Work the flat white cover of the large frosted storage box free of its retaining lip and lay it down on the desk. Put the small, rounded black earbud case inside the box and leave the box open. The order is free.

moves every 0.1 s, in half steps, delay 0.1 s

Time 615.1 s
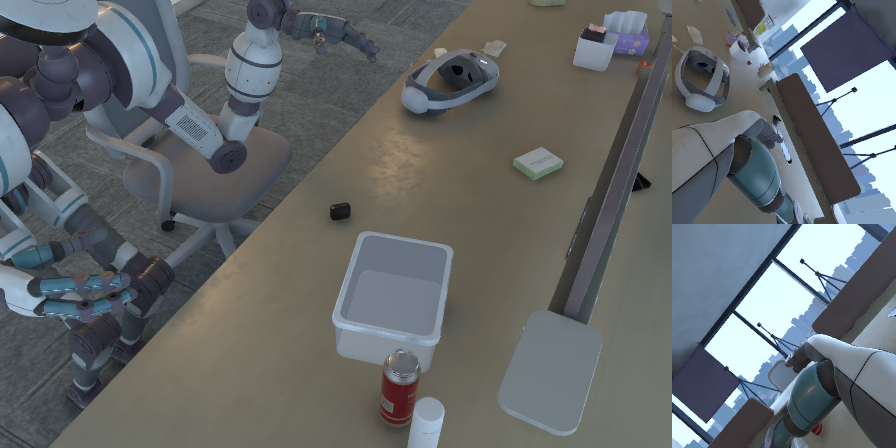C543 R424666397587503549549485414119t521486652i530630654m506630655e290758399 L510683590541510409413476458119t521513652i530370654m506370654e422779624

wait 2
R500502500 L500502500
Re497498510 Le491498492
Re495496513 Le485494489
Re494492515 Le484492488
Re493492517 Le480492486
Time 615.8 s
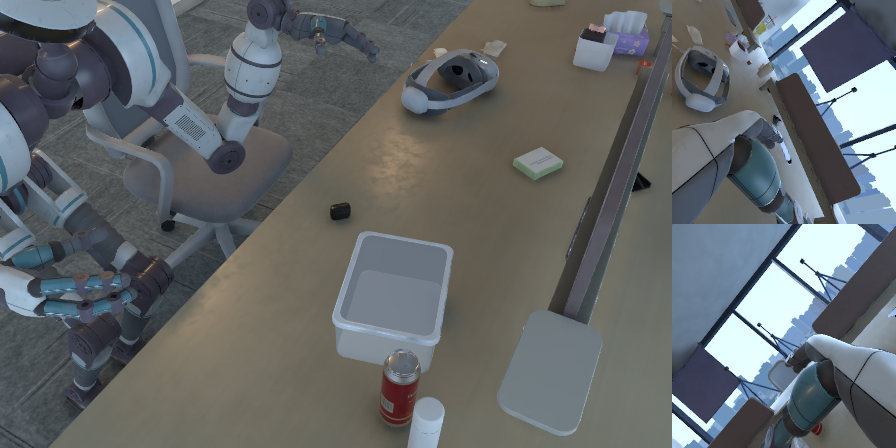C543 R424666397587503549549485414119t521486652i530630654m506630655e290757401 L510683590541510409412476458119t521513652i530370654m506370654e420778623

R501502498e492492521 Le477490484
Re490490524 Le474488480
Re489488526 L500502500e473486479
Re488484528 Le469486477
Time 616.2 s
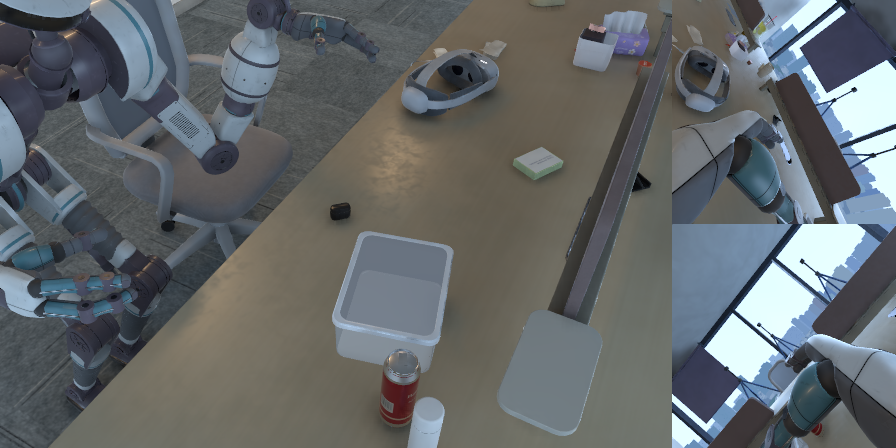C543 R425666397587503549549485414119t521486652i530630654m506630655e288755405 L510683590541510409412476458119t521513652i530370654m506370654e416776620

Re487484530 Le468482476
Re485480530 Le466480475
Re485478530 Le466478475
Re485478530 Le466478475
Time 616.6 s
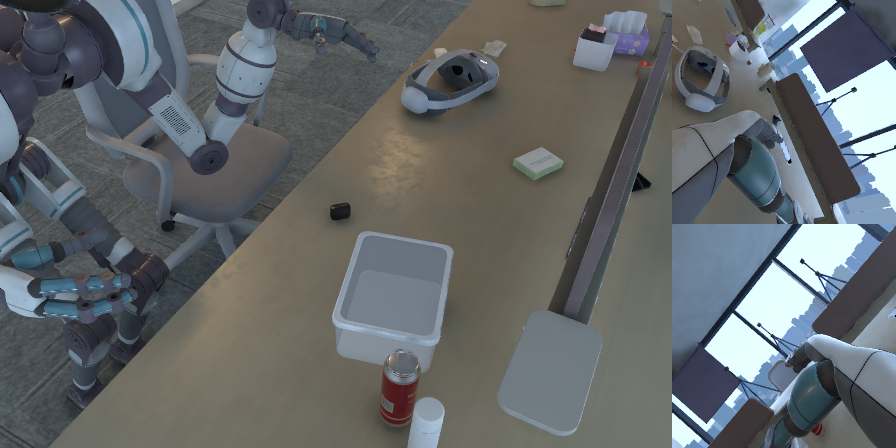C543 R425666397587503549549485414119t521486652i530630654m506630655e285752411 L510683590541510409412476458119t521513652i530370654m506370654e409773615

Re485476530 Le469478475
Re486476529 Le468476476
Re486474529 Le468474476
Re484472528 Le468474476
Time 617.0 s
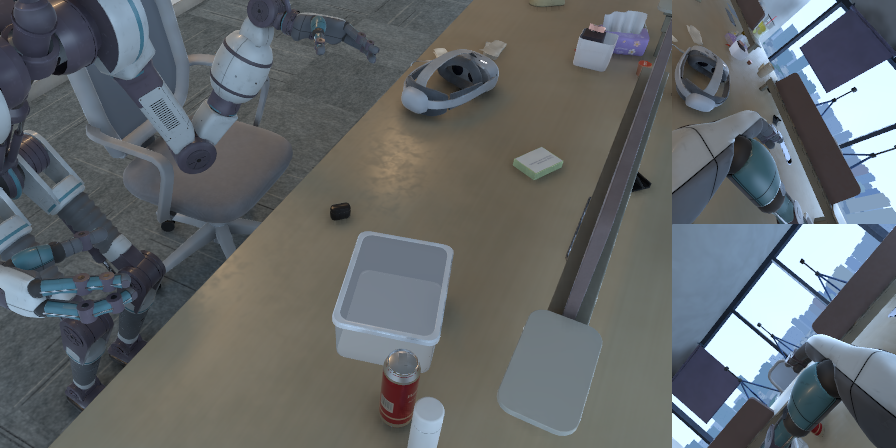C543 R424667397587503549549485414119t521486652i530630654m506630655e282747418 L510683590541510409412476458119t521513652i530370654m506370654e402768609

Re484470528 Le469472475
Re484470528 Le469470475
Re485468526 Le469468475
Re483466525 Le470468476
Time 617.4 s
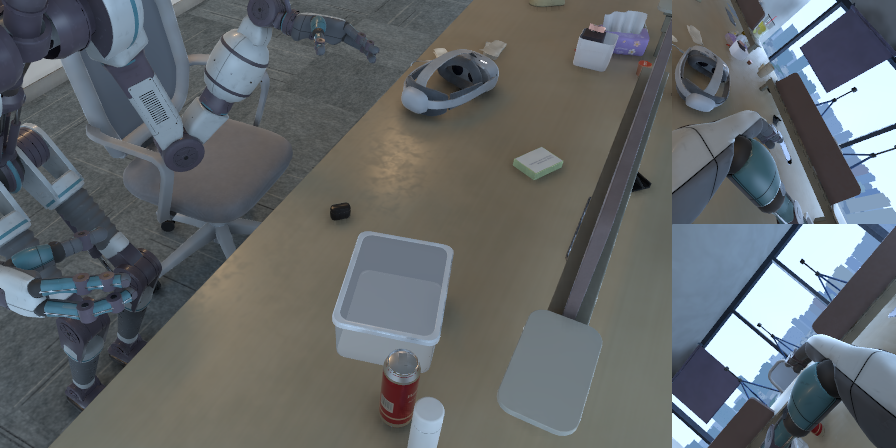C543 R424667397587503549549485414119t521486652i530630654m506630655e279741424 L510683590541510409412476458119t521513652i530370654m506370654e396762604

R500500500e484464523 L500500500e470466476
Re484462523 Le471464474
Re485462521 Le471464474
R500500500e487468518 Le478470478
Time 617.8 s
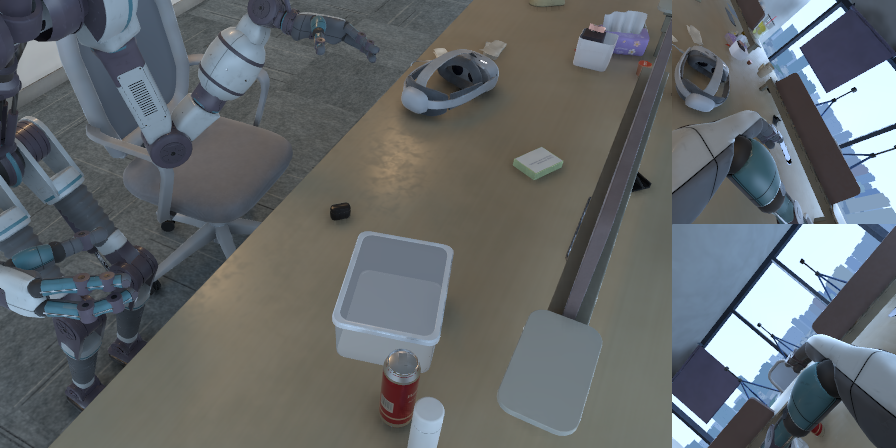C543 R424667397587503549549485414119t521486652i530630654m506630655e275733429 L510683590541510409412476458119t521513652i530370654m506370654e389755598

Re490474513 L500500500e483476485
R500498500e492480509 Le488480488
Re496484507 L500496500
R500498500
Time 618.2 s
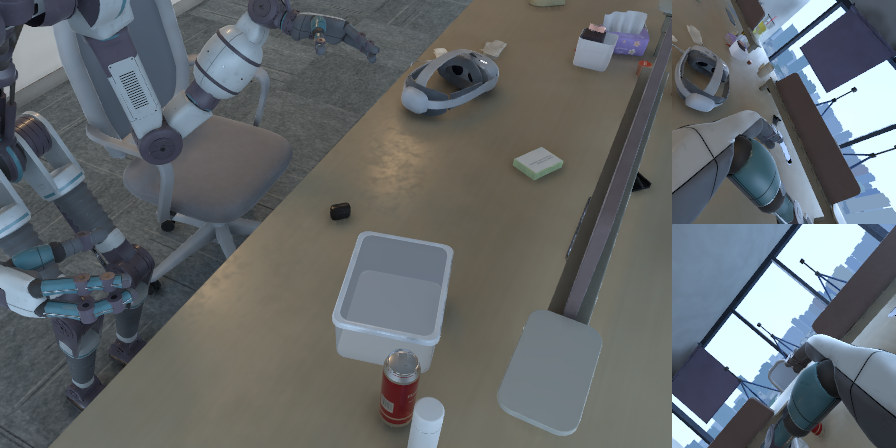C543 R424666397587503549549485414119t521486652i530630654m506630655e273727432 L510683590541510409412476458119t521513652i530370654m506370654e385749594

hold
Re498494499
hold
hold
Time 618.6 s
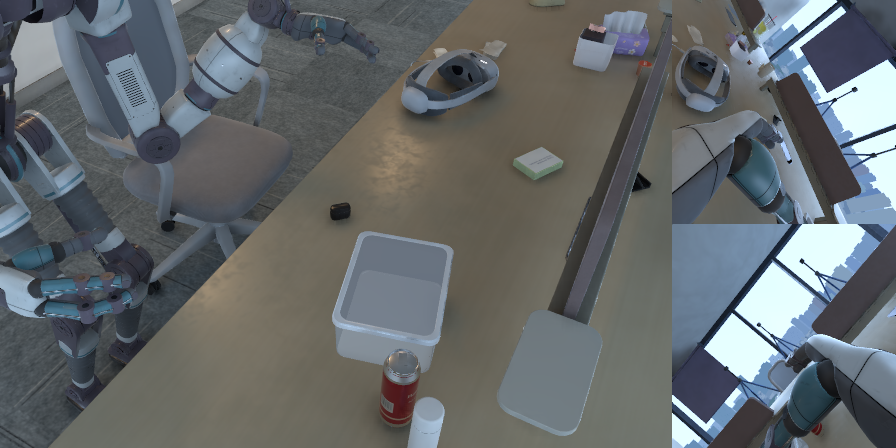C543 R424667397587503549549485414119t521486652i530630654m506630655e273726433 L510683590541510409413476458119t521513652i530370654m506370654e384748594

hold
hold
R525514505501498503500t500501501i500499501m500498500 L509510473499506506500t500499501i500501501m500502500e491496534
R548530512503494506500t500505501i500495501m500495500 L516522445496512511500t500495501i500505501m500505500e482490571
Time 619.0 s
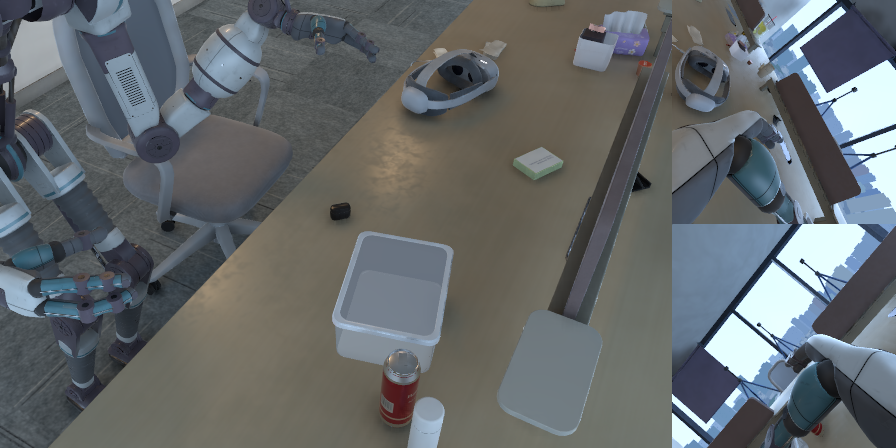C543 R424666397587503549549485414119t521486652i530630654m506630655e272726433 L510683590541510409413476458119t521513652i530370654m506370654e384747593

R560538517503492506500t500508501i500492501m500492500 L520530431495514516500t500492501i500508501m500508500e483484588
R560538517503492506500t500511501i500491500m500490500 L519532432495516516500t500489501i500509500m500510500e495482583
R558536516503492506500t500512501i500495499m500489500 L518530434495516516500t500489501i500505499m500511500e513486549
R556538514505494507500i500497498m500489500 L518530434495514516500i500503498m500511500e525494512
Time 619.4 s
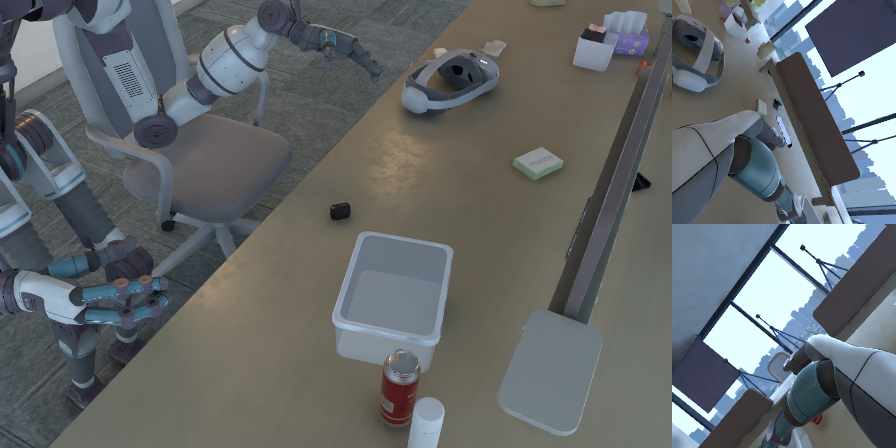C543 R436674401584506554554490417107t521493653i530619657m506622654e280727429 L514689577530511405412466468106t521507653i530381657m506378654e382745609

R557538513504494509500i500496499m500489500 L518528429495514516500i500504499m500511500
R558540516502492508500t500501498i500493499m500490500 L518530429495516516500t500498498i500507499m500511500
R558536516502492508500t500504499i500491500m500495500 L519530432495516516500t500495499i500509500m500511500
R558538516502494508500t500508500i500496500m500496500 L518530434495514516500t500492500i500510500m500511500
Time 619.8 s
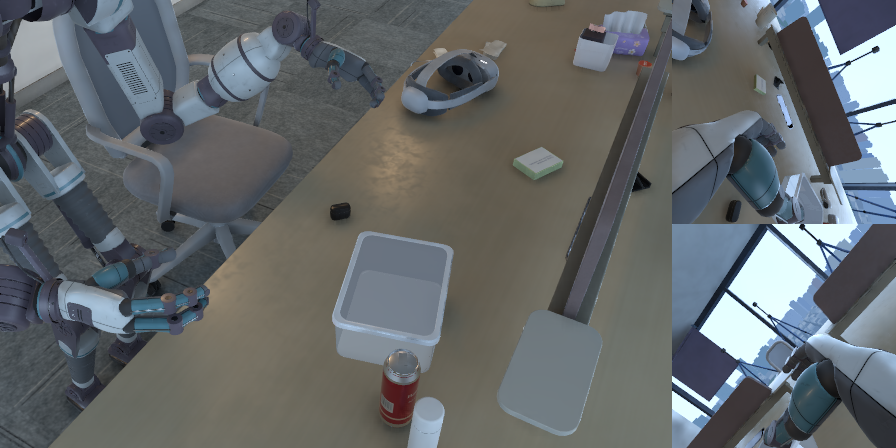C543 R448682404581508559559495420087t521503654i530612655m506608654e290729426 L517695562518510402413455479087t522498654i530388655m506392654e388744610

R558538516503494506500t500504500i500496500 L518530434495514516500t500490500i500511500m500511500
R557538517505492507500t500504500i500497500 L519530432496514514500t500489500i500511500m500511500
R558538516504492509500t500499500i500501500 L519530432496514514500t500490500i500511500m500511500
R556538514502494508500t500508500i500495500m500497500 L519528432495514516500t500490500i500511500m500511500
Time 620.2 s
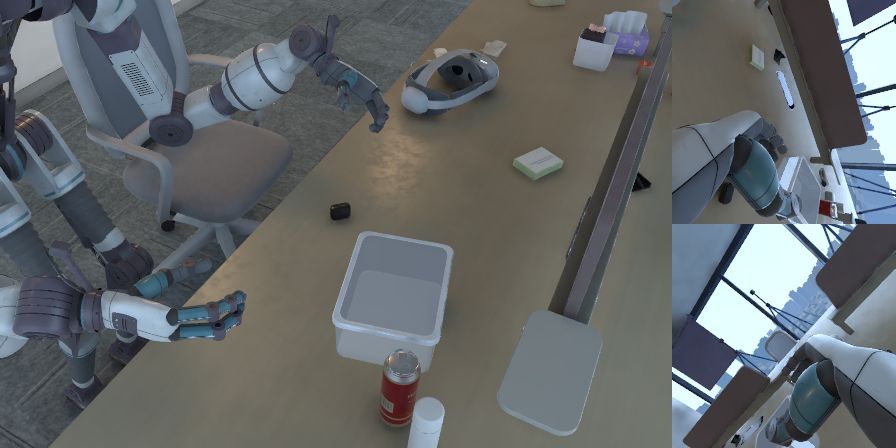C543 R460691408577511563564500423076t521509654i530606655m506604655e300730424 L520702547507507400418444490062t522487653i530401655m506406655e395743606

R556538514502494508500t500500499i500499500m499500500 L519530432495516516500t500490500i500511500m500511500
R558538516503494506500t500502500i500498500m500499500 L519530432496516514500t500490500i500511500m500505500e542494469
R558538516503494506500t500499500i500501500m500501500 L519530432496514514500t500490500i500506500m500505500
R555542516502492508500 L519532432497514517500t500489500i500506500
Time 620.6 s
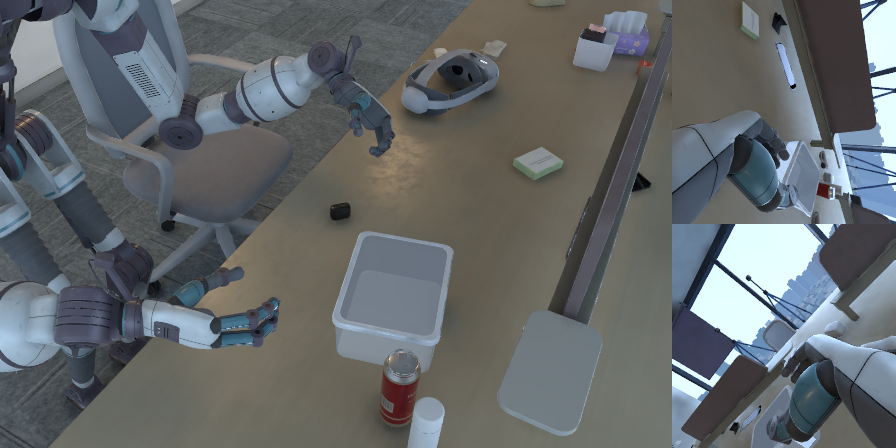C543 R473699412572513568568506427071t521512653i530604655m505603655e311731423 L524708533494504400424435502037t522475654i530415655m506419655e404742601

R552542514502492508500m500501500 L518534434497514517500t500497499i500504499
R552544514503494506500 L517536436496514514500t501486496i500513497m500506498
R551548516503496506500 L518542438496514514500t500498500i500501500m499500500
R549550515503494506500 L517546443497512512500t499499501m500499500
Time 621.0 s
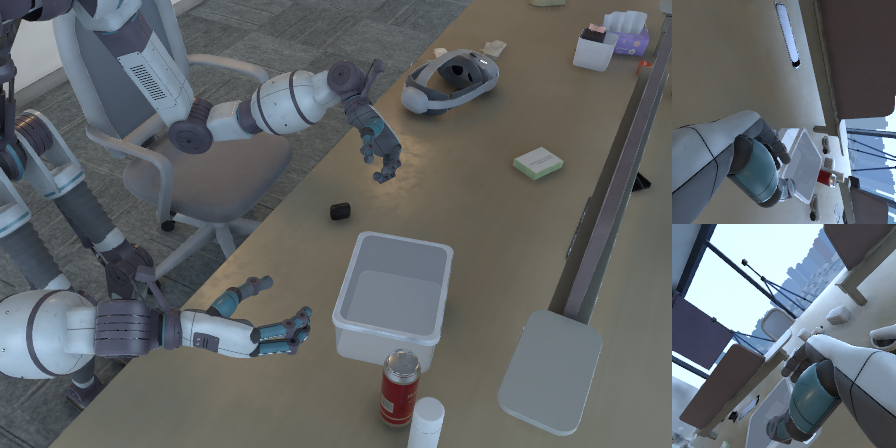C543 R484709415568515572571511431072t521512653i530604655m506604654e322731422 L527715518483499401433427512021t522465652i530424654m506423654e412740594

R543556514501494505500 L517550447497510512500t499502501i500498501m500499500
R540560512501496505500 L515556451497510512500t501486496i500509497m501505498
R532564512501496505500 L514562460497508510500t500499500i500499500m500499500
R528564512501498505500 L512568468498508508500
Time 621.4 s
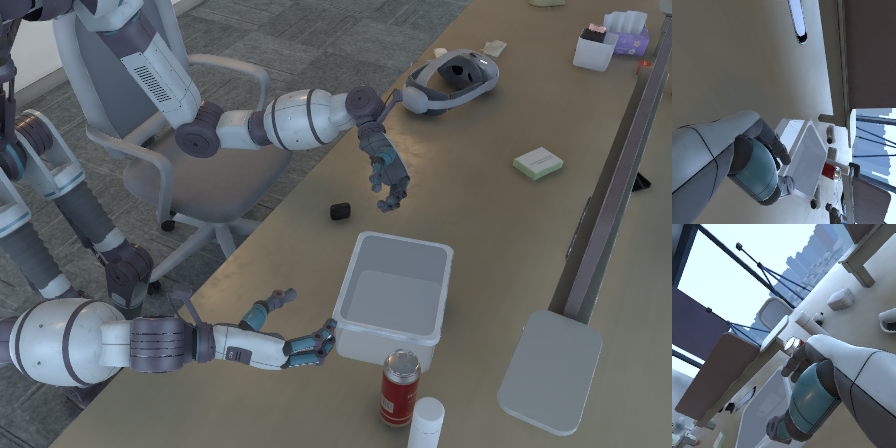C543 R494721419564516575574515434072t521512653i530604655m506604654e331731424 L530726507475494403442421520014t522460652i530426654m506424653e419738588

R522568513502498504500 L510572476499506506500
R517564510501498503500 L511566481500504504500
R509540505 L506544490
L500514496502500501500
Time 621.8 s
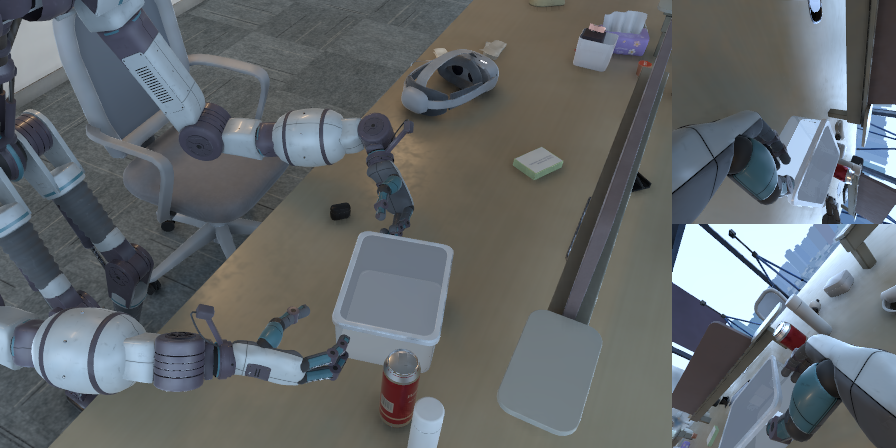C543 R498735421561517577575518436072t521512653i530604655m506604654e336733427 L533741501470491405447419525019t521462653i530422654m506422654e422737583

hold
hold
R516510509 L499510486
R531520518 L499520469e501500494
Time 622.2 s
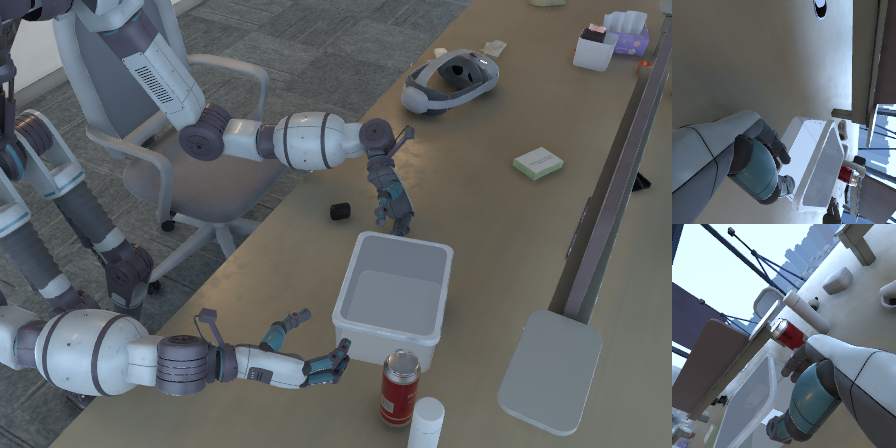C543 R499737422561517577575518436072t521512653i530604655m506604654e336733428 L533742501470491405447419525019t521462653i530422654m506422654e422737583

R537520524 L498520464e504498505
R531514523 L498514468e504498505
R518508525 L496508472
R509506524 L493506473
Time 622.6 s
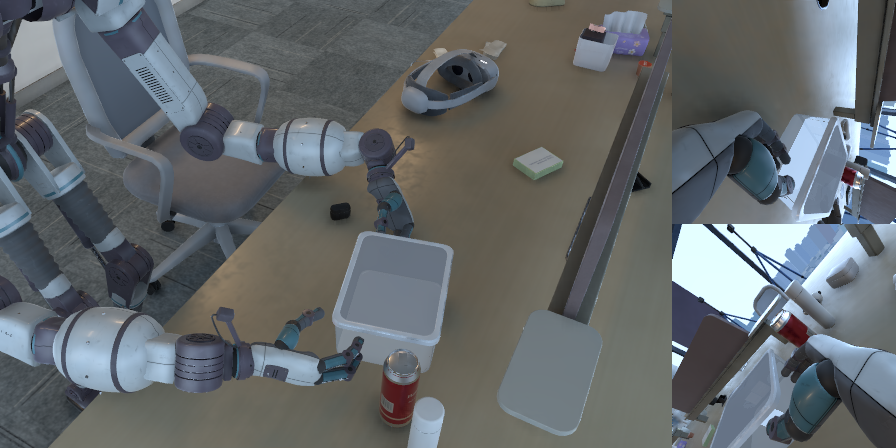C543 R505740426561517577575518436072t521512653i530604655m506604654e342734431 L532746494470491405447419525020t521462653i530422654m506422654e423737583

R507502523 L494504475e499502495
R508502526 L493504473m500499501e501500503
R510504534 L490504469m500498501e502498504
R510504538i500495500m500495500 L488502465i501495502m500497501e503498502
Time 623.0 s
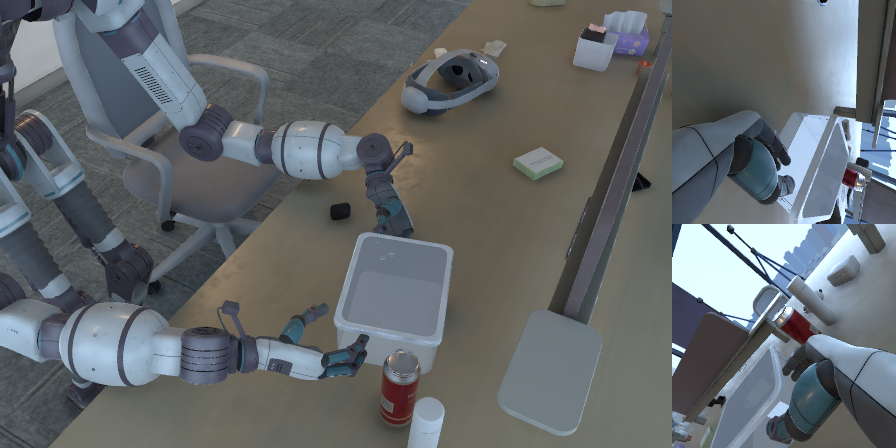C543 R507741429563518576574518435076t521512653i529608654m506608654e342735433 L532747490471492405446419523016t521462653i529426653m506424654e423737583

R510504538i501492501m501492501 L487502467i501492503m499495501
Ri501488501m501488501 Li501489504m499493502
Ri500486501m501486501 Li501486505m499492503
Ri500484500m500483500 Li500484505m499492503
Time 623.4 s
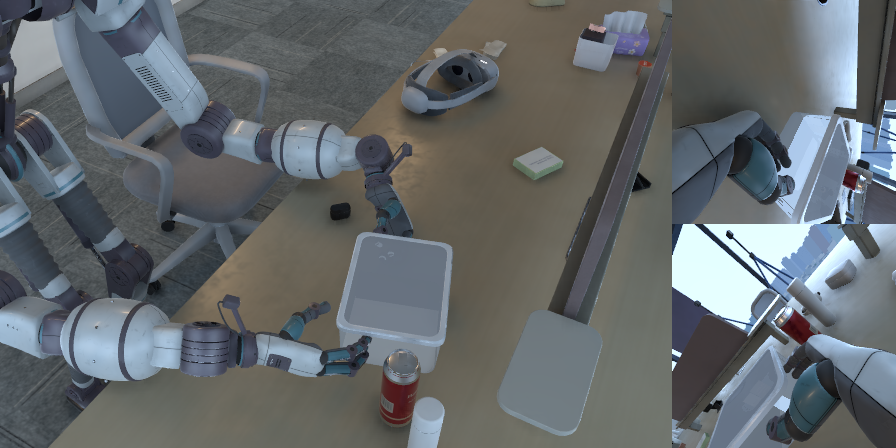C543 R507741430565518573571517432082t521512653i530613654m506614654e342736435 L532747489472493404446419522013t521462653i530430651m506426653e423737585

Ri500482500m500482500 Li500483506m499491503
Ri500482500m501481500 Li500482506m499491503
Ri500482500m501481500 Li501481505m499491503
Ri500482500m501480499 Li501481505m499491503
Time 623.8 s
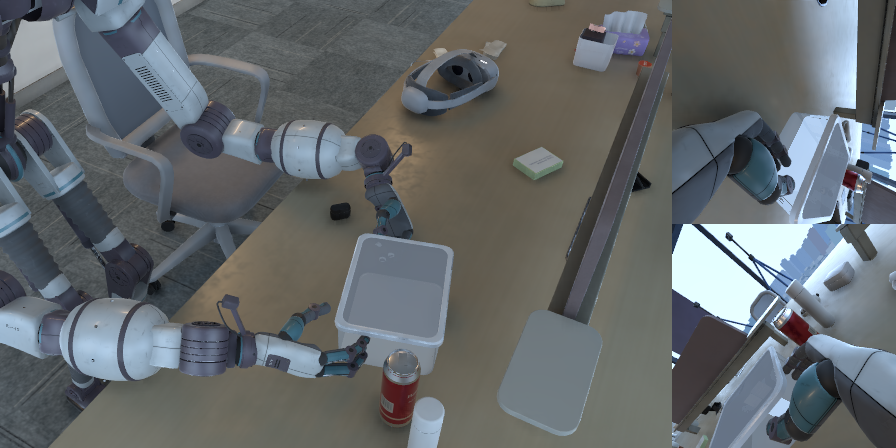C543 R507741429566519572571517431078t521512653i530609654m505610654e341736435 L532747489472493404446419522016t521462653i530427653m506423654e423737585

Ri500482500m501481499 Li501480504
Rm501481499
R512506542i500483499 Li500479504
Rm500483499 Li500479504
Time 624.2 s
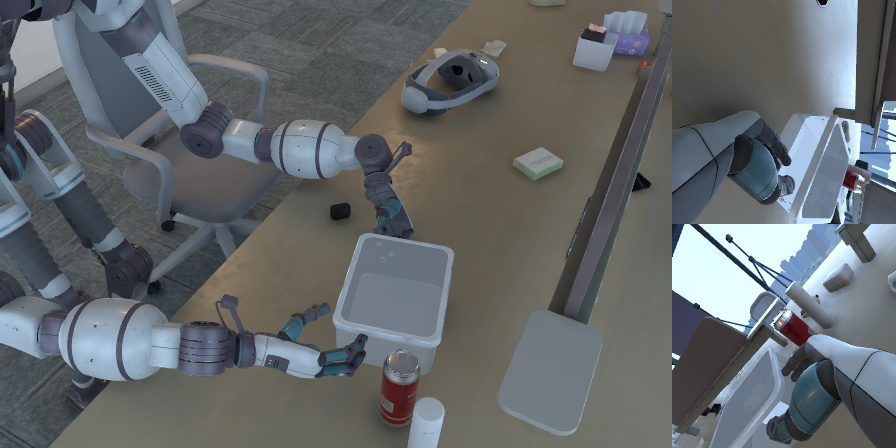C543 R507740428567518572570516431073t521512653i530605655m506605655e341736435 L532747490472492404446419522018t521462653i530425654m506422654e423737585

R513508545 L487504467499506506500t500503500i500477504m499489502
R514510548 L485502463501504510500t500501500i500479504m499491502
R516512549i500487500 L483504462504504514500t500503500i500477502m499488501
R516514551m500486499 L481504461504506516500t500500501i500479502m499491501
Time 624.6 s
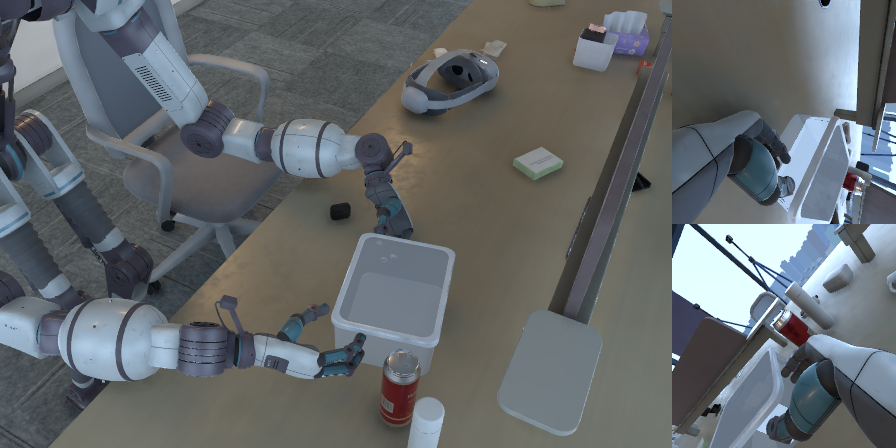C543 R506741428567518572570516431070t521512653i530602654m506603654e341736435 L533746490474493404447418520023t521464653i530420655m506419655e423737585

R516514551i499488500m501487499 L481504461503508518500t500503500i500478501m498489501
R516514551 L481504461501508519500
Rm501488500 L481504461501508519500t501508500i499483501m498489501
Rm500489500 L481504461501508519500t501509501i499488501
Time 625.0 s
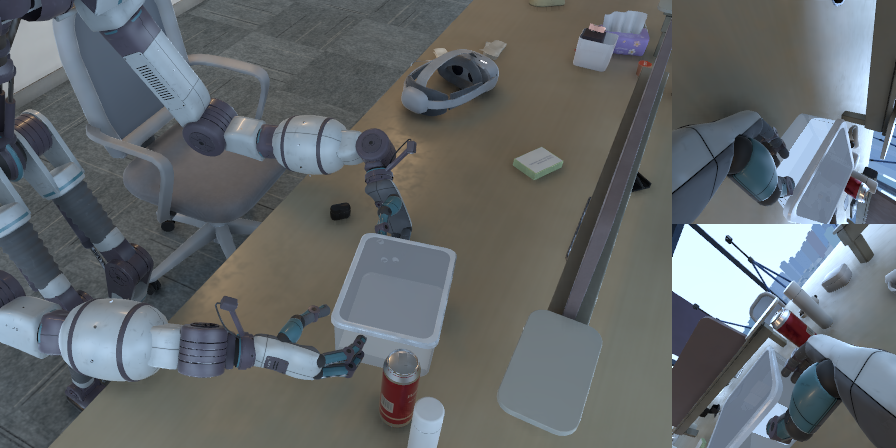C543 R507742428567518572570516430070t522512653i529604655m506602654e341736435 L533745490476495403454412516031t521463652i530408655m506415654e425736586

Ri501487499 L481502461500506521500t502515501i499490500m498486501
L481500461500506521500t501518501i499492499m498484500
Rm501488500 L481502461499506518500t501518501i499496499
Lt501502501i500498499m499498500
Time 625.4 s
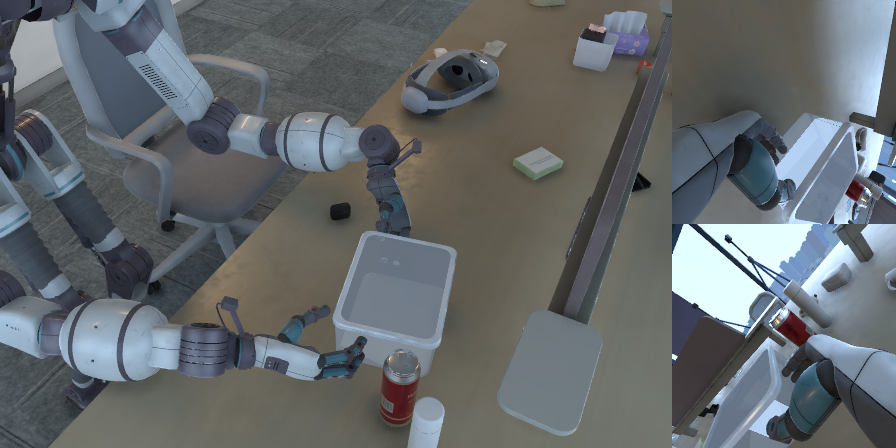C543 R507742428567519572570517430072t522512653i529605655m505604654e341736435 L533744490476497403463408512045t521469652i530397655m506410654e428734586

Rm501488501 Lt502483498i500511500m500507500
L481508466493506508500t503464492i500522499m500511499
Lt503458488i500528497m500512498
Lt503456486m500510498
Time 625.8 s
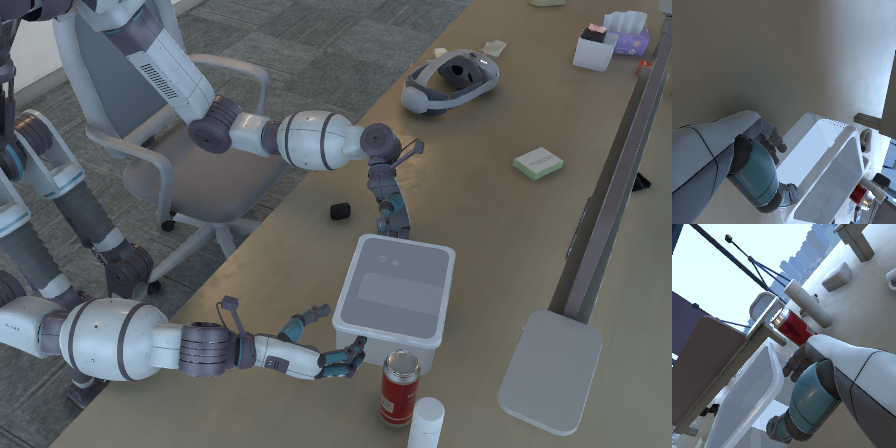C543 R507742429567519572570516430072t522512653i530604654m506605655e341736435 L532744490476497403466407511047t523474653i530398654m506415653e428734586

Rm500486500 Lt500466489i500512499m500504499
R514506536 L488514472t498487495m500496501
R508502518i501487500 L494496483t496528509i500489506m499487506
R500500507m501487499 L494496494t497531508i500482506m499481506
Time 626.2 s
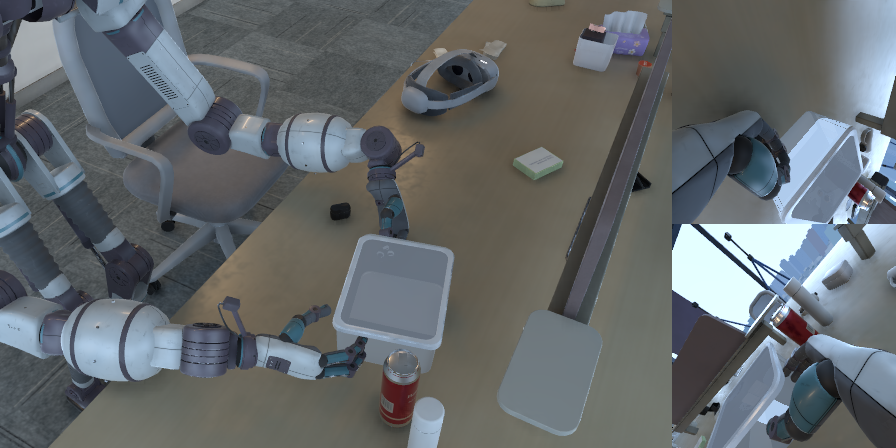C543 R507743429566519572570517431071t522512653i530603654m506605655e341736435 L532745489476495403468406512000t524442645i530427648m506426649e428734586

R500500504 L495496497t498529506i500476506m499479506
R504500509i501493500 L495500493t499523503i500479504m500482504
Ri500496500m500496499 Lt499516501i500485502m500486502
Ri500499500m500499499 Lt500504500
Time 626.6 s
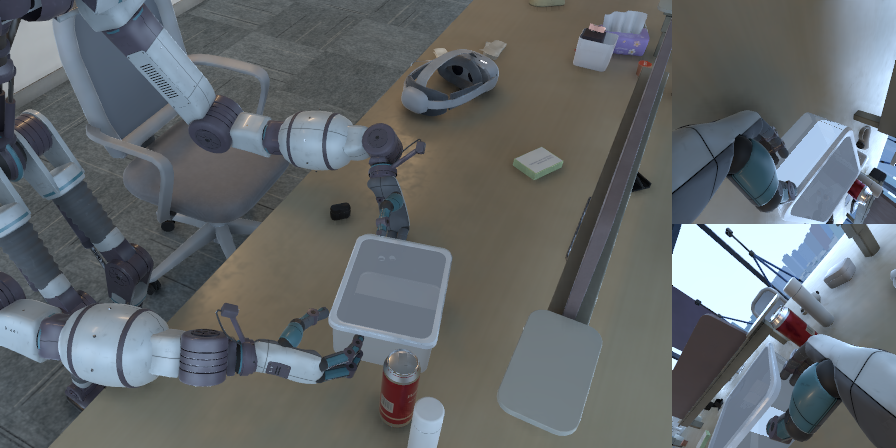C543 R506742427564518575573518434064t522512653i531596655m507596655e342735433 L532744491475494403468406514047t521475653i530406655m506410655e429734587

R502502501500500500500i499500500m499501500 L502502501500500500500t500496499i500497500
Ri500501500m499502500 Lt500494500i500501500
Ri500502500m499505500 L502504501i500506500m499493501
Ri500503500m500507500 Lt500498500i500509499m499496500
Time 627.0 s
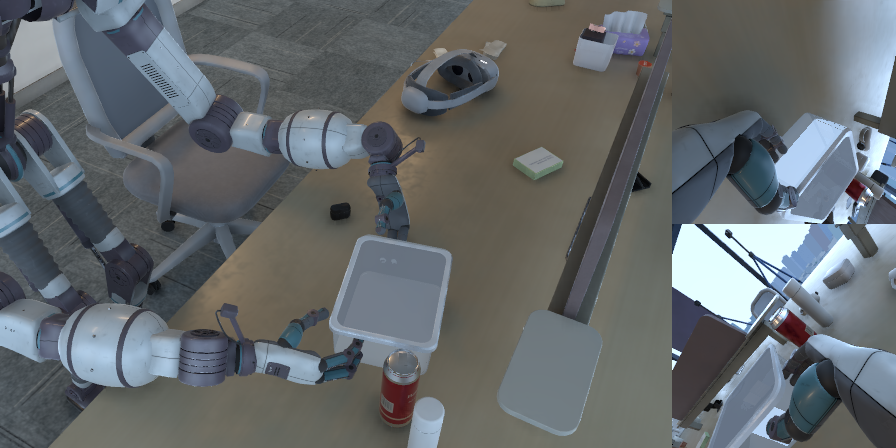C543 R506742427565518574572518433065t522512653i530598655m506597654e342735433 L532743491475496403467406512055t521477653i530399656m506404656e429734587

Ri500503500 Li500508499m499497500
Ri500503500 Lt500499500i500505499m500498500
R499500497497498498500t500504500i500496500m500496501 L500508500496502502500t500501500i500501499m500499499
R494500487487492490500t500507500i500492500m500492501 L499510502495502504500
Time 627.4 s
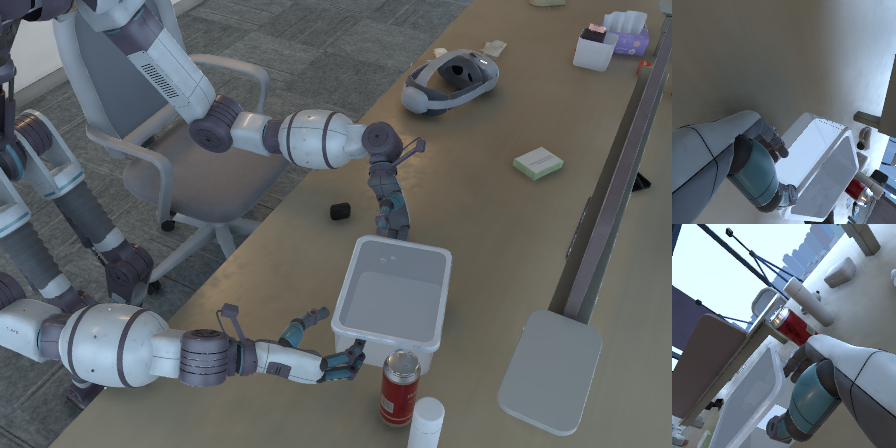C543 R507742427564518575573518434070t522512653i530602655m506603654e342735433 L532743491475496403467406513048t521475653i530408655m506404656e429734587

R489502480479488485500t500510500i500489500m500490500 L499512502494504506500i500499500m500499499
R488502477476486481500t500511500i500489500m500489500 L497514501493504508500m499499499
R491498481476486481500t500510500i500495500m500494500 L497516501493502508500
R497492482474488480500t500503500i500496500m500495500
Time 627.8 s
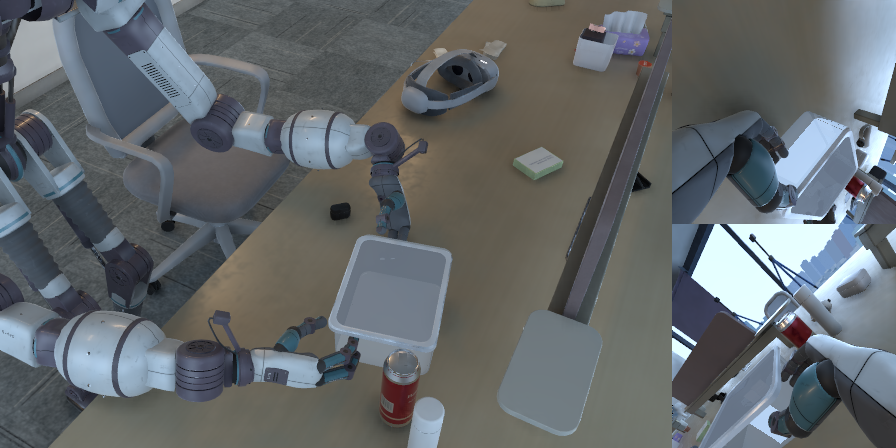C543 R504742424560522577579502438050t522522653i530591655m506593655e342734432 L532744491473493404469406515048t521476653i530408654m507408654e430733587

R501488482474490480500t500503500m500497500
R503488483475490479500i500497499m500498499 Lm498494501
R505488484475490479500t500512498i500492498m500496499
R505488484476490481500t501520495i500487497m500493498 Lm498493501
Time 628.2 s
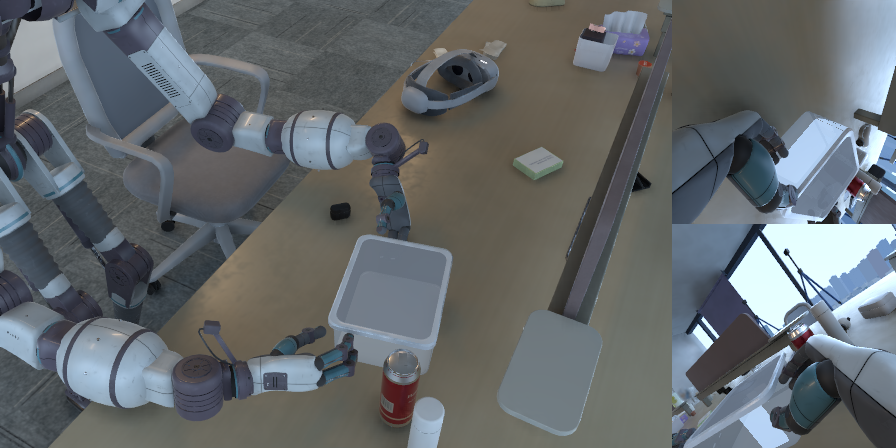C543 R503740421557527577582479447040t522527654i530587655m506587655e346734433 L532744492473492404470406516047t521476653i530408655m507410654e430733587

R505486484476490481500t500499500i500502501m500500501
R506486485474490480500m500503501
R508486486474490480500m500504501 Lm497493500
R509490489476490481500
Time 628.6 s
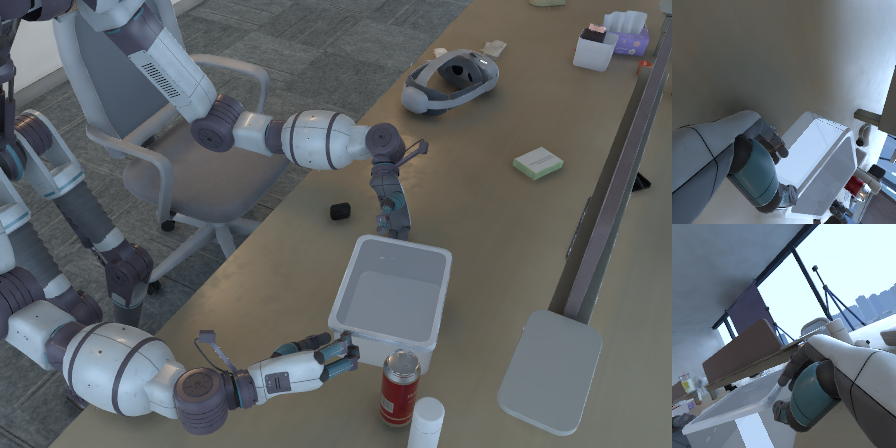C543 R504737418556533576581458459031t522533652i530584654m506585654e352733434 L532744491473493404470406516047t521476653i530408655m507409655e430733587

R510492492477490480500t500499500
R511492493475490479500 Lm497492500
R513494494474490480500
R514498499474492480500
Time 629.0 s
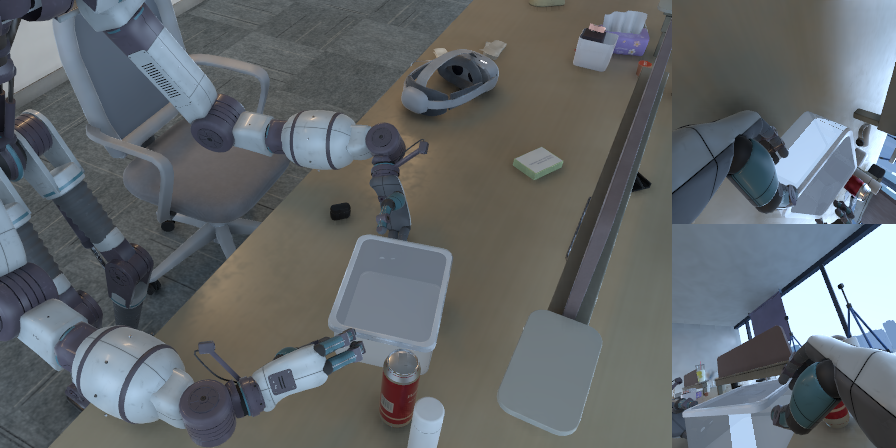C543 R506735416556538573575440474037t522529653i530586655m506587655e359730434 L533744491473492404469406516047t521476653i530408655m506409654e430733587

R515500502476492481500
R516500505476490481500
R519500504474490480500
R519504507474490480500 Lm498492501
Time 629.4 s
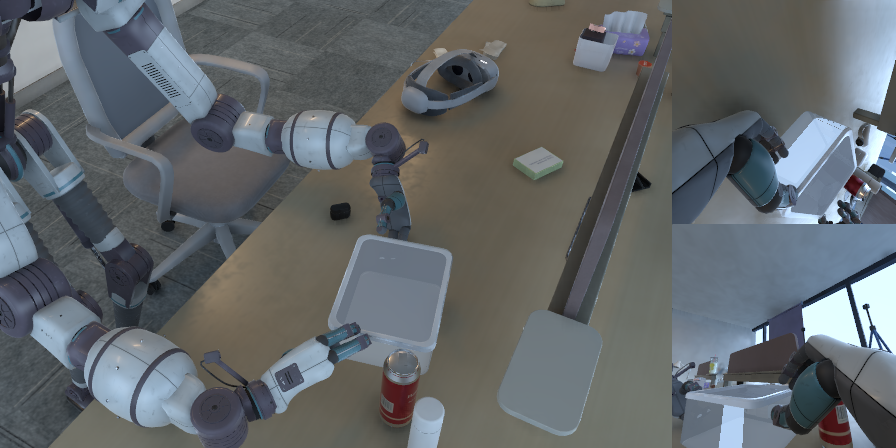C543 R509735416558543570566426491037t522529653i530586655m506587655e366727434 L533743491473492404469406516047t521476653i530408655m506408654e430733587

R521504508476490481500
R520504509476490481500
R520504509474490480500
R519506507474490480500
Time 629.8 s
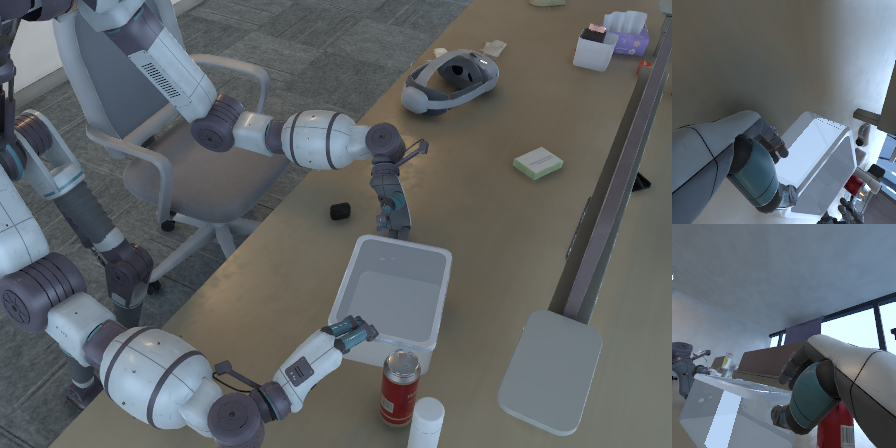C543 R513735418560546565554417510037t522529653i530586655m506587655e375722433 L533743491473492404469406516048t521476653i530408655m506407655e430733587

R519504507476490481500 Lm498493500
R518506508475490483500
R517506510479492485500 Lm498494499
R514502515488496493500e510490494
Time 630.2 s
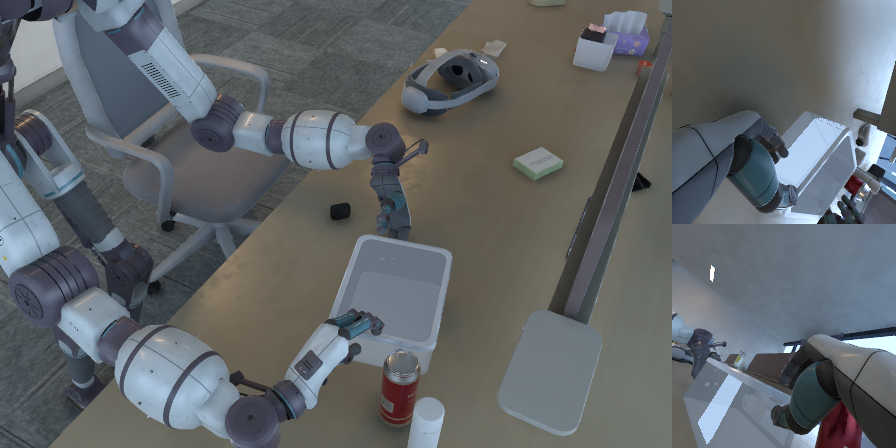C543 R516736419562549561540413529037t522529653i530586655m506587655e382717431 L532743491473492404469406516048t521476653i530408654m506407655e430733587

R508504521 L495516497
R507502520
R507502516 L495516497
R505502507 L495516497m497492500
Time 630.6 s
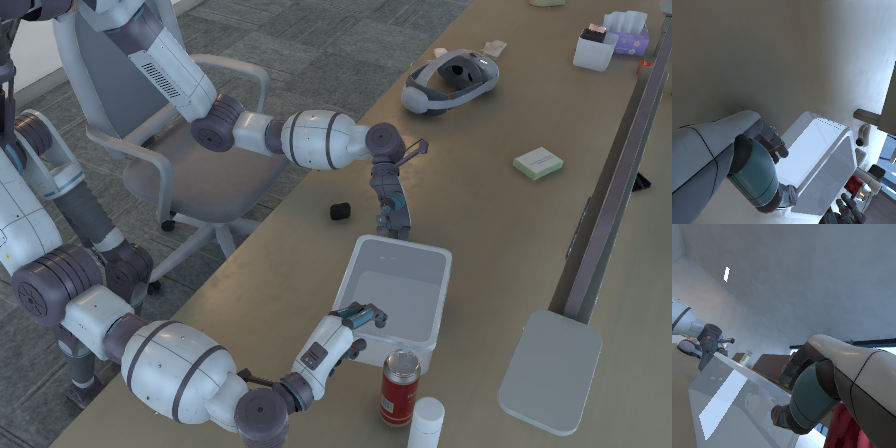C543 R518736423563550559537414534037t522529653i530586655m506587655e383716432 L532743491473493404469406516047t521476653i530408655m506409654e430733587

Lm497492501
hold
L495516497
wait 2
R504504500 Lm498493500
hold
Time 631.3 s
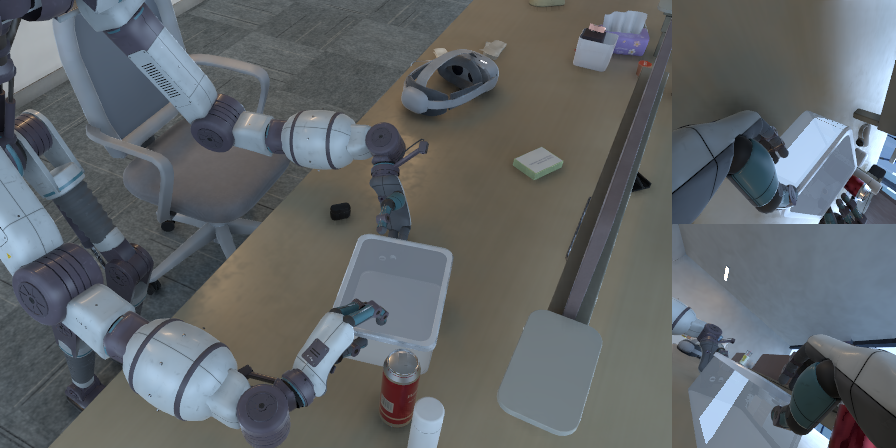C543 R518736424563550559537414534037t521529653i530586655m506587655e383717432 L533743491473493404469406516048t521476653i530408654m506408655e430733587

Rt500501501
hold
Li500501500
Rt501501500
hold
R504504505
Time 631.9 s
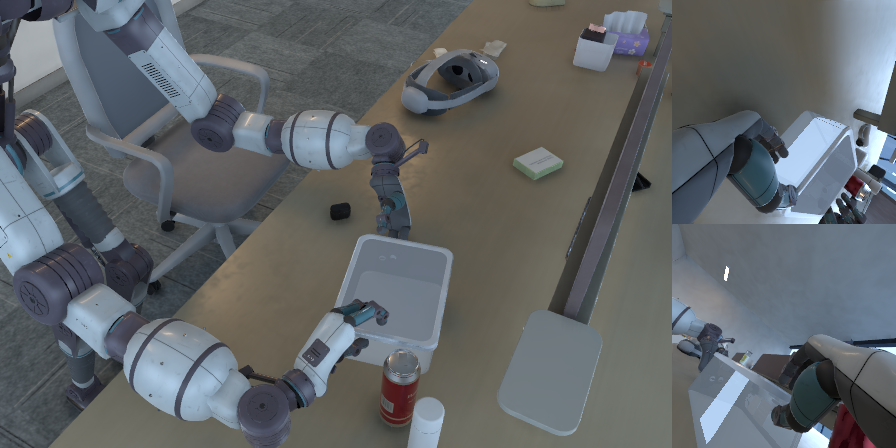C543 R519737424563550559537414534038t520529654i530586655m506587655e383716432 L533743491473493404469406516048t521476653i530408654m506408655e430733587

R505504507t502501500
R505502507t503502499
hold
L493516496496502507500i501499501
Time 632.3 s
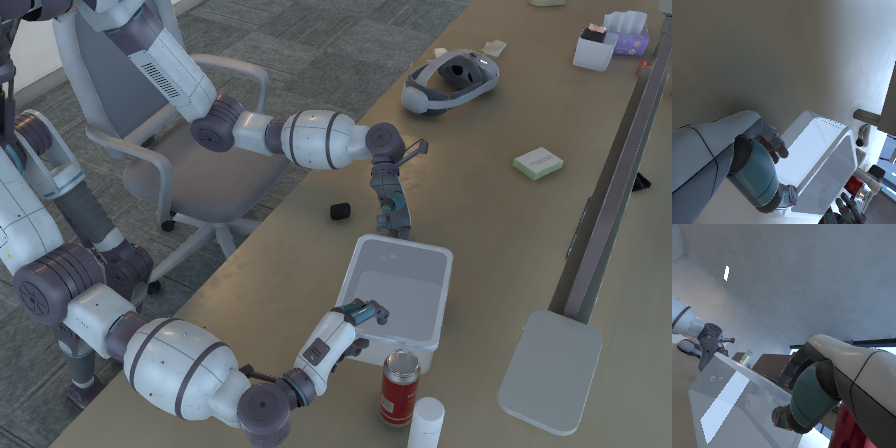C543 R519737425563551559537414535039t519528654i530586655m506587655e383717433 L533743491473493404469406516047t521476653i530409654m506408655e430733587

Rt504504500
Rt505504500 Lm498493500
Li500499500
Rt506505500
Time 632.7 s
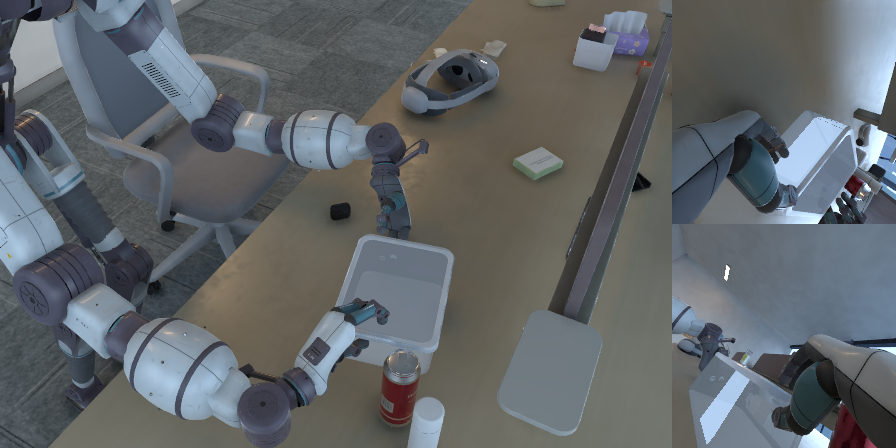C543 R519737425563551559537414535039t519527653i530586655m506587655e383717433 L532743491473493404469406516047t521476653i531409655m506408655e430733587

R503502499 Li499499500
R501498491
R501486491t505505499
R501474494t503504499
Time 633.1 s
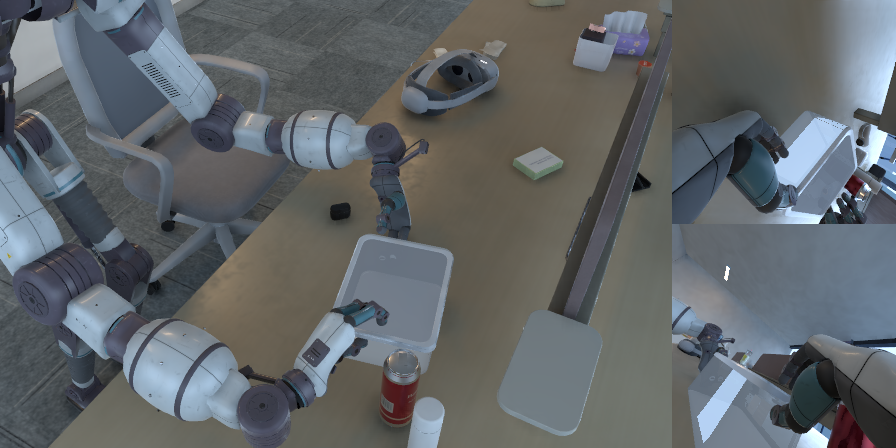C543 R519736424563551559537414535036t524530653i530586655m506587655e383716432 L532743491473493404469406516048t521476653i530408655m506408654e430733587

R501470498t501503499
R501468498t500502500 L495516497
R502470501t499501500
R503472502t499500500
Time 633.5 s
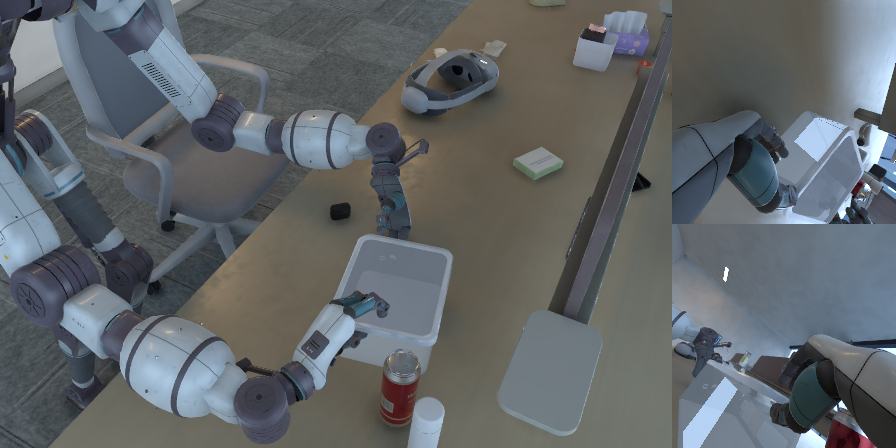C543 R519729423563551559537414535035t524532653i530586655m506587655e382717431 L532743491472493404469406516048t521476653i530408655m506408654e430733587

R505480512t499500500
R507488523t499499500
R511496532t498499500
R512498535t498500500i500498500m500499500
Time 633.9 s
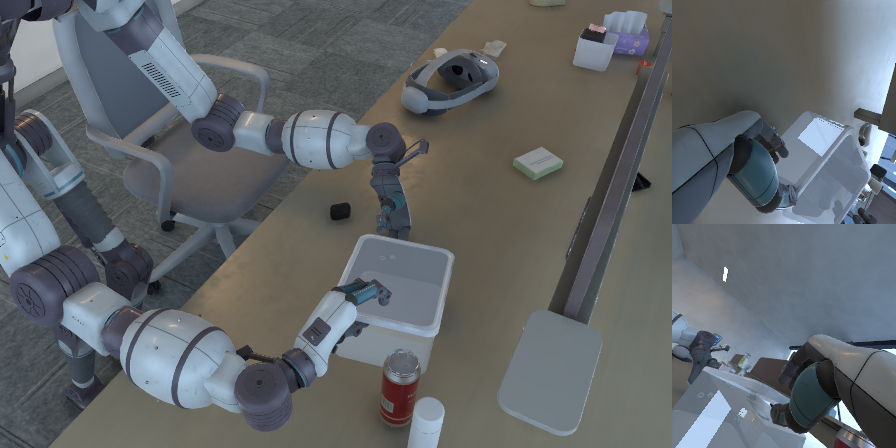C543 R519725427563551559537414534036t523531653i530586655m506587655e381718432 L532743491472493404469406516048t521476653i530408655m506408654e431733587

R511498537t499499500i500495500m500495500
R510500534i500494500
R507500523i500494500m500495500
Ri500494500m500495500
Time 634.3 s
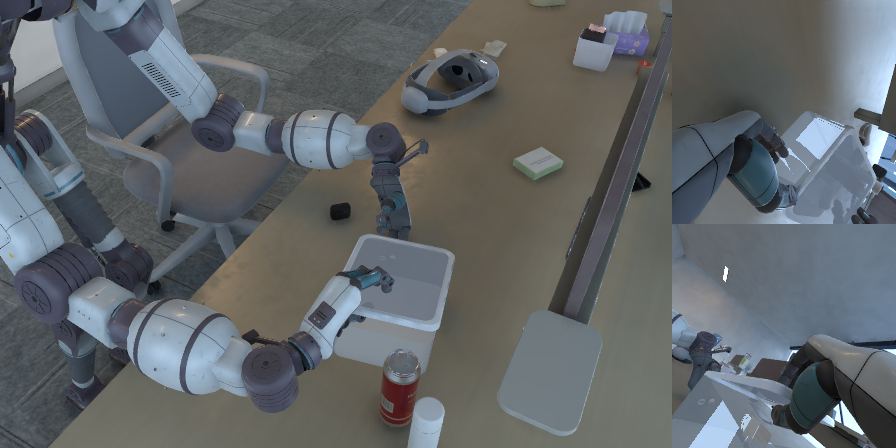C543 R521724434563550559537414534032t521530653i530581655m506583655e381720436 L532743491472493404469406516048t521476653i530408655m506408654e431733587

Ri500494500m500495500
Ri500494500m500495500 L495516497
Ri500494500m500495500
Ri500494500m500495500
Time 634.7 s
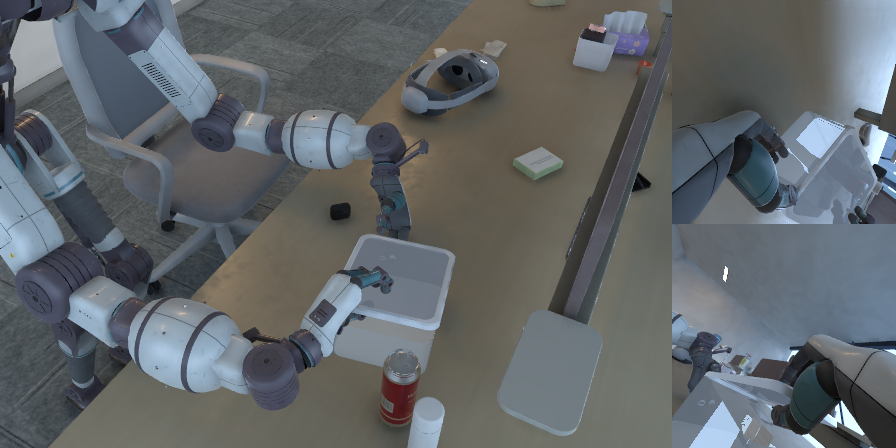C543 R521724435563550559537414534025t521530653i530574655m506576655e381720437 L532743491472493404470406516048t521476653i530408655m506408654e431733587

Ri500493500m500495500
Ri500493500m500495500
Ri500495499m500495500
Ri500497499m500494500
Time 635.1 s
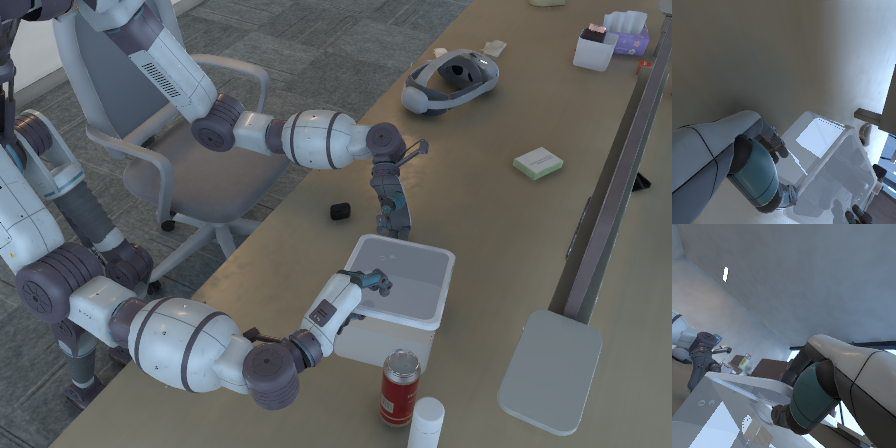C543 R521724435563550559537414534018t521529653i530566655m506570655e381720437 L532743491472493404470406516048t521476653i530408655m506408654e431733587

Rt500505500i500496499m500499500 L494514503
R503502499501500498500t501518496i499488496m500496497 L492512514
R502484501508500491500t503530491i499480491m501493495 L491508523
R500462504517500482500t503532489i498476488m501490494 L493506528
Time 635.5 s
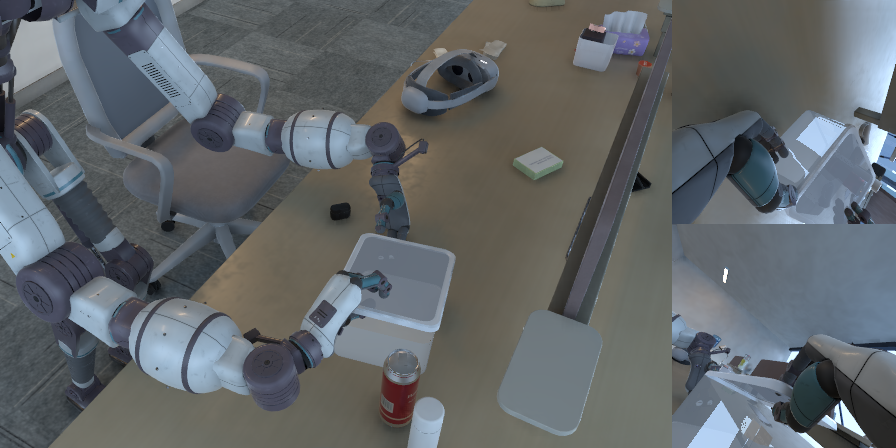C543 R522723435564548560535412533007t522538651i529563655m506567654e381720437 L532743492472492404470406517048t521476653i530408655m506408654e430733587

R500452504522500478500t503521493i500477488m501491495e510504522 L495506527
R501448503523500476500t503523492i501477489m500491496 L496504526
R501448503524500475500i498477489m500490496 L498504520m499496500
R501448505524500475500t503524492m500489496
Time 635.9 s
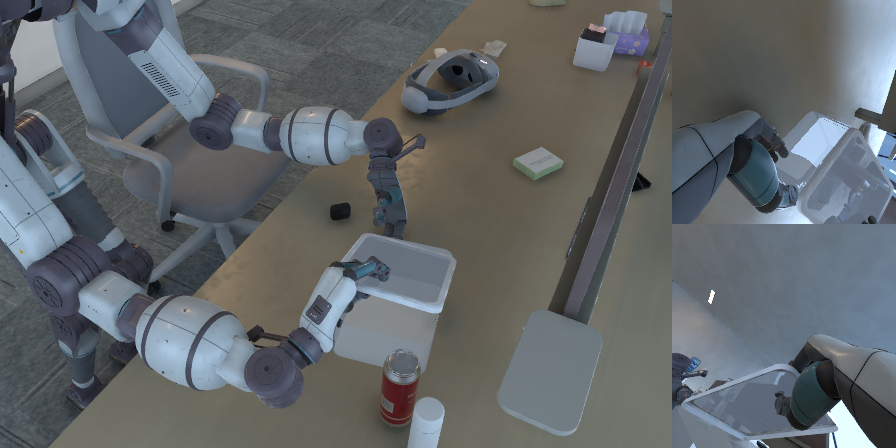C543 R522712436570527566520404518000t522544650i530560653m506564652e384721442 L531743497472491404471406518049t521476653i530408655m505405655e428734590

R502450508524500475500i498477489 Lm500498500
R503450506524500475500 Lm500499500
R502468504517500482500
R502486501 Lm500500499
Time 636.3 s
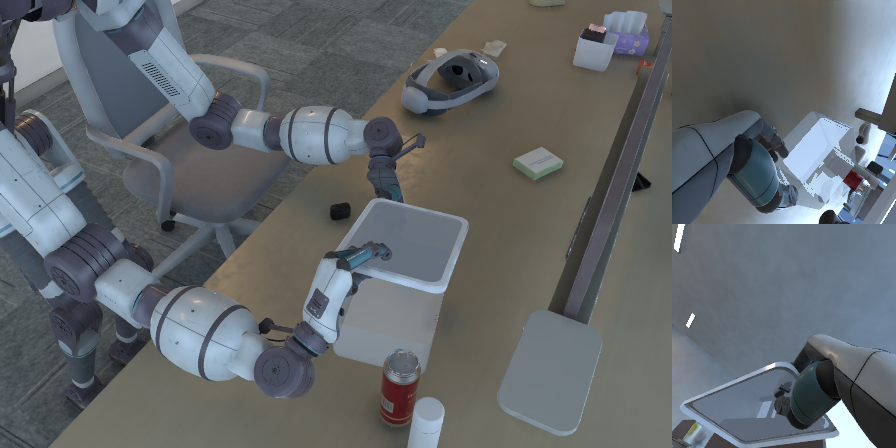C543 R522700437573502569502400501000t522542651i530558654m505562653e389720450 L531743497472490404472406518049t521476653i530408655m505405655e428734590

R500500500501500498500
Lm500499500
R497502501 L500504504m500499501
R464502507500504500500 L495486520500500500500
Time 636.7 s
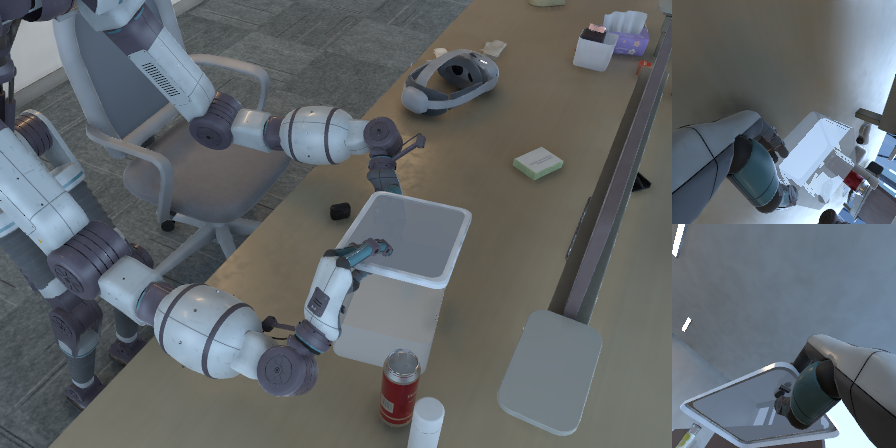C543 R522699437573500569500400500000t522542651i530558654m505562653e391720451 L531743498472490404472406518048t521476653i530408655m505407654e428734591

R421502512500508500500e410568524 L489464542502502497500
R393502516499510502500e375580515 L487458546504508489500m500501500
R387496515500510500500e364570499 L487466534507514483500
R391502515500510500500e368558504 L487482522509520480500
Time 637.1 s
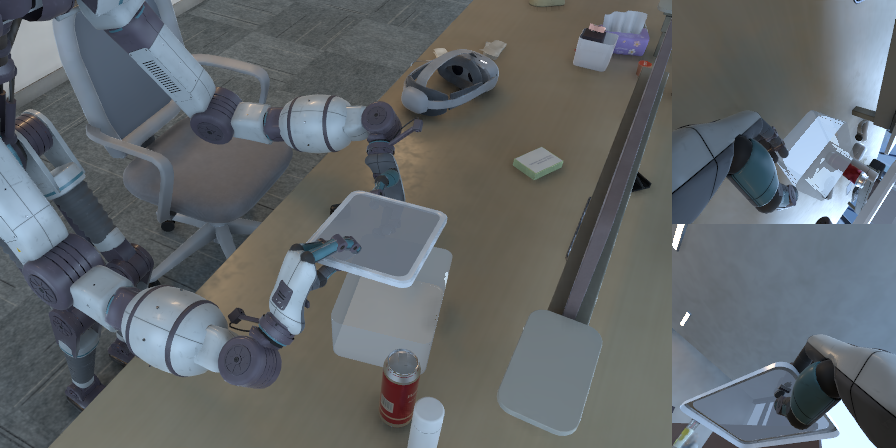C543 R506698439577502564502400502000t522542651i530558654m505562653e375731454 L528736505469494405467407517049t521476653i530408655m505406655e428733596

R393504516500510500500e372548509 L490490517510522476500
R392500518500510500500e370538505 L492490514511522474500
R390502517500510500500e375530512 L487494514512522472500
R391500515500510500500e384524527 L488494509512524472500
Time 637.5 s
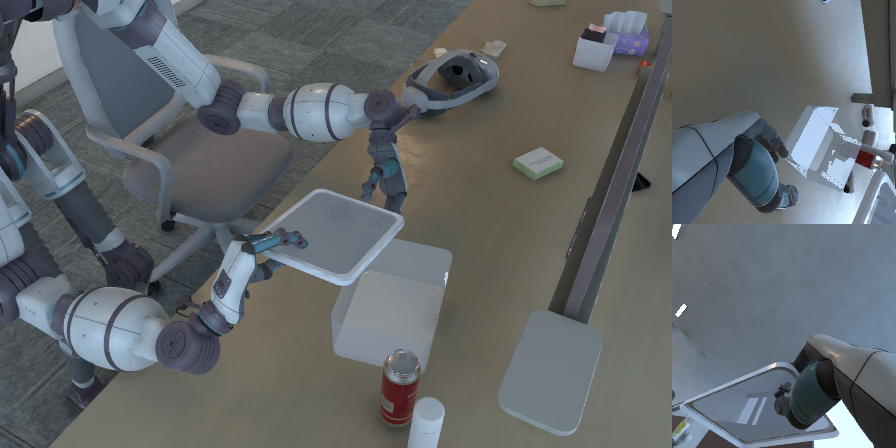C543 R483699442582504557504400502000t522542651i530558654m505562653e346742454 L526735509455508411454413515048t521476653i530408655m505407655e431730602

R393502516500508500500e392520539 L488496509512524472500
R400506516500508500500e394516538 L488498509512524472500
R406510514500508500500e394506523 L488498509513524470500
R421522512498508503500e405500516 L488496509513524470500
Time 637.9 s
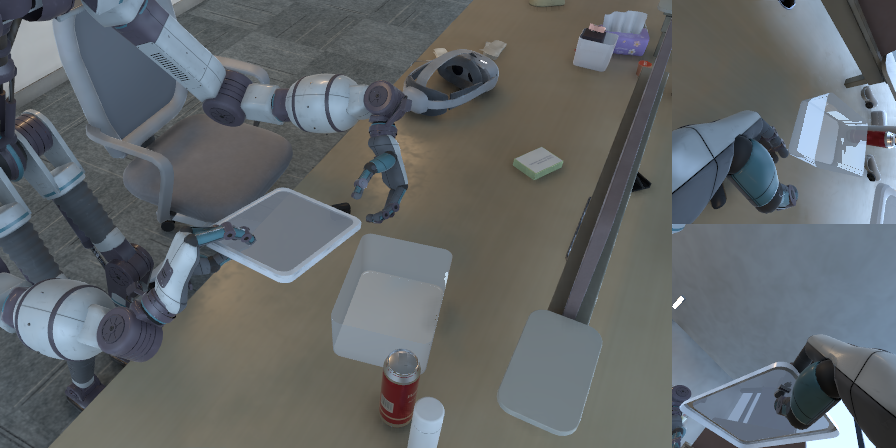C543 R461699445586506551505400503000t522542651i530558654m505562653e321746460 L522734511443527422439423518048t521476653i530408655m505407655e435727606

R439538509496504507500 L486494508512524472500
R465558505496502511500t502526490 L486496508512524472500
R487572502492500514500 L489496507512524472500
R497580501491500516500e474492485 L487496506513524470500
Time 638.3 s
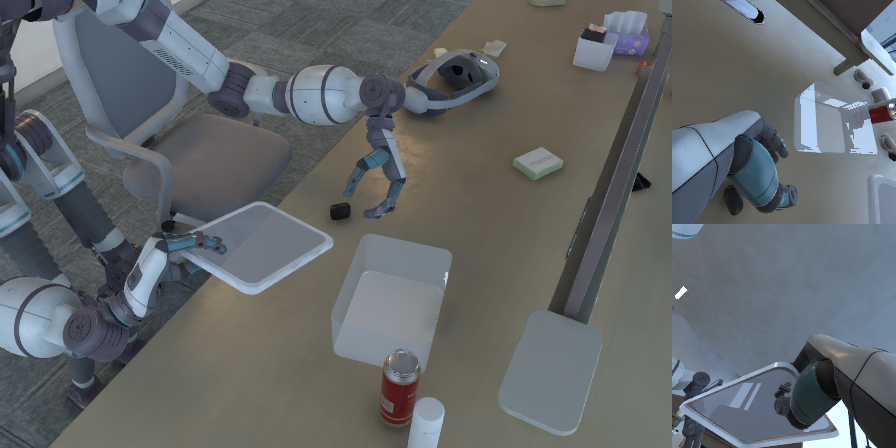C543 R450709446587513547512401506000t521542651i530558654m505562653e304746463 L519734514439546436427436523048t521476653i530408655m505407655e437723611

R500582500493500517500 L484496507512524472500
R500558500495500513500 L483496509512522472500
L483496509512522472500
R500502500 L484496507512524472500
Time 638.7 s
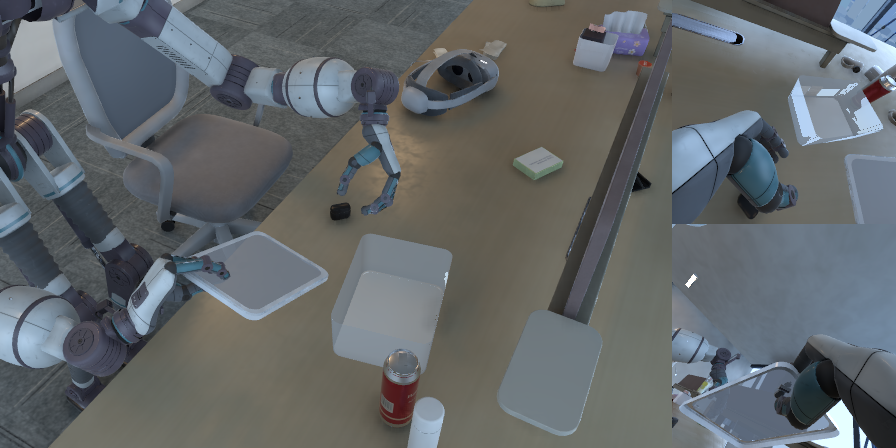C543 R450723446585524546521403511000t521542651i530558654m505562653e300745461 L516734516441564452419449531048t521476653i530408655m505407655e439720616

Rt501521493i498481491m502492496 L484496507512524472500
Rt501516495i499485493m502494496 L482498508512524472500
L482496508512524472500
Rm500494496 L482496508512524472500
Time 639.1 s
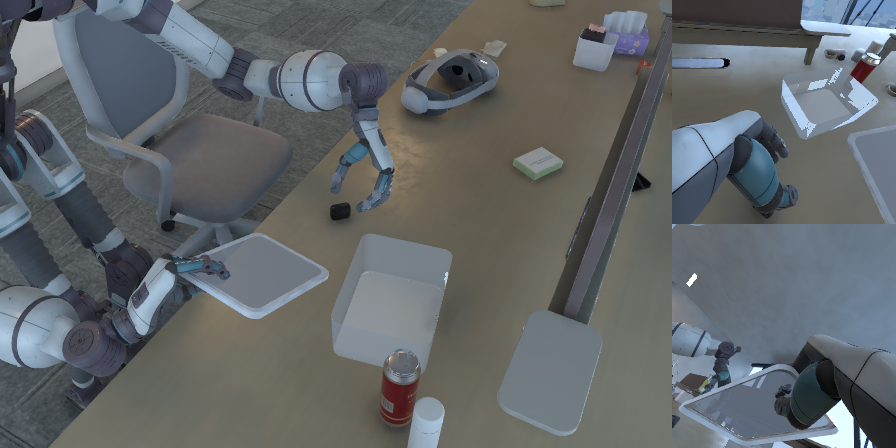C543 R450723446585524546522403511000t520541652i527558653m507562653e299745461 L513734518449580468417464542048t521476653i530408655m505407655e440717621

L482498508512524472500
Ri502487494m500496498 L480500507512524472500
L482498508512524472500
L481498509512524472500
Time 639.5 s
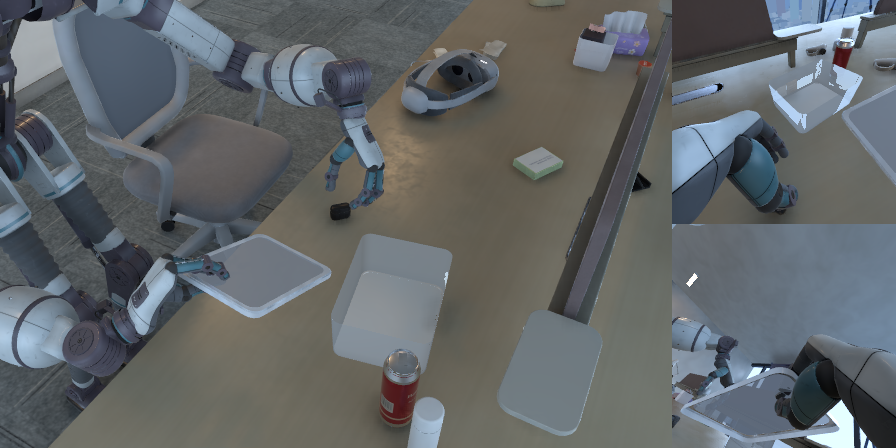C543 R450723446585524546522403511000t520540652i531555652m506562653e299745461 L509734520463592484419477554048t521476653i530408655m505407655e440714627

Rt504520494i497493497m500494497 L481498509512524472500
L480498507512524472500
L479498508512522472500
L479500508512522472500
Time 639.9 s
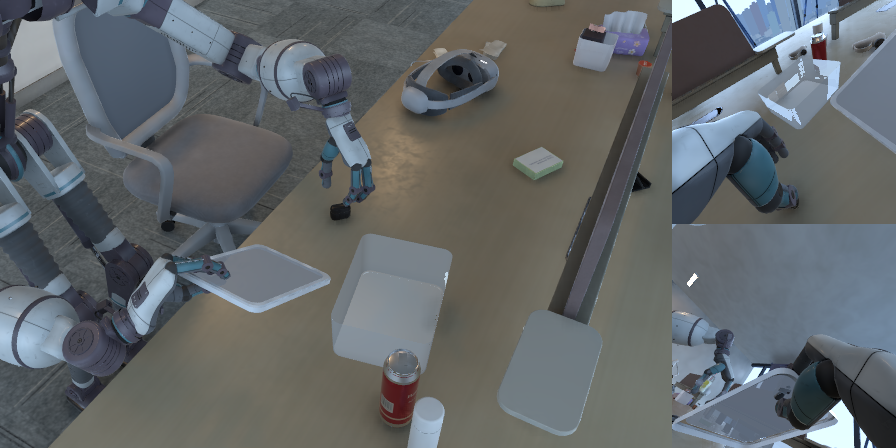C543 R450723446585524546522403511000t519540652i530556653m506563653e299745461 L506734523482598498426488566048t521476653i530408655m505407655e439711633

Rt505519494i499489495m501493496 L479500508512524472500
L479500508512524472500
L480502511512524472500
L478502510512524472500
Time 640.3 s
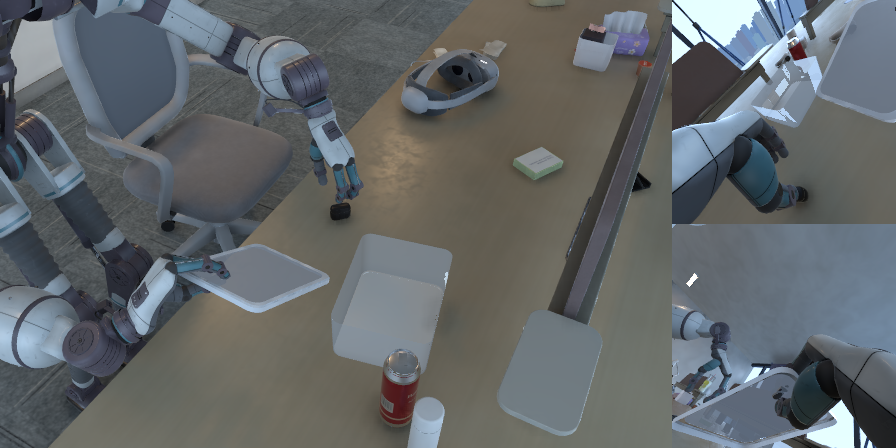C543 R450723446585524546522403511000t520540652i534555652m506563653e299745461 L503734525504600508437496577048t521476653i530408655m505407655e437708640

Rt505520494i494491496 L481500509512524472500
L481506509512524472500
L482512510512524472500
Rt507519493 L485518510512524472500
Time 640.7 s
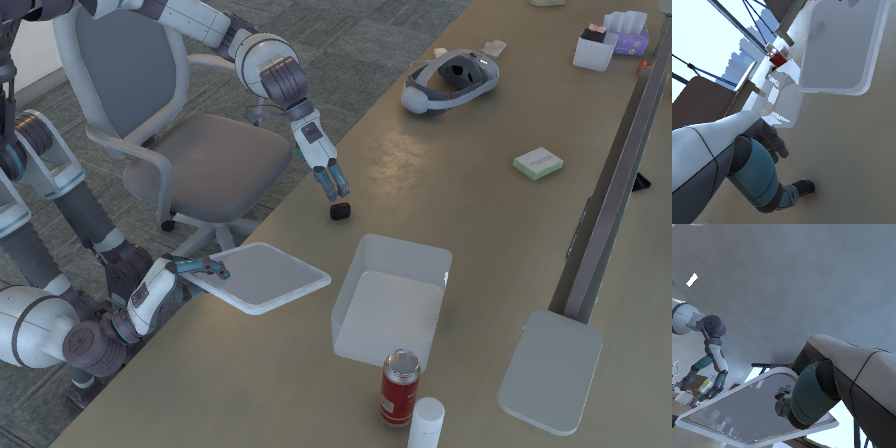C543 R450723446585524546522403511000t519541652i530556653m506562653e299745461 L500734528527595514451501587048t521476653i530408655m505407655e435704647

L490524508512524472500
L498540508512522472500
L503554506512522472500
L504544505507516481500
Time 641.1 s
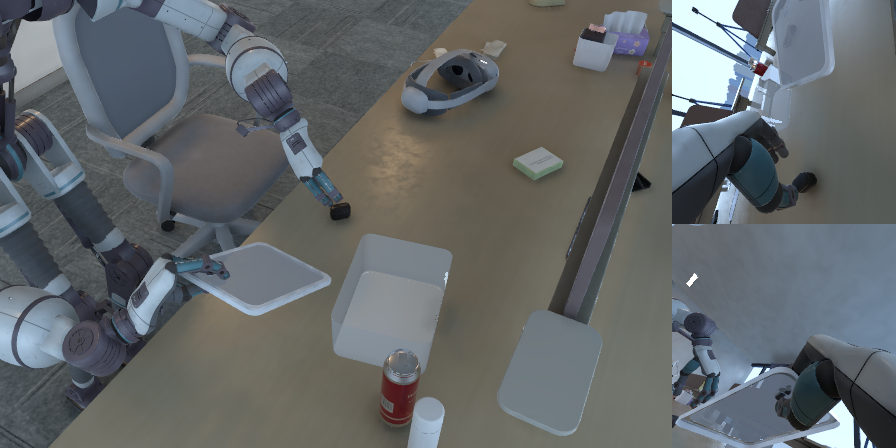C543 R450723446585524546522403511000t519540651i529556653m506562653e299745461 L499741529549586516467501594048t521476653i530408655m505407655e431702653

hold
hold
L498498499500500500500
Rt508520494i500490496
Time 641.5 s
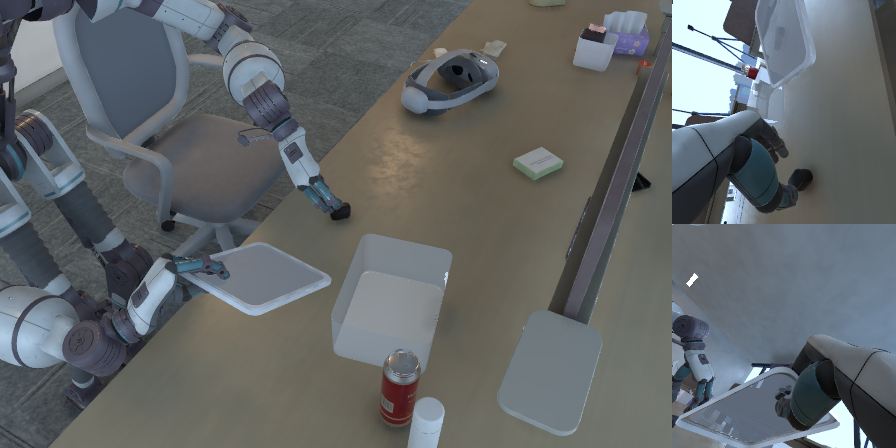C543 R450723446585524546522403511000t519540651i529556653m506562653e299745461 L500744530555582515472501596048t521476653i530408655m505407655e428702654

L500500500
hold
R498498499
hold
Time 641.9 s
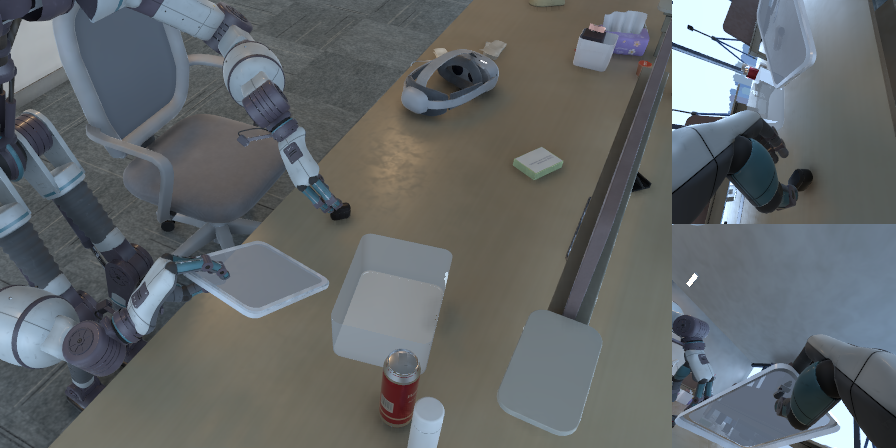C543 R450723446585524546522403511000t520541651i532557653m506562653e299745461 L500744530555582515472501596048t521476653i530408655m505407655e428702654

hold
hold
R490522497494500510500t507517495i497490495m500495497 L511520504
R482546492487500522500t507514497i497492497m500496498 L523540509
R477556489484500528500t507512497i498493497m500497498 L525548508
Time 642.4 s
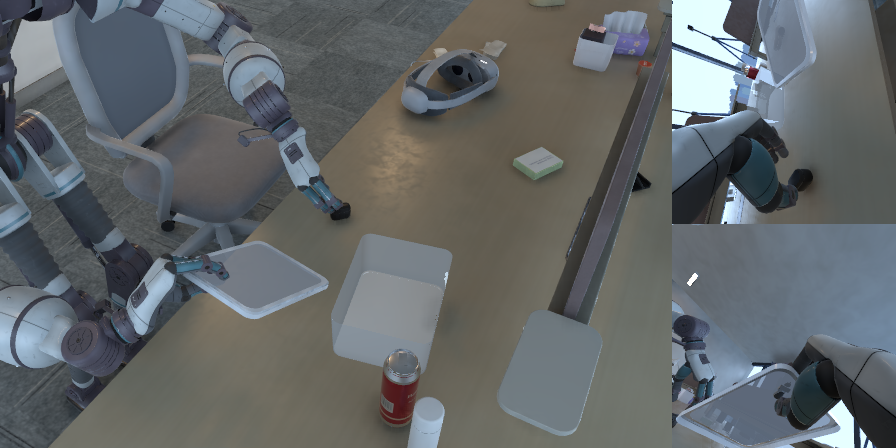C543 R449725446585528546525404513000t520541651i531557653m506562653e298744459 L501746530555582515472501596048t521476653i530408655m505407655e428702654

R481554489485500530500t505507498i499495498m500498499e452468432 L522542506
R488552493485500530500t501502499i500498499m500499500e460464426 L518538506
R493548496485500530500t498500500i500499500m500501501 L515534506
R494546499483500529500t499500499i501500500m500501500 L508522502
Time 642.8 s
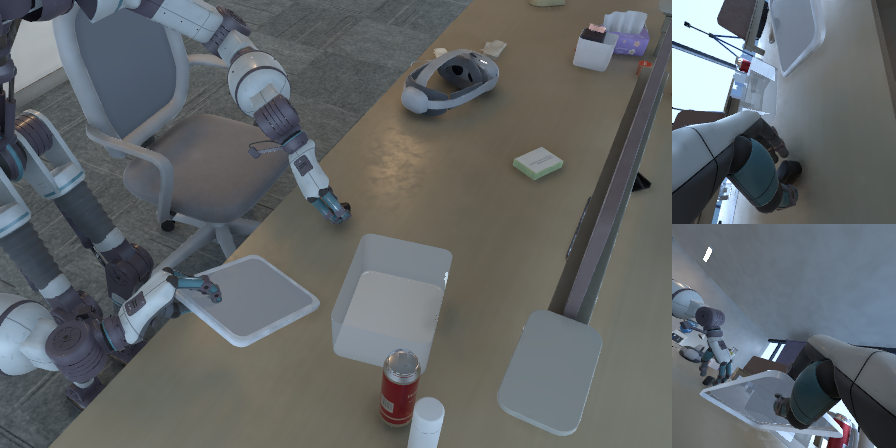C543 R445737444576550541544413523000t522540652i530559654m506561653e288738446 L505755532555582515472501596048t521476653i530408655m505407655e427704654

R497546498483500529500m500501499
R502548501485500530500t500503499i500496498
R504546500484500532500t500505499i500497499m501497498
R499540497485500530500t500506499i499498496m501500497 Li501500500
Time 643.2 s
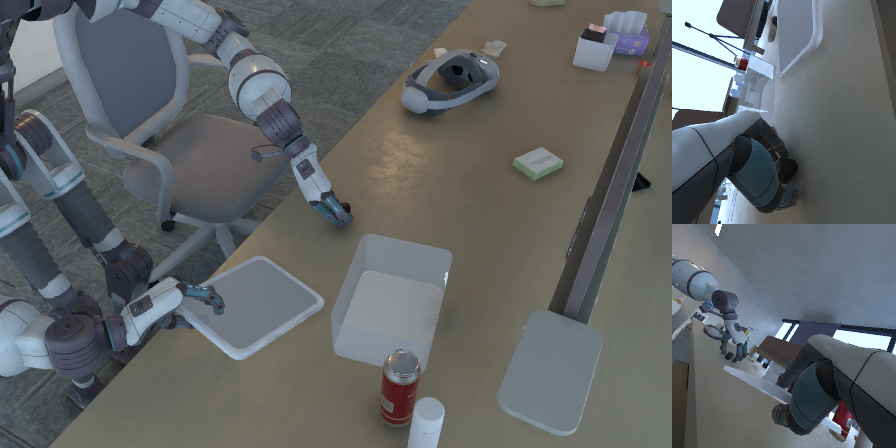C543 R443747443565567535559426532022t520529653i532570657m505572656e285731433 L506757532555582515472501596048t521476653i529408655m505407655e426705653

R494532494486500529500t501506499i499504494m501505496
R488520493490500522500t502504500i498512495m501508496 Li502499500
R484510491494500515500t502501500i498514495m501510497
R481504489497500510500t502495500i497517496m501511497
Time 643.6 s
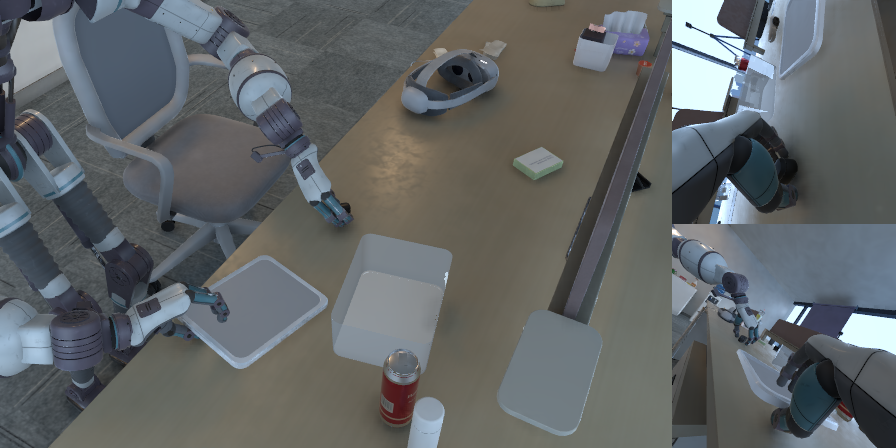C543 R441754442555578529569438537037t520525653i531582654m506584654e284724422 L506757532555582514472502596048t521476653i529409654m505407655e426705653

R481500489t501489500i498510500m500511498 Li501498500
R478498487t501487500i500502503m500504501
R475494488t500488501i501497504m499499503
R470484485t500488500e470476487
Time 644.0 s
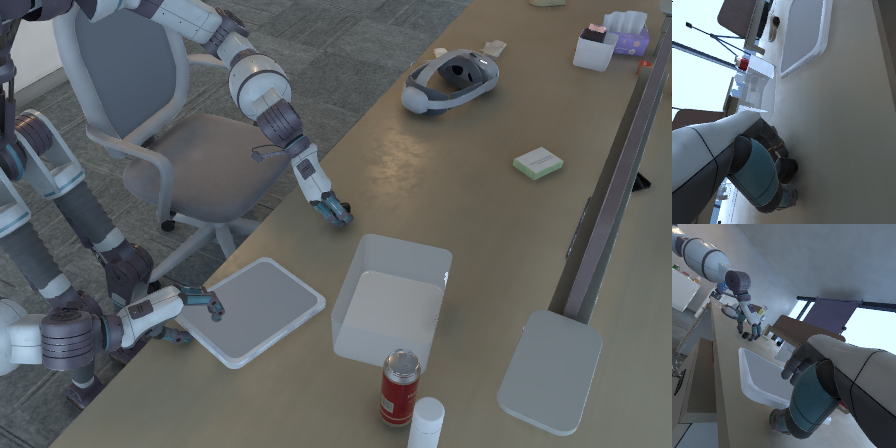C543 R437754440552581528571441538054t522523652i529597653m506596652e281720419 L507757532555582514472502596048t521476653i530408654m505407655e426705653

R465472484t500490500e466470483
R465450493t500497500i500499500e462464478
R464434509t499504500e461458475
R466424515t499507500e462452473 Li502498501
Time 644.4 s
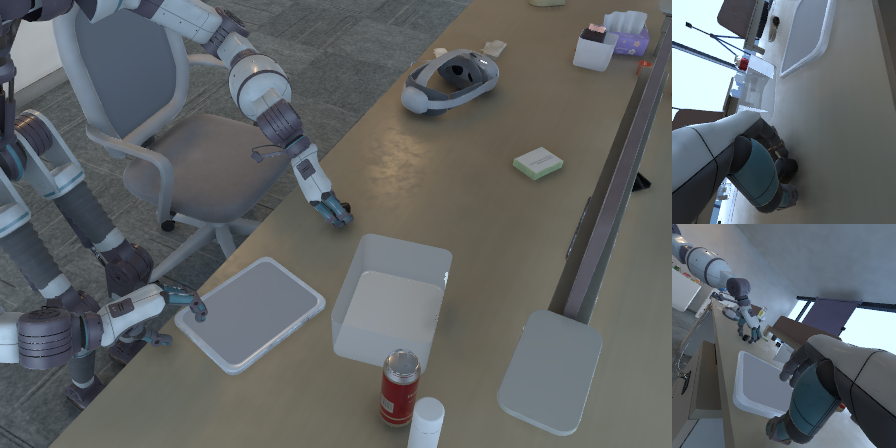C543 R430747437551581528572441538062t522511653i530593655m506593654e273714415 L507757532555582514472502596048t521476653i530408654m505407655e426705653

R465422516t499507500e463448472
R465424516t500505500
R469430514t500504500 Li501498501
R481456509t500503500
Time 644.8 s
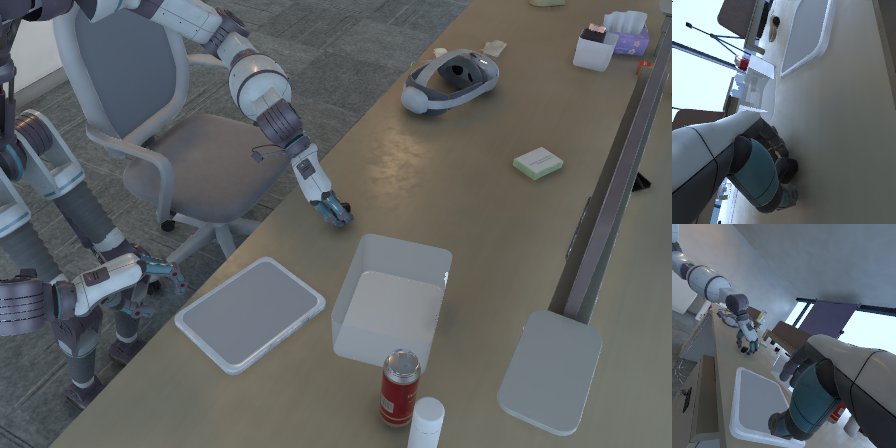C543 R422731440552581528572442538054t521518653i530593655m506593654e265703409 L507757532555582514472502596048t521476653i530408654m505407655e426705653

R495484504t500503500
hold
hold
hold
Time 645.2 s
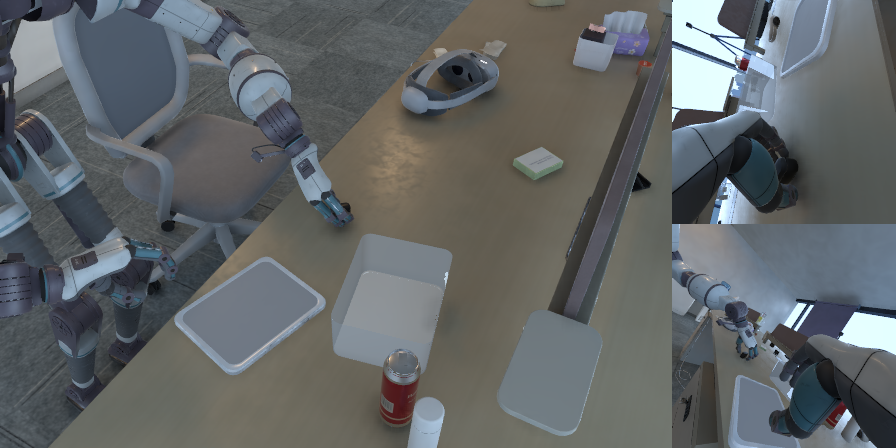C543 R420725442552581528571441538051t522522653i530593655m506593654e263699407 L507757532555582514472502596048t521476653i530408655m505407655e426705653

hold
Lt500497500i500504500m501504500
L500506500t500495500i500506500m501505500
Lm500505500
Lt500496500i500507500m500505500
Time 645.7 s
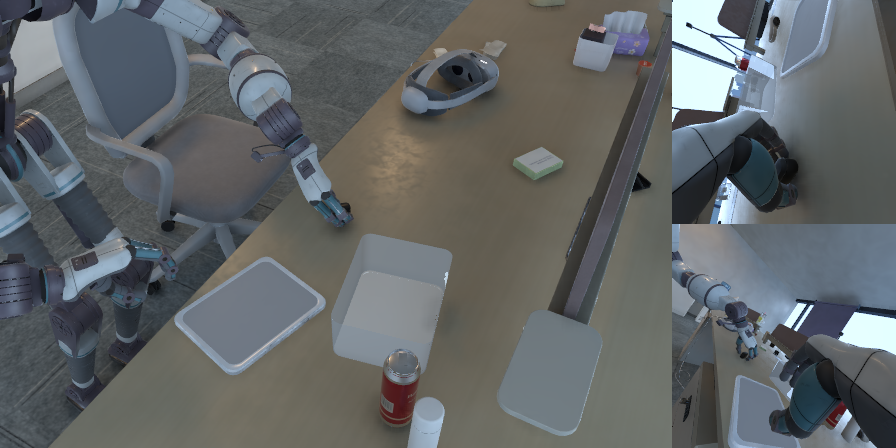C543 R420725442552581528571441538051t522522653i530593655m506593654e263699407 L507757532555582514472502596044t521474653i530409655m506410655e426705653

Lt500496500i500507499m500505500
Lt500496500i500508499m500505500
Lt500496500i501508499m500505500
Lt500496500m500505500
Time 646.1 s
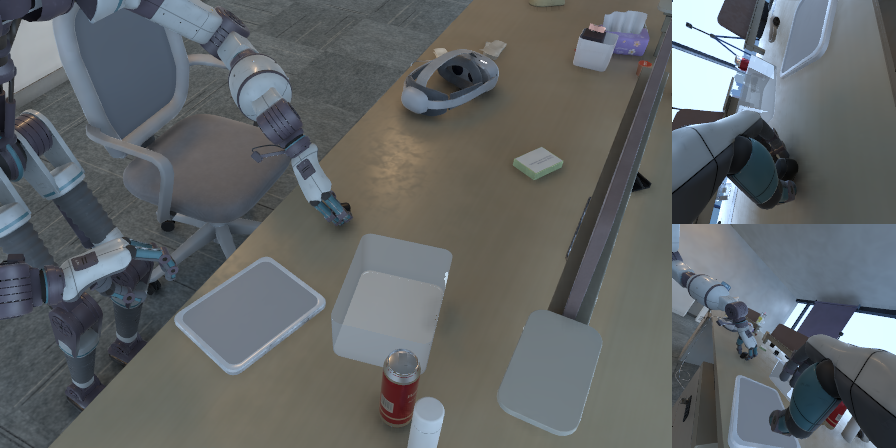C543 R420725442552581528571441538051t522522653i530593655m506593654e263699407 L507757532555582514472502596033t521469653i529415655m506416655e426705653

Lt500496500i501506500m500505500
Lt500496500i500505500m500505500
Lt500496500i500506500m500505500
Lt500495500i500507500m500506500
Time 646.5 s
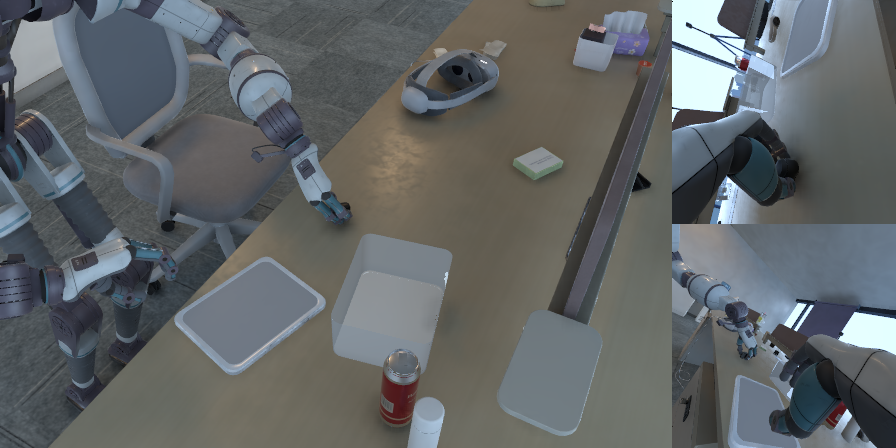C543 R420725441552581528571441538051t522522653i530593655m506593654e263699407 L507757532555582514472502596024t522465653i530419655m506422655e426705653

Lt500501500i500508500m500500499
Li501509499
Li501510499
Lt500495499i501506498m500502500
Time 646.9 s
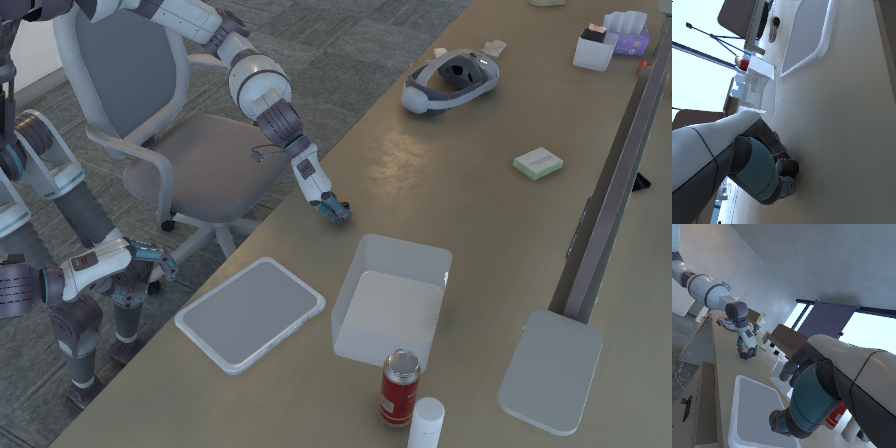C543 R420725441552581528571441538051t522522653i530593655m506593654e263699407 L507757531555582514472502596021t522465654i529424656m506423654e426705653

Lt501489497i500508497m500503499
Lt501483496i500510496m500505499
Lt502483496i500512496
Lm500505498
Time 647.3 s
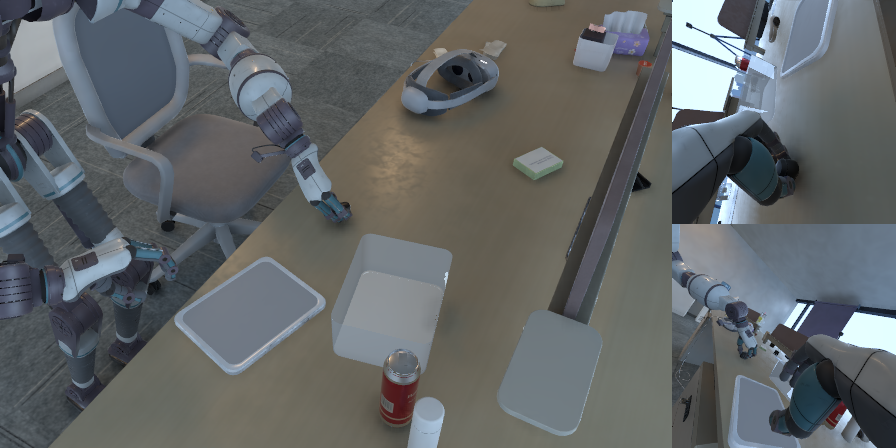C543 R420725442552581528571441538051t522522653i530593655m506593654e263699407 L507757532555582514472502596018t521463653i530425655m506424654e426705653

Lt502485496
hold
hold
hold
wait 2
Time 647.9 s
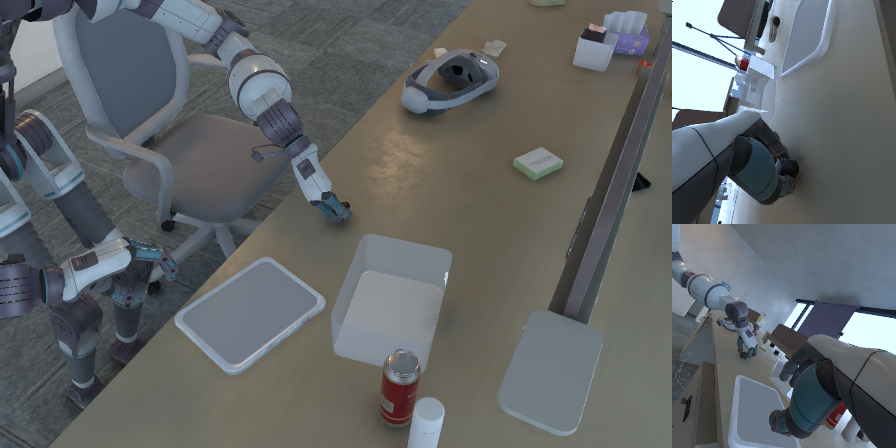C543 R420725442552581528571441538051t522522653i530593655m506593654e263699407 L507757532555582514472502596017t522463653i530425655m505424654e426705653

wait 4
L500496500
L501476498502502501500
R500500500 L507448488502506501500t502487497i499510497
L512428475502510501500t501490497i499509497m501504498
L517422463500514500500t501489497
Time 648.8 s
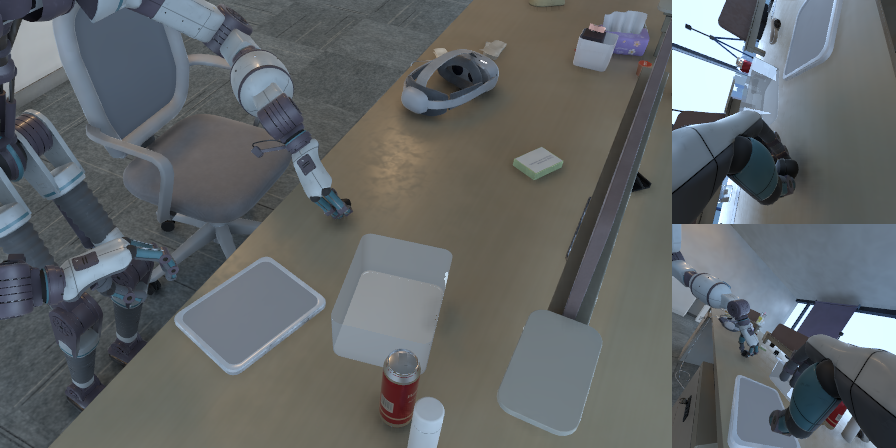C543 R420725442552581528571441538051t522522653i530593655m506593654e263699407 L507752531555582514474501597017t522463653i530426655m505424654e429702653

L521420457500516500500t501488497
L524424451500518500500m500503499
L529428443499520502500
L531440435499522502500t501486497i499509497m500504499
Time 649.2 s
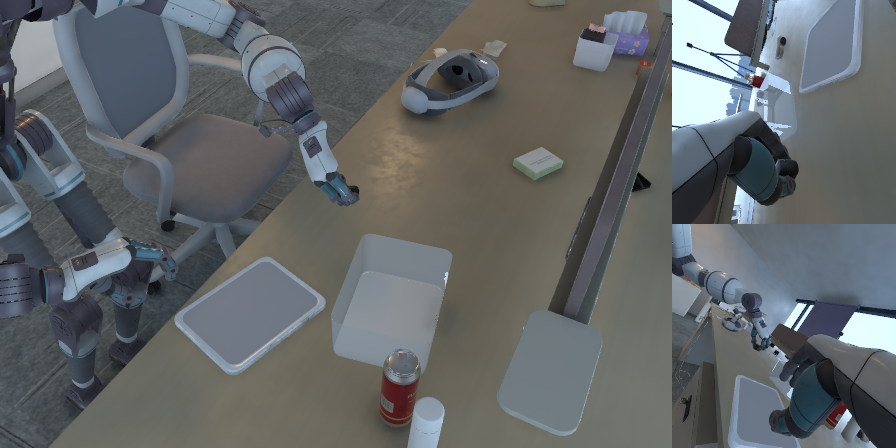C543 R420725442552581528571441538051t522522653i530593655m506593654e263699407 L512735521557582508485501599018t522464653i530426655m506425654e440697649

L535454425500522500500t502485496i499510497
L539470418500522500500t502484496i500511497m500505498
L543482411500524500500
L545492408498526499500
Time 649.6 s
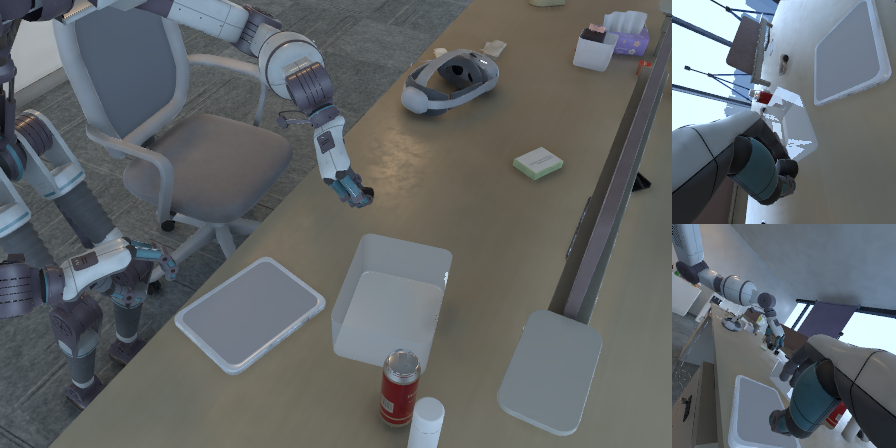C543 R420725442552581528571441538051t522522653i530593655m506593654e263699407 L519724505557582499501500600017t522463653i530426655m506425654e452696636

L544498405498526499500
L544500405497524501500
L546500406500524500500
L545502408500524500500
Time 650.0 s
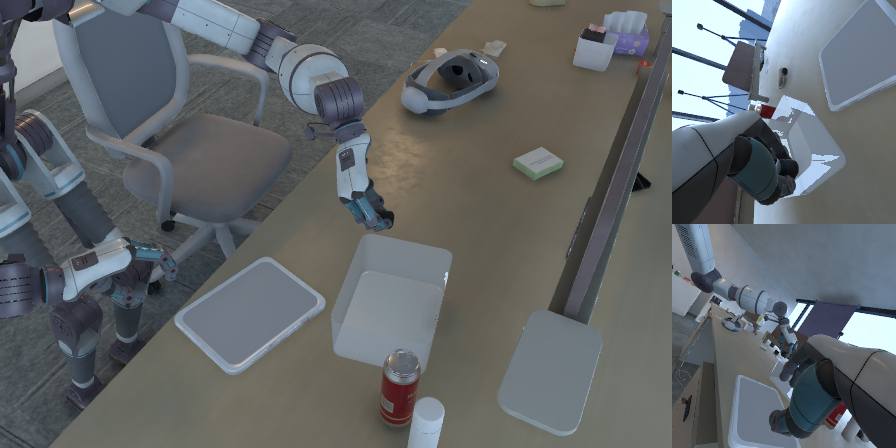C543 R420725442552581528571441538051t522522653i530593655m506593654e263699407 L529723485556582488520501598017t522463653i530426656m506425654e462696618

L543506411498522499500
L536520423498520499500
L526538439498516499500
L518556457500510500500
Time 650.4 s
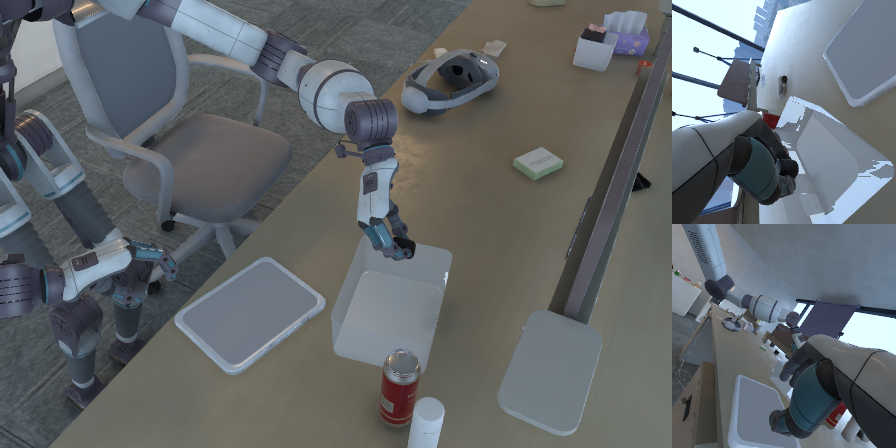C543 R420725441551581528571441538051t522522653i530593655m506593654e263699407 L537725466553582479536501593017t522463653i530426656m506425654e469694598

L512572472
L507580483
L503582490498500499500
L501574494
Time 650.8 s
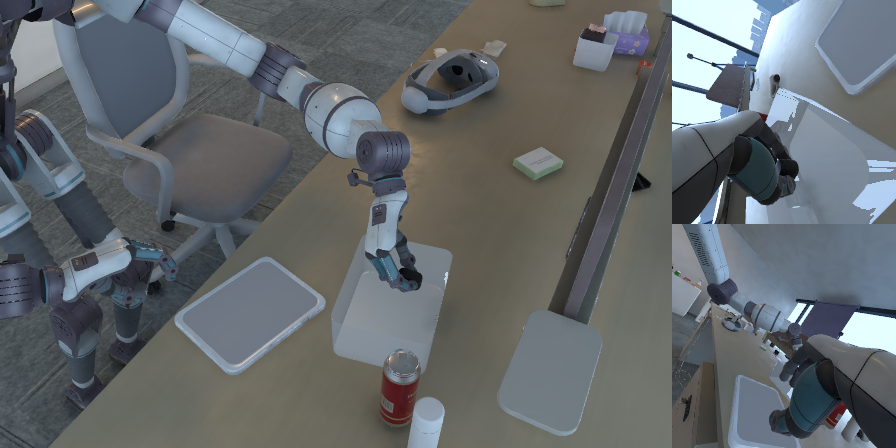C543 R420725441551581528571441538051t522522653i530593655m506593654e263699407 L541739458551582477540501591017t522463653i530426656m506425654e468698589

L500570496
L500556496
L499542497t502486496i499510496
L500526500t502488497i499509497
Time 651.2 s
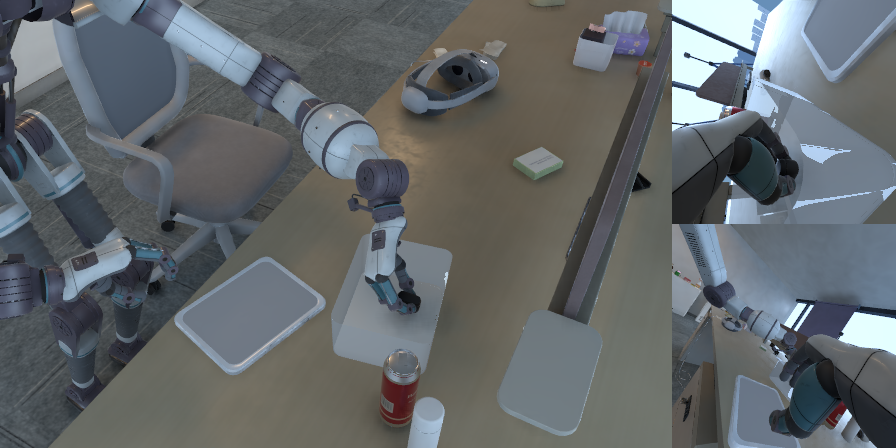C543 R420725442552581528571441538051t522522653i530593655m506593654e263699407 L541754457552582476541501591017t522463653i530426656m506425654e465703586

L500512500t502489498i499507498m501504499
Lt502487497i499508498
Lt502484496i500508497
Lt502482495i500509497
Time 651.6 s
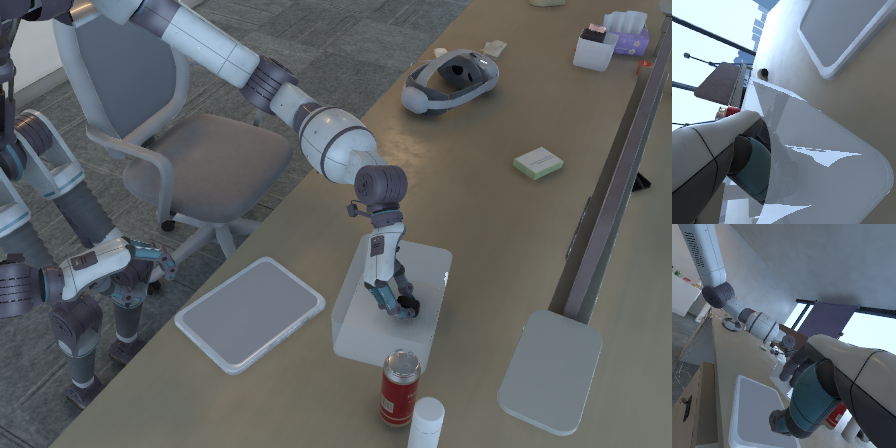C543 R419725442552581528571441538051t522522653i530593655m506593654e263699407 L541756457552582475541502591018t522465654i529427655m506426654e464704585

Lt501491498i500504499m500502499
Lt500501500i500500501m500501500
Li500499500m500499500
Lt500501500
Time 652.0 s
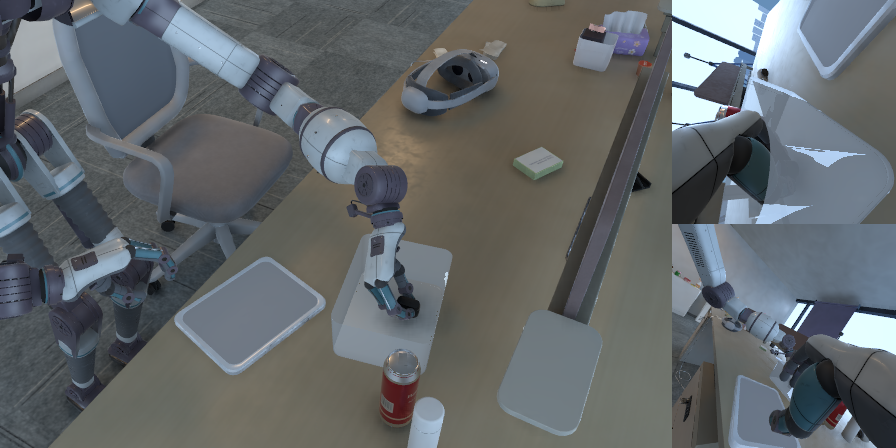C543 R419725442552581528571441538051t522522653i530593655m506593654e263699407 L541756457552582475541502591019t522465654i529427655m506425654e464704585

Li500498500m500498500
Lt501500500i500497500m500498500
Lt501504499i500493500m500495500
Lt500507499i501485500m500492500
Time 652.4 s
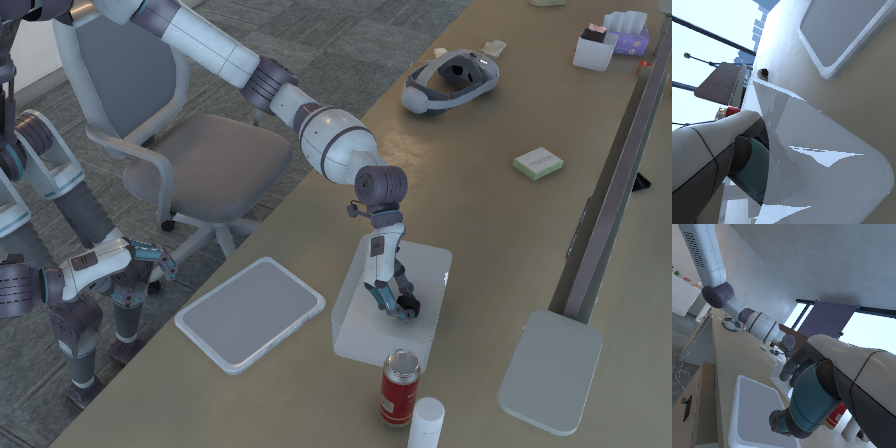C543 R419725442552581528571441538051t522522653i530593655m506593654e263699407 L541756456552582475541502591022t522467654i529427655m506424654e464704585

Lt500509500i501479500m500489501
Lt499506500i502479500m500491501
Lt500502500i502484499
Lt500499500i502491500
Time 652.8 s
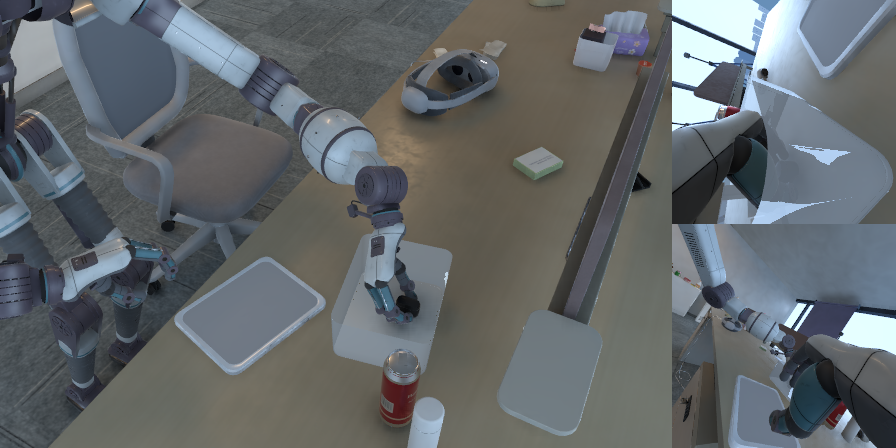C543 R420725442552581528571441538051t522522653i530593655m506593654e263699407 L541756457552582475541502591044t522476653i529409654m506413655e464704585

hold
Li502500501
Li502502501
Li502504502
Li501505501
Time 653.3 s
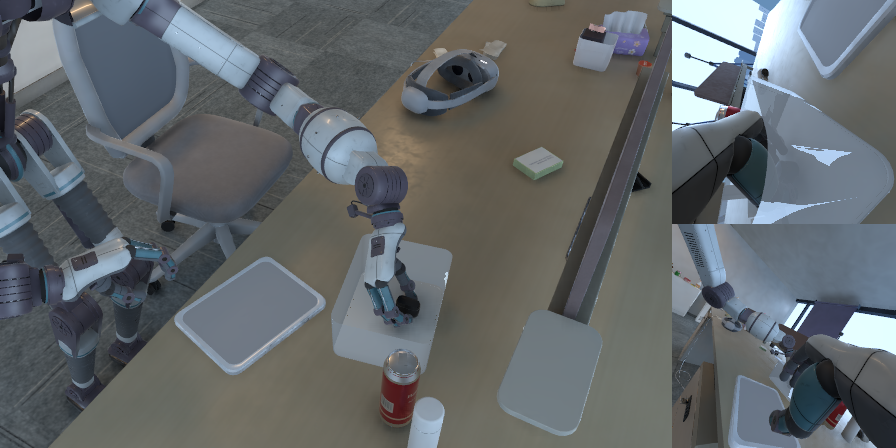C543 R420725442552581528571441538051t522522653i530593655m506593654e263699407 L541756456552582475541502591048t522475653i530402654m506411655e464704585

Li501506501
L500496504i501506500
L496474507i501506500
L494446510i500504500
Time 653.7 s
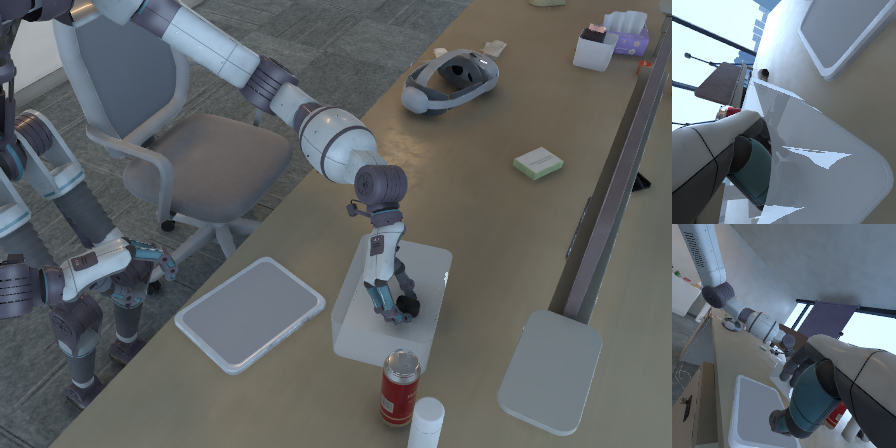C543 R420725442552581528571441538051t522522653i530593655m506593654e263699407 L540755457552582475541502591044t522475653i531409655m506411655e464704585

L495422513i499501500
L494416515
L495414516
L495416520
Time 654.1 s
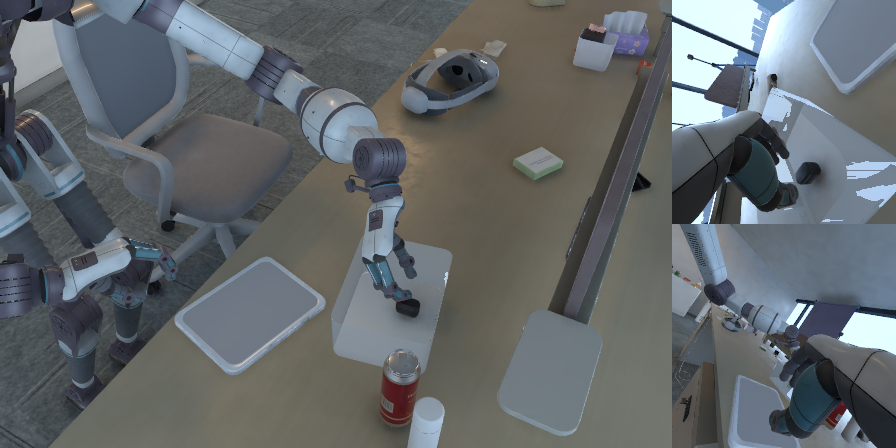C543 R420725442552581528571441538051t522522653i530593655m506593654e263699407 L539739460552582476540501591043t522475653i530411655m506411655e466700590

L493416531
L489420542
L487424550e511466553
L482434559
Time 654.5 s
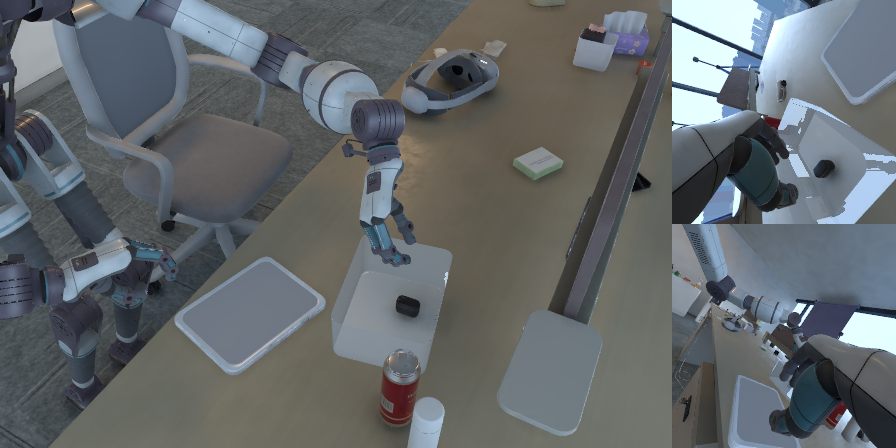C543 R420725441552581528571441538051t522522653i530593655m506593654e263699407 L537721467552582476540501591044t522475653i530410655m506411655e469694598

L477444570
L479464560
L489482531
L496500507
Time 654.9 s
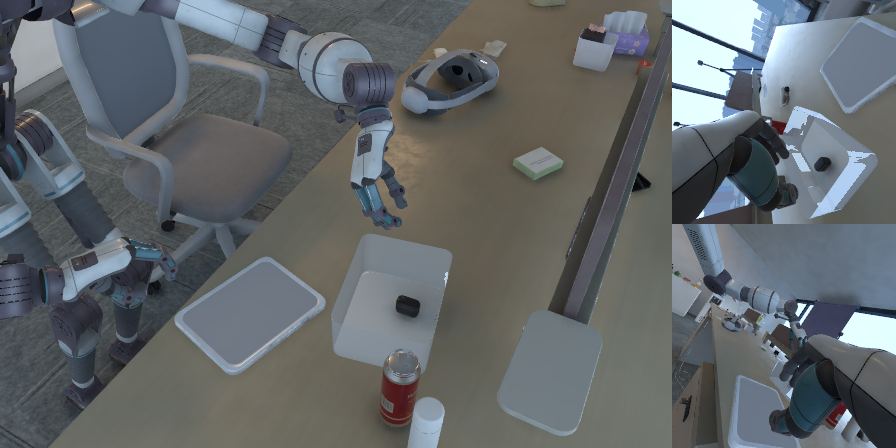C543 R420725442552581528571441538051t522522653i530593655m506593654e262699407 L533710479553582476541501591044t522475653i530410655m506411655e469689611

hold
hold
hold
hold
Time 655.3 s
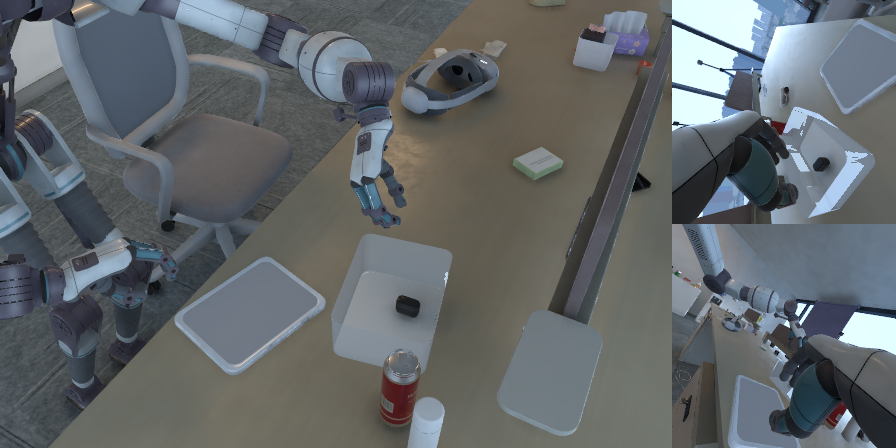C543 R420725442552581528571441538051t522522653i530593655m506593654e263699407 L533711480552582476540501591044t522475653i530410655m506411655e469689612

hold
L501502498
hold
hold
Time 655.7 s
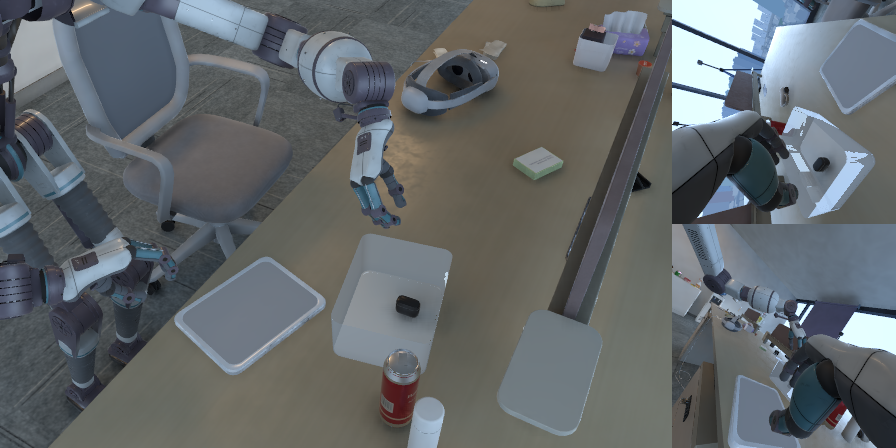C543 R420725441552581528571441538051t522522653i530593655m506593654e263699407 L533711479552582476541501591044t522475653i530410655m506411655e469689612

hold
hold
hold
hold
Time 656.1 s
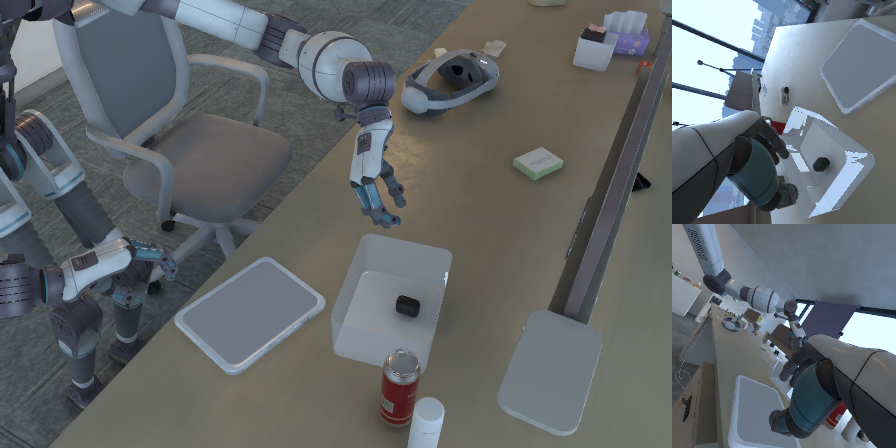C543 R420725441552581528571441538051t522522653i530593655m506593654e263699407 L533711479552582476541501591044t522475653i530410655m506411655e469689612

hold
hold
hold
hold
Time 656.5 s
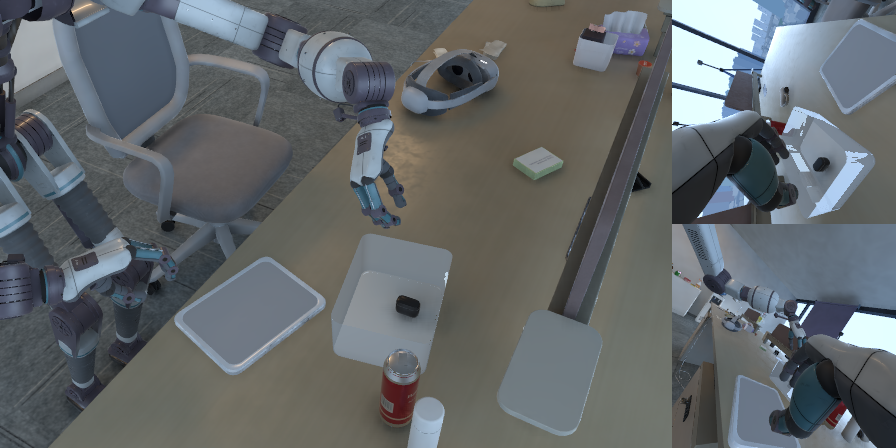C543 R420725441552581528571441538051t522522653i530593655m506593654e263699407 L533711479552582476541501591044t522475653i530410655m506411655e469689612

done
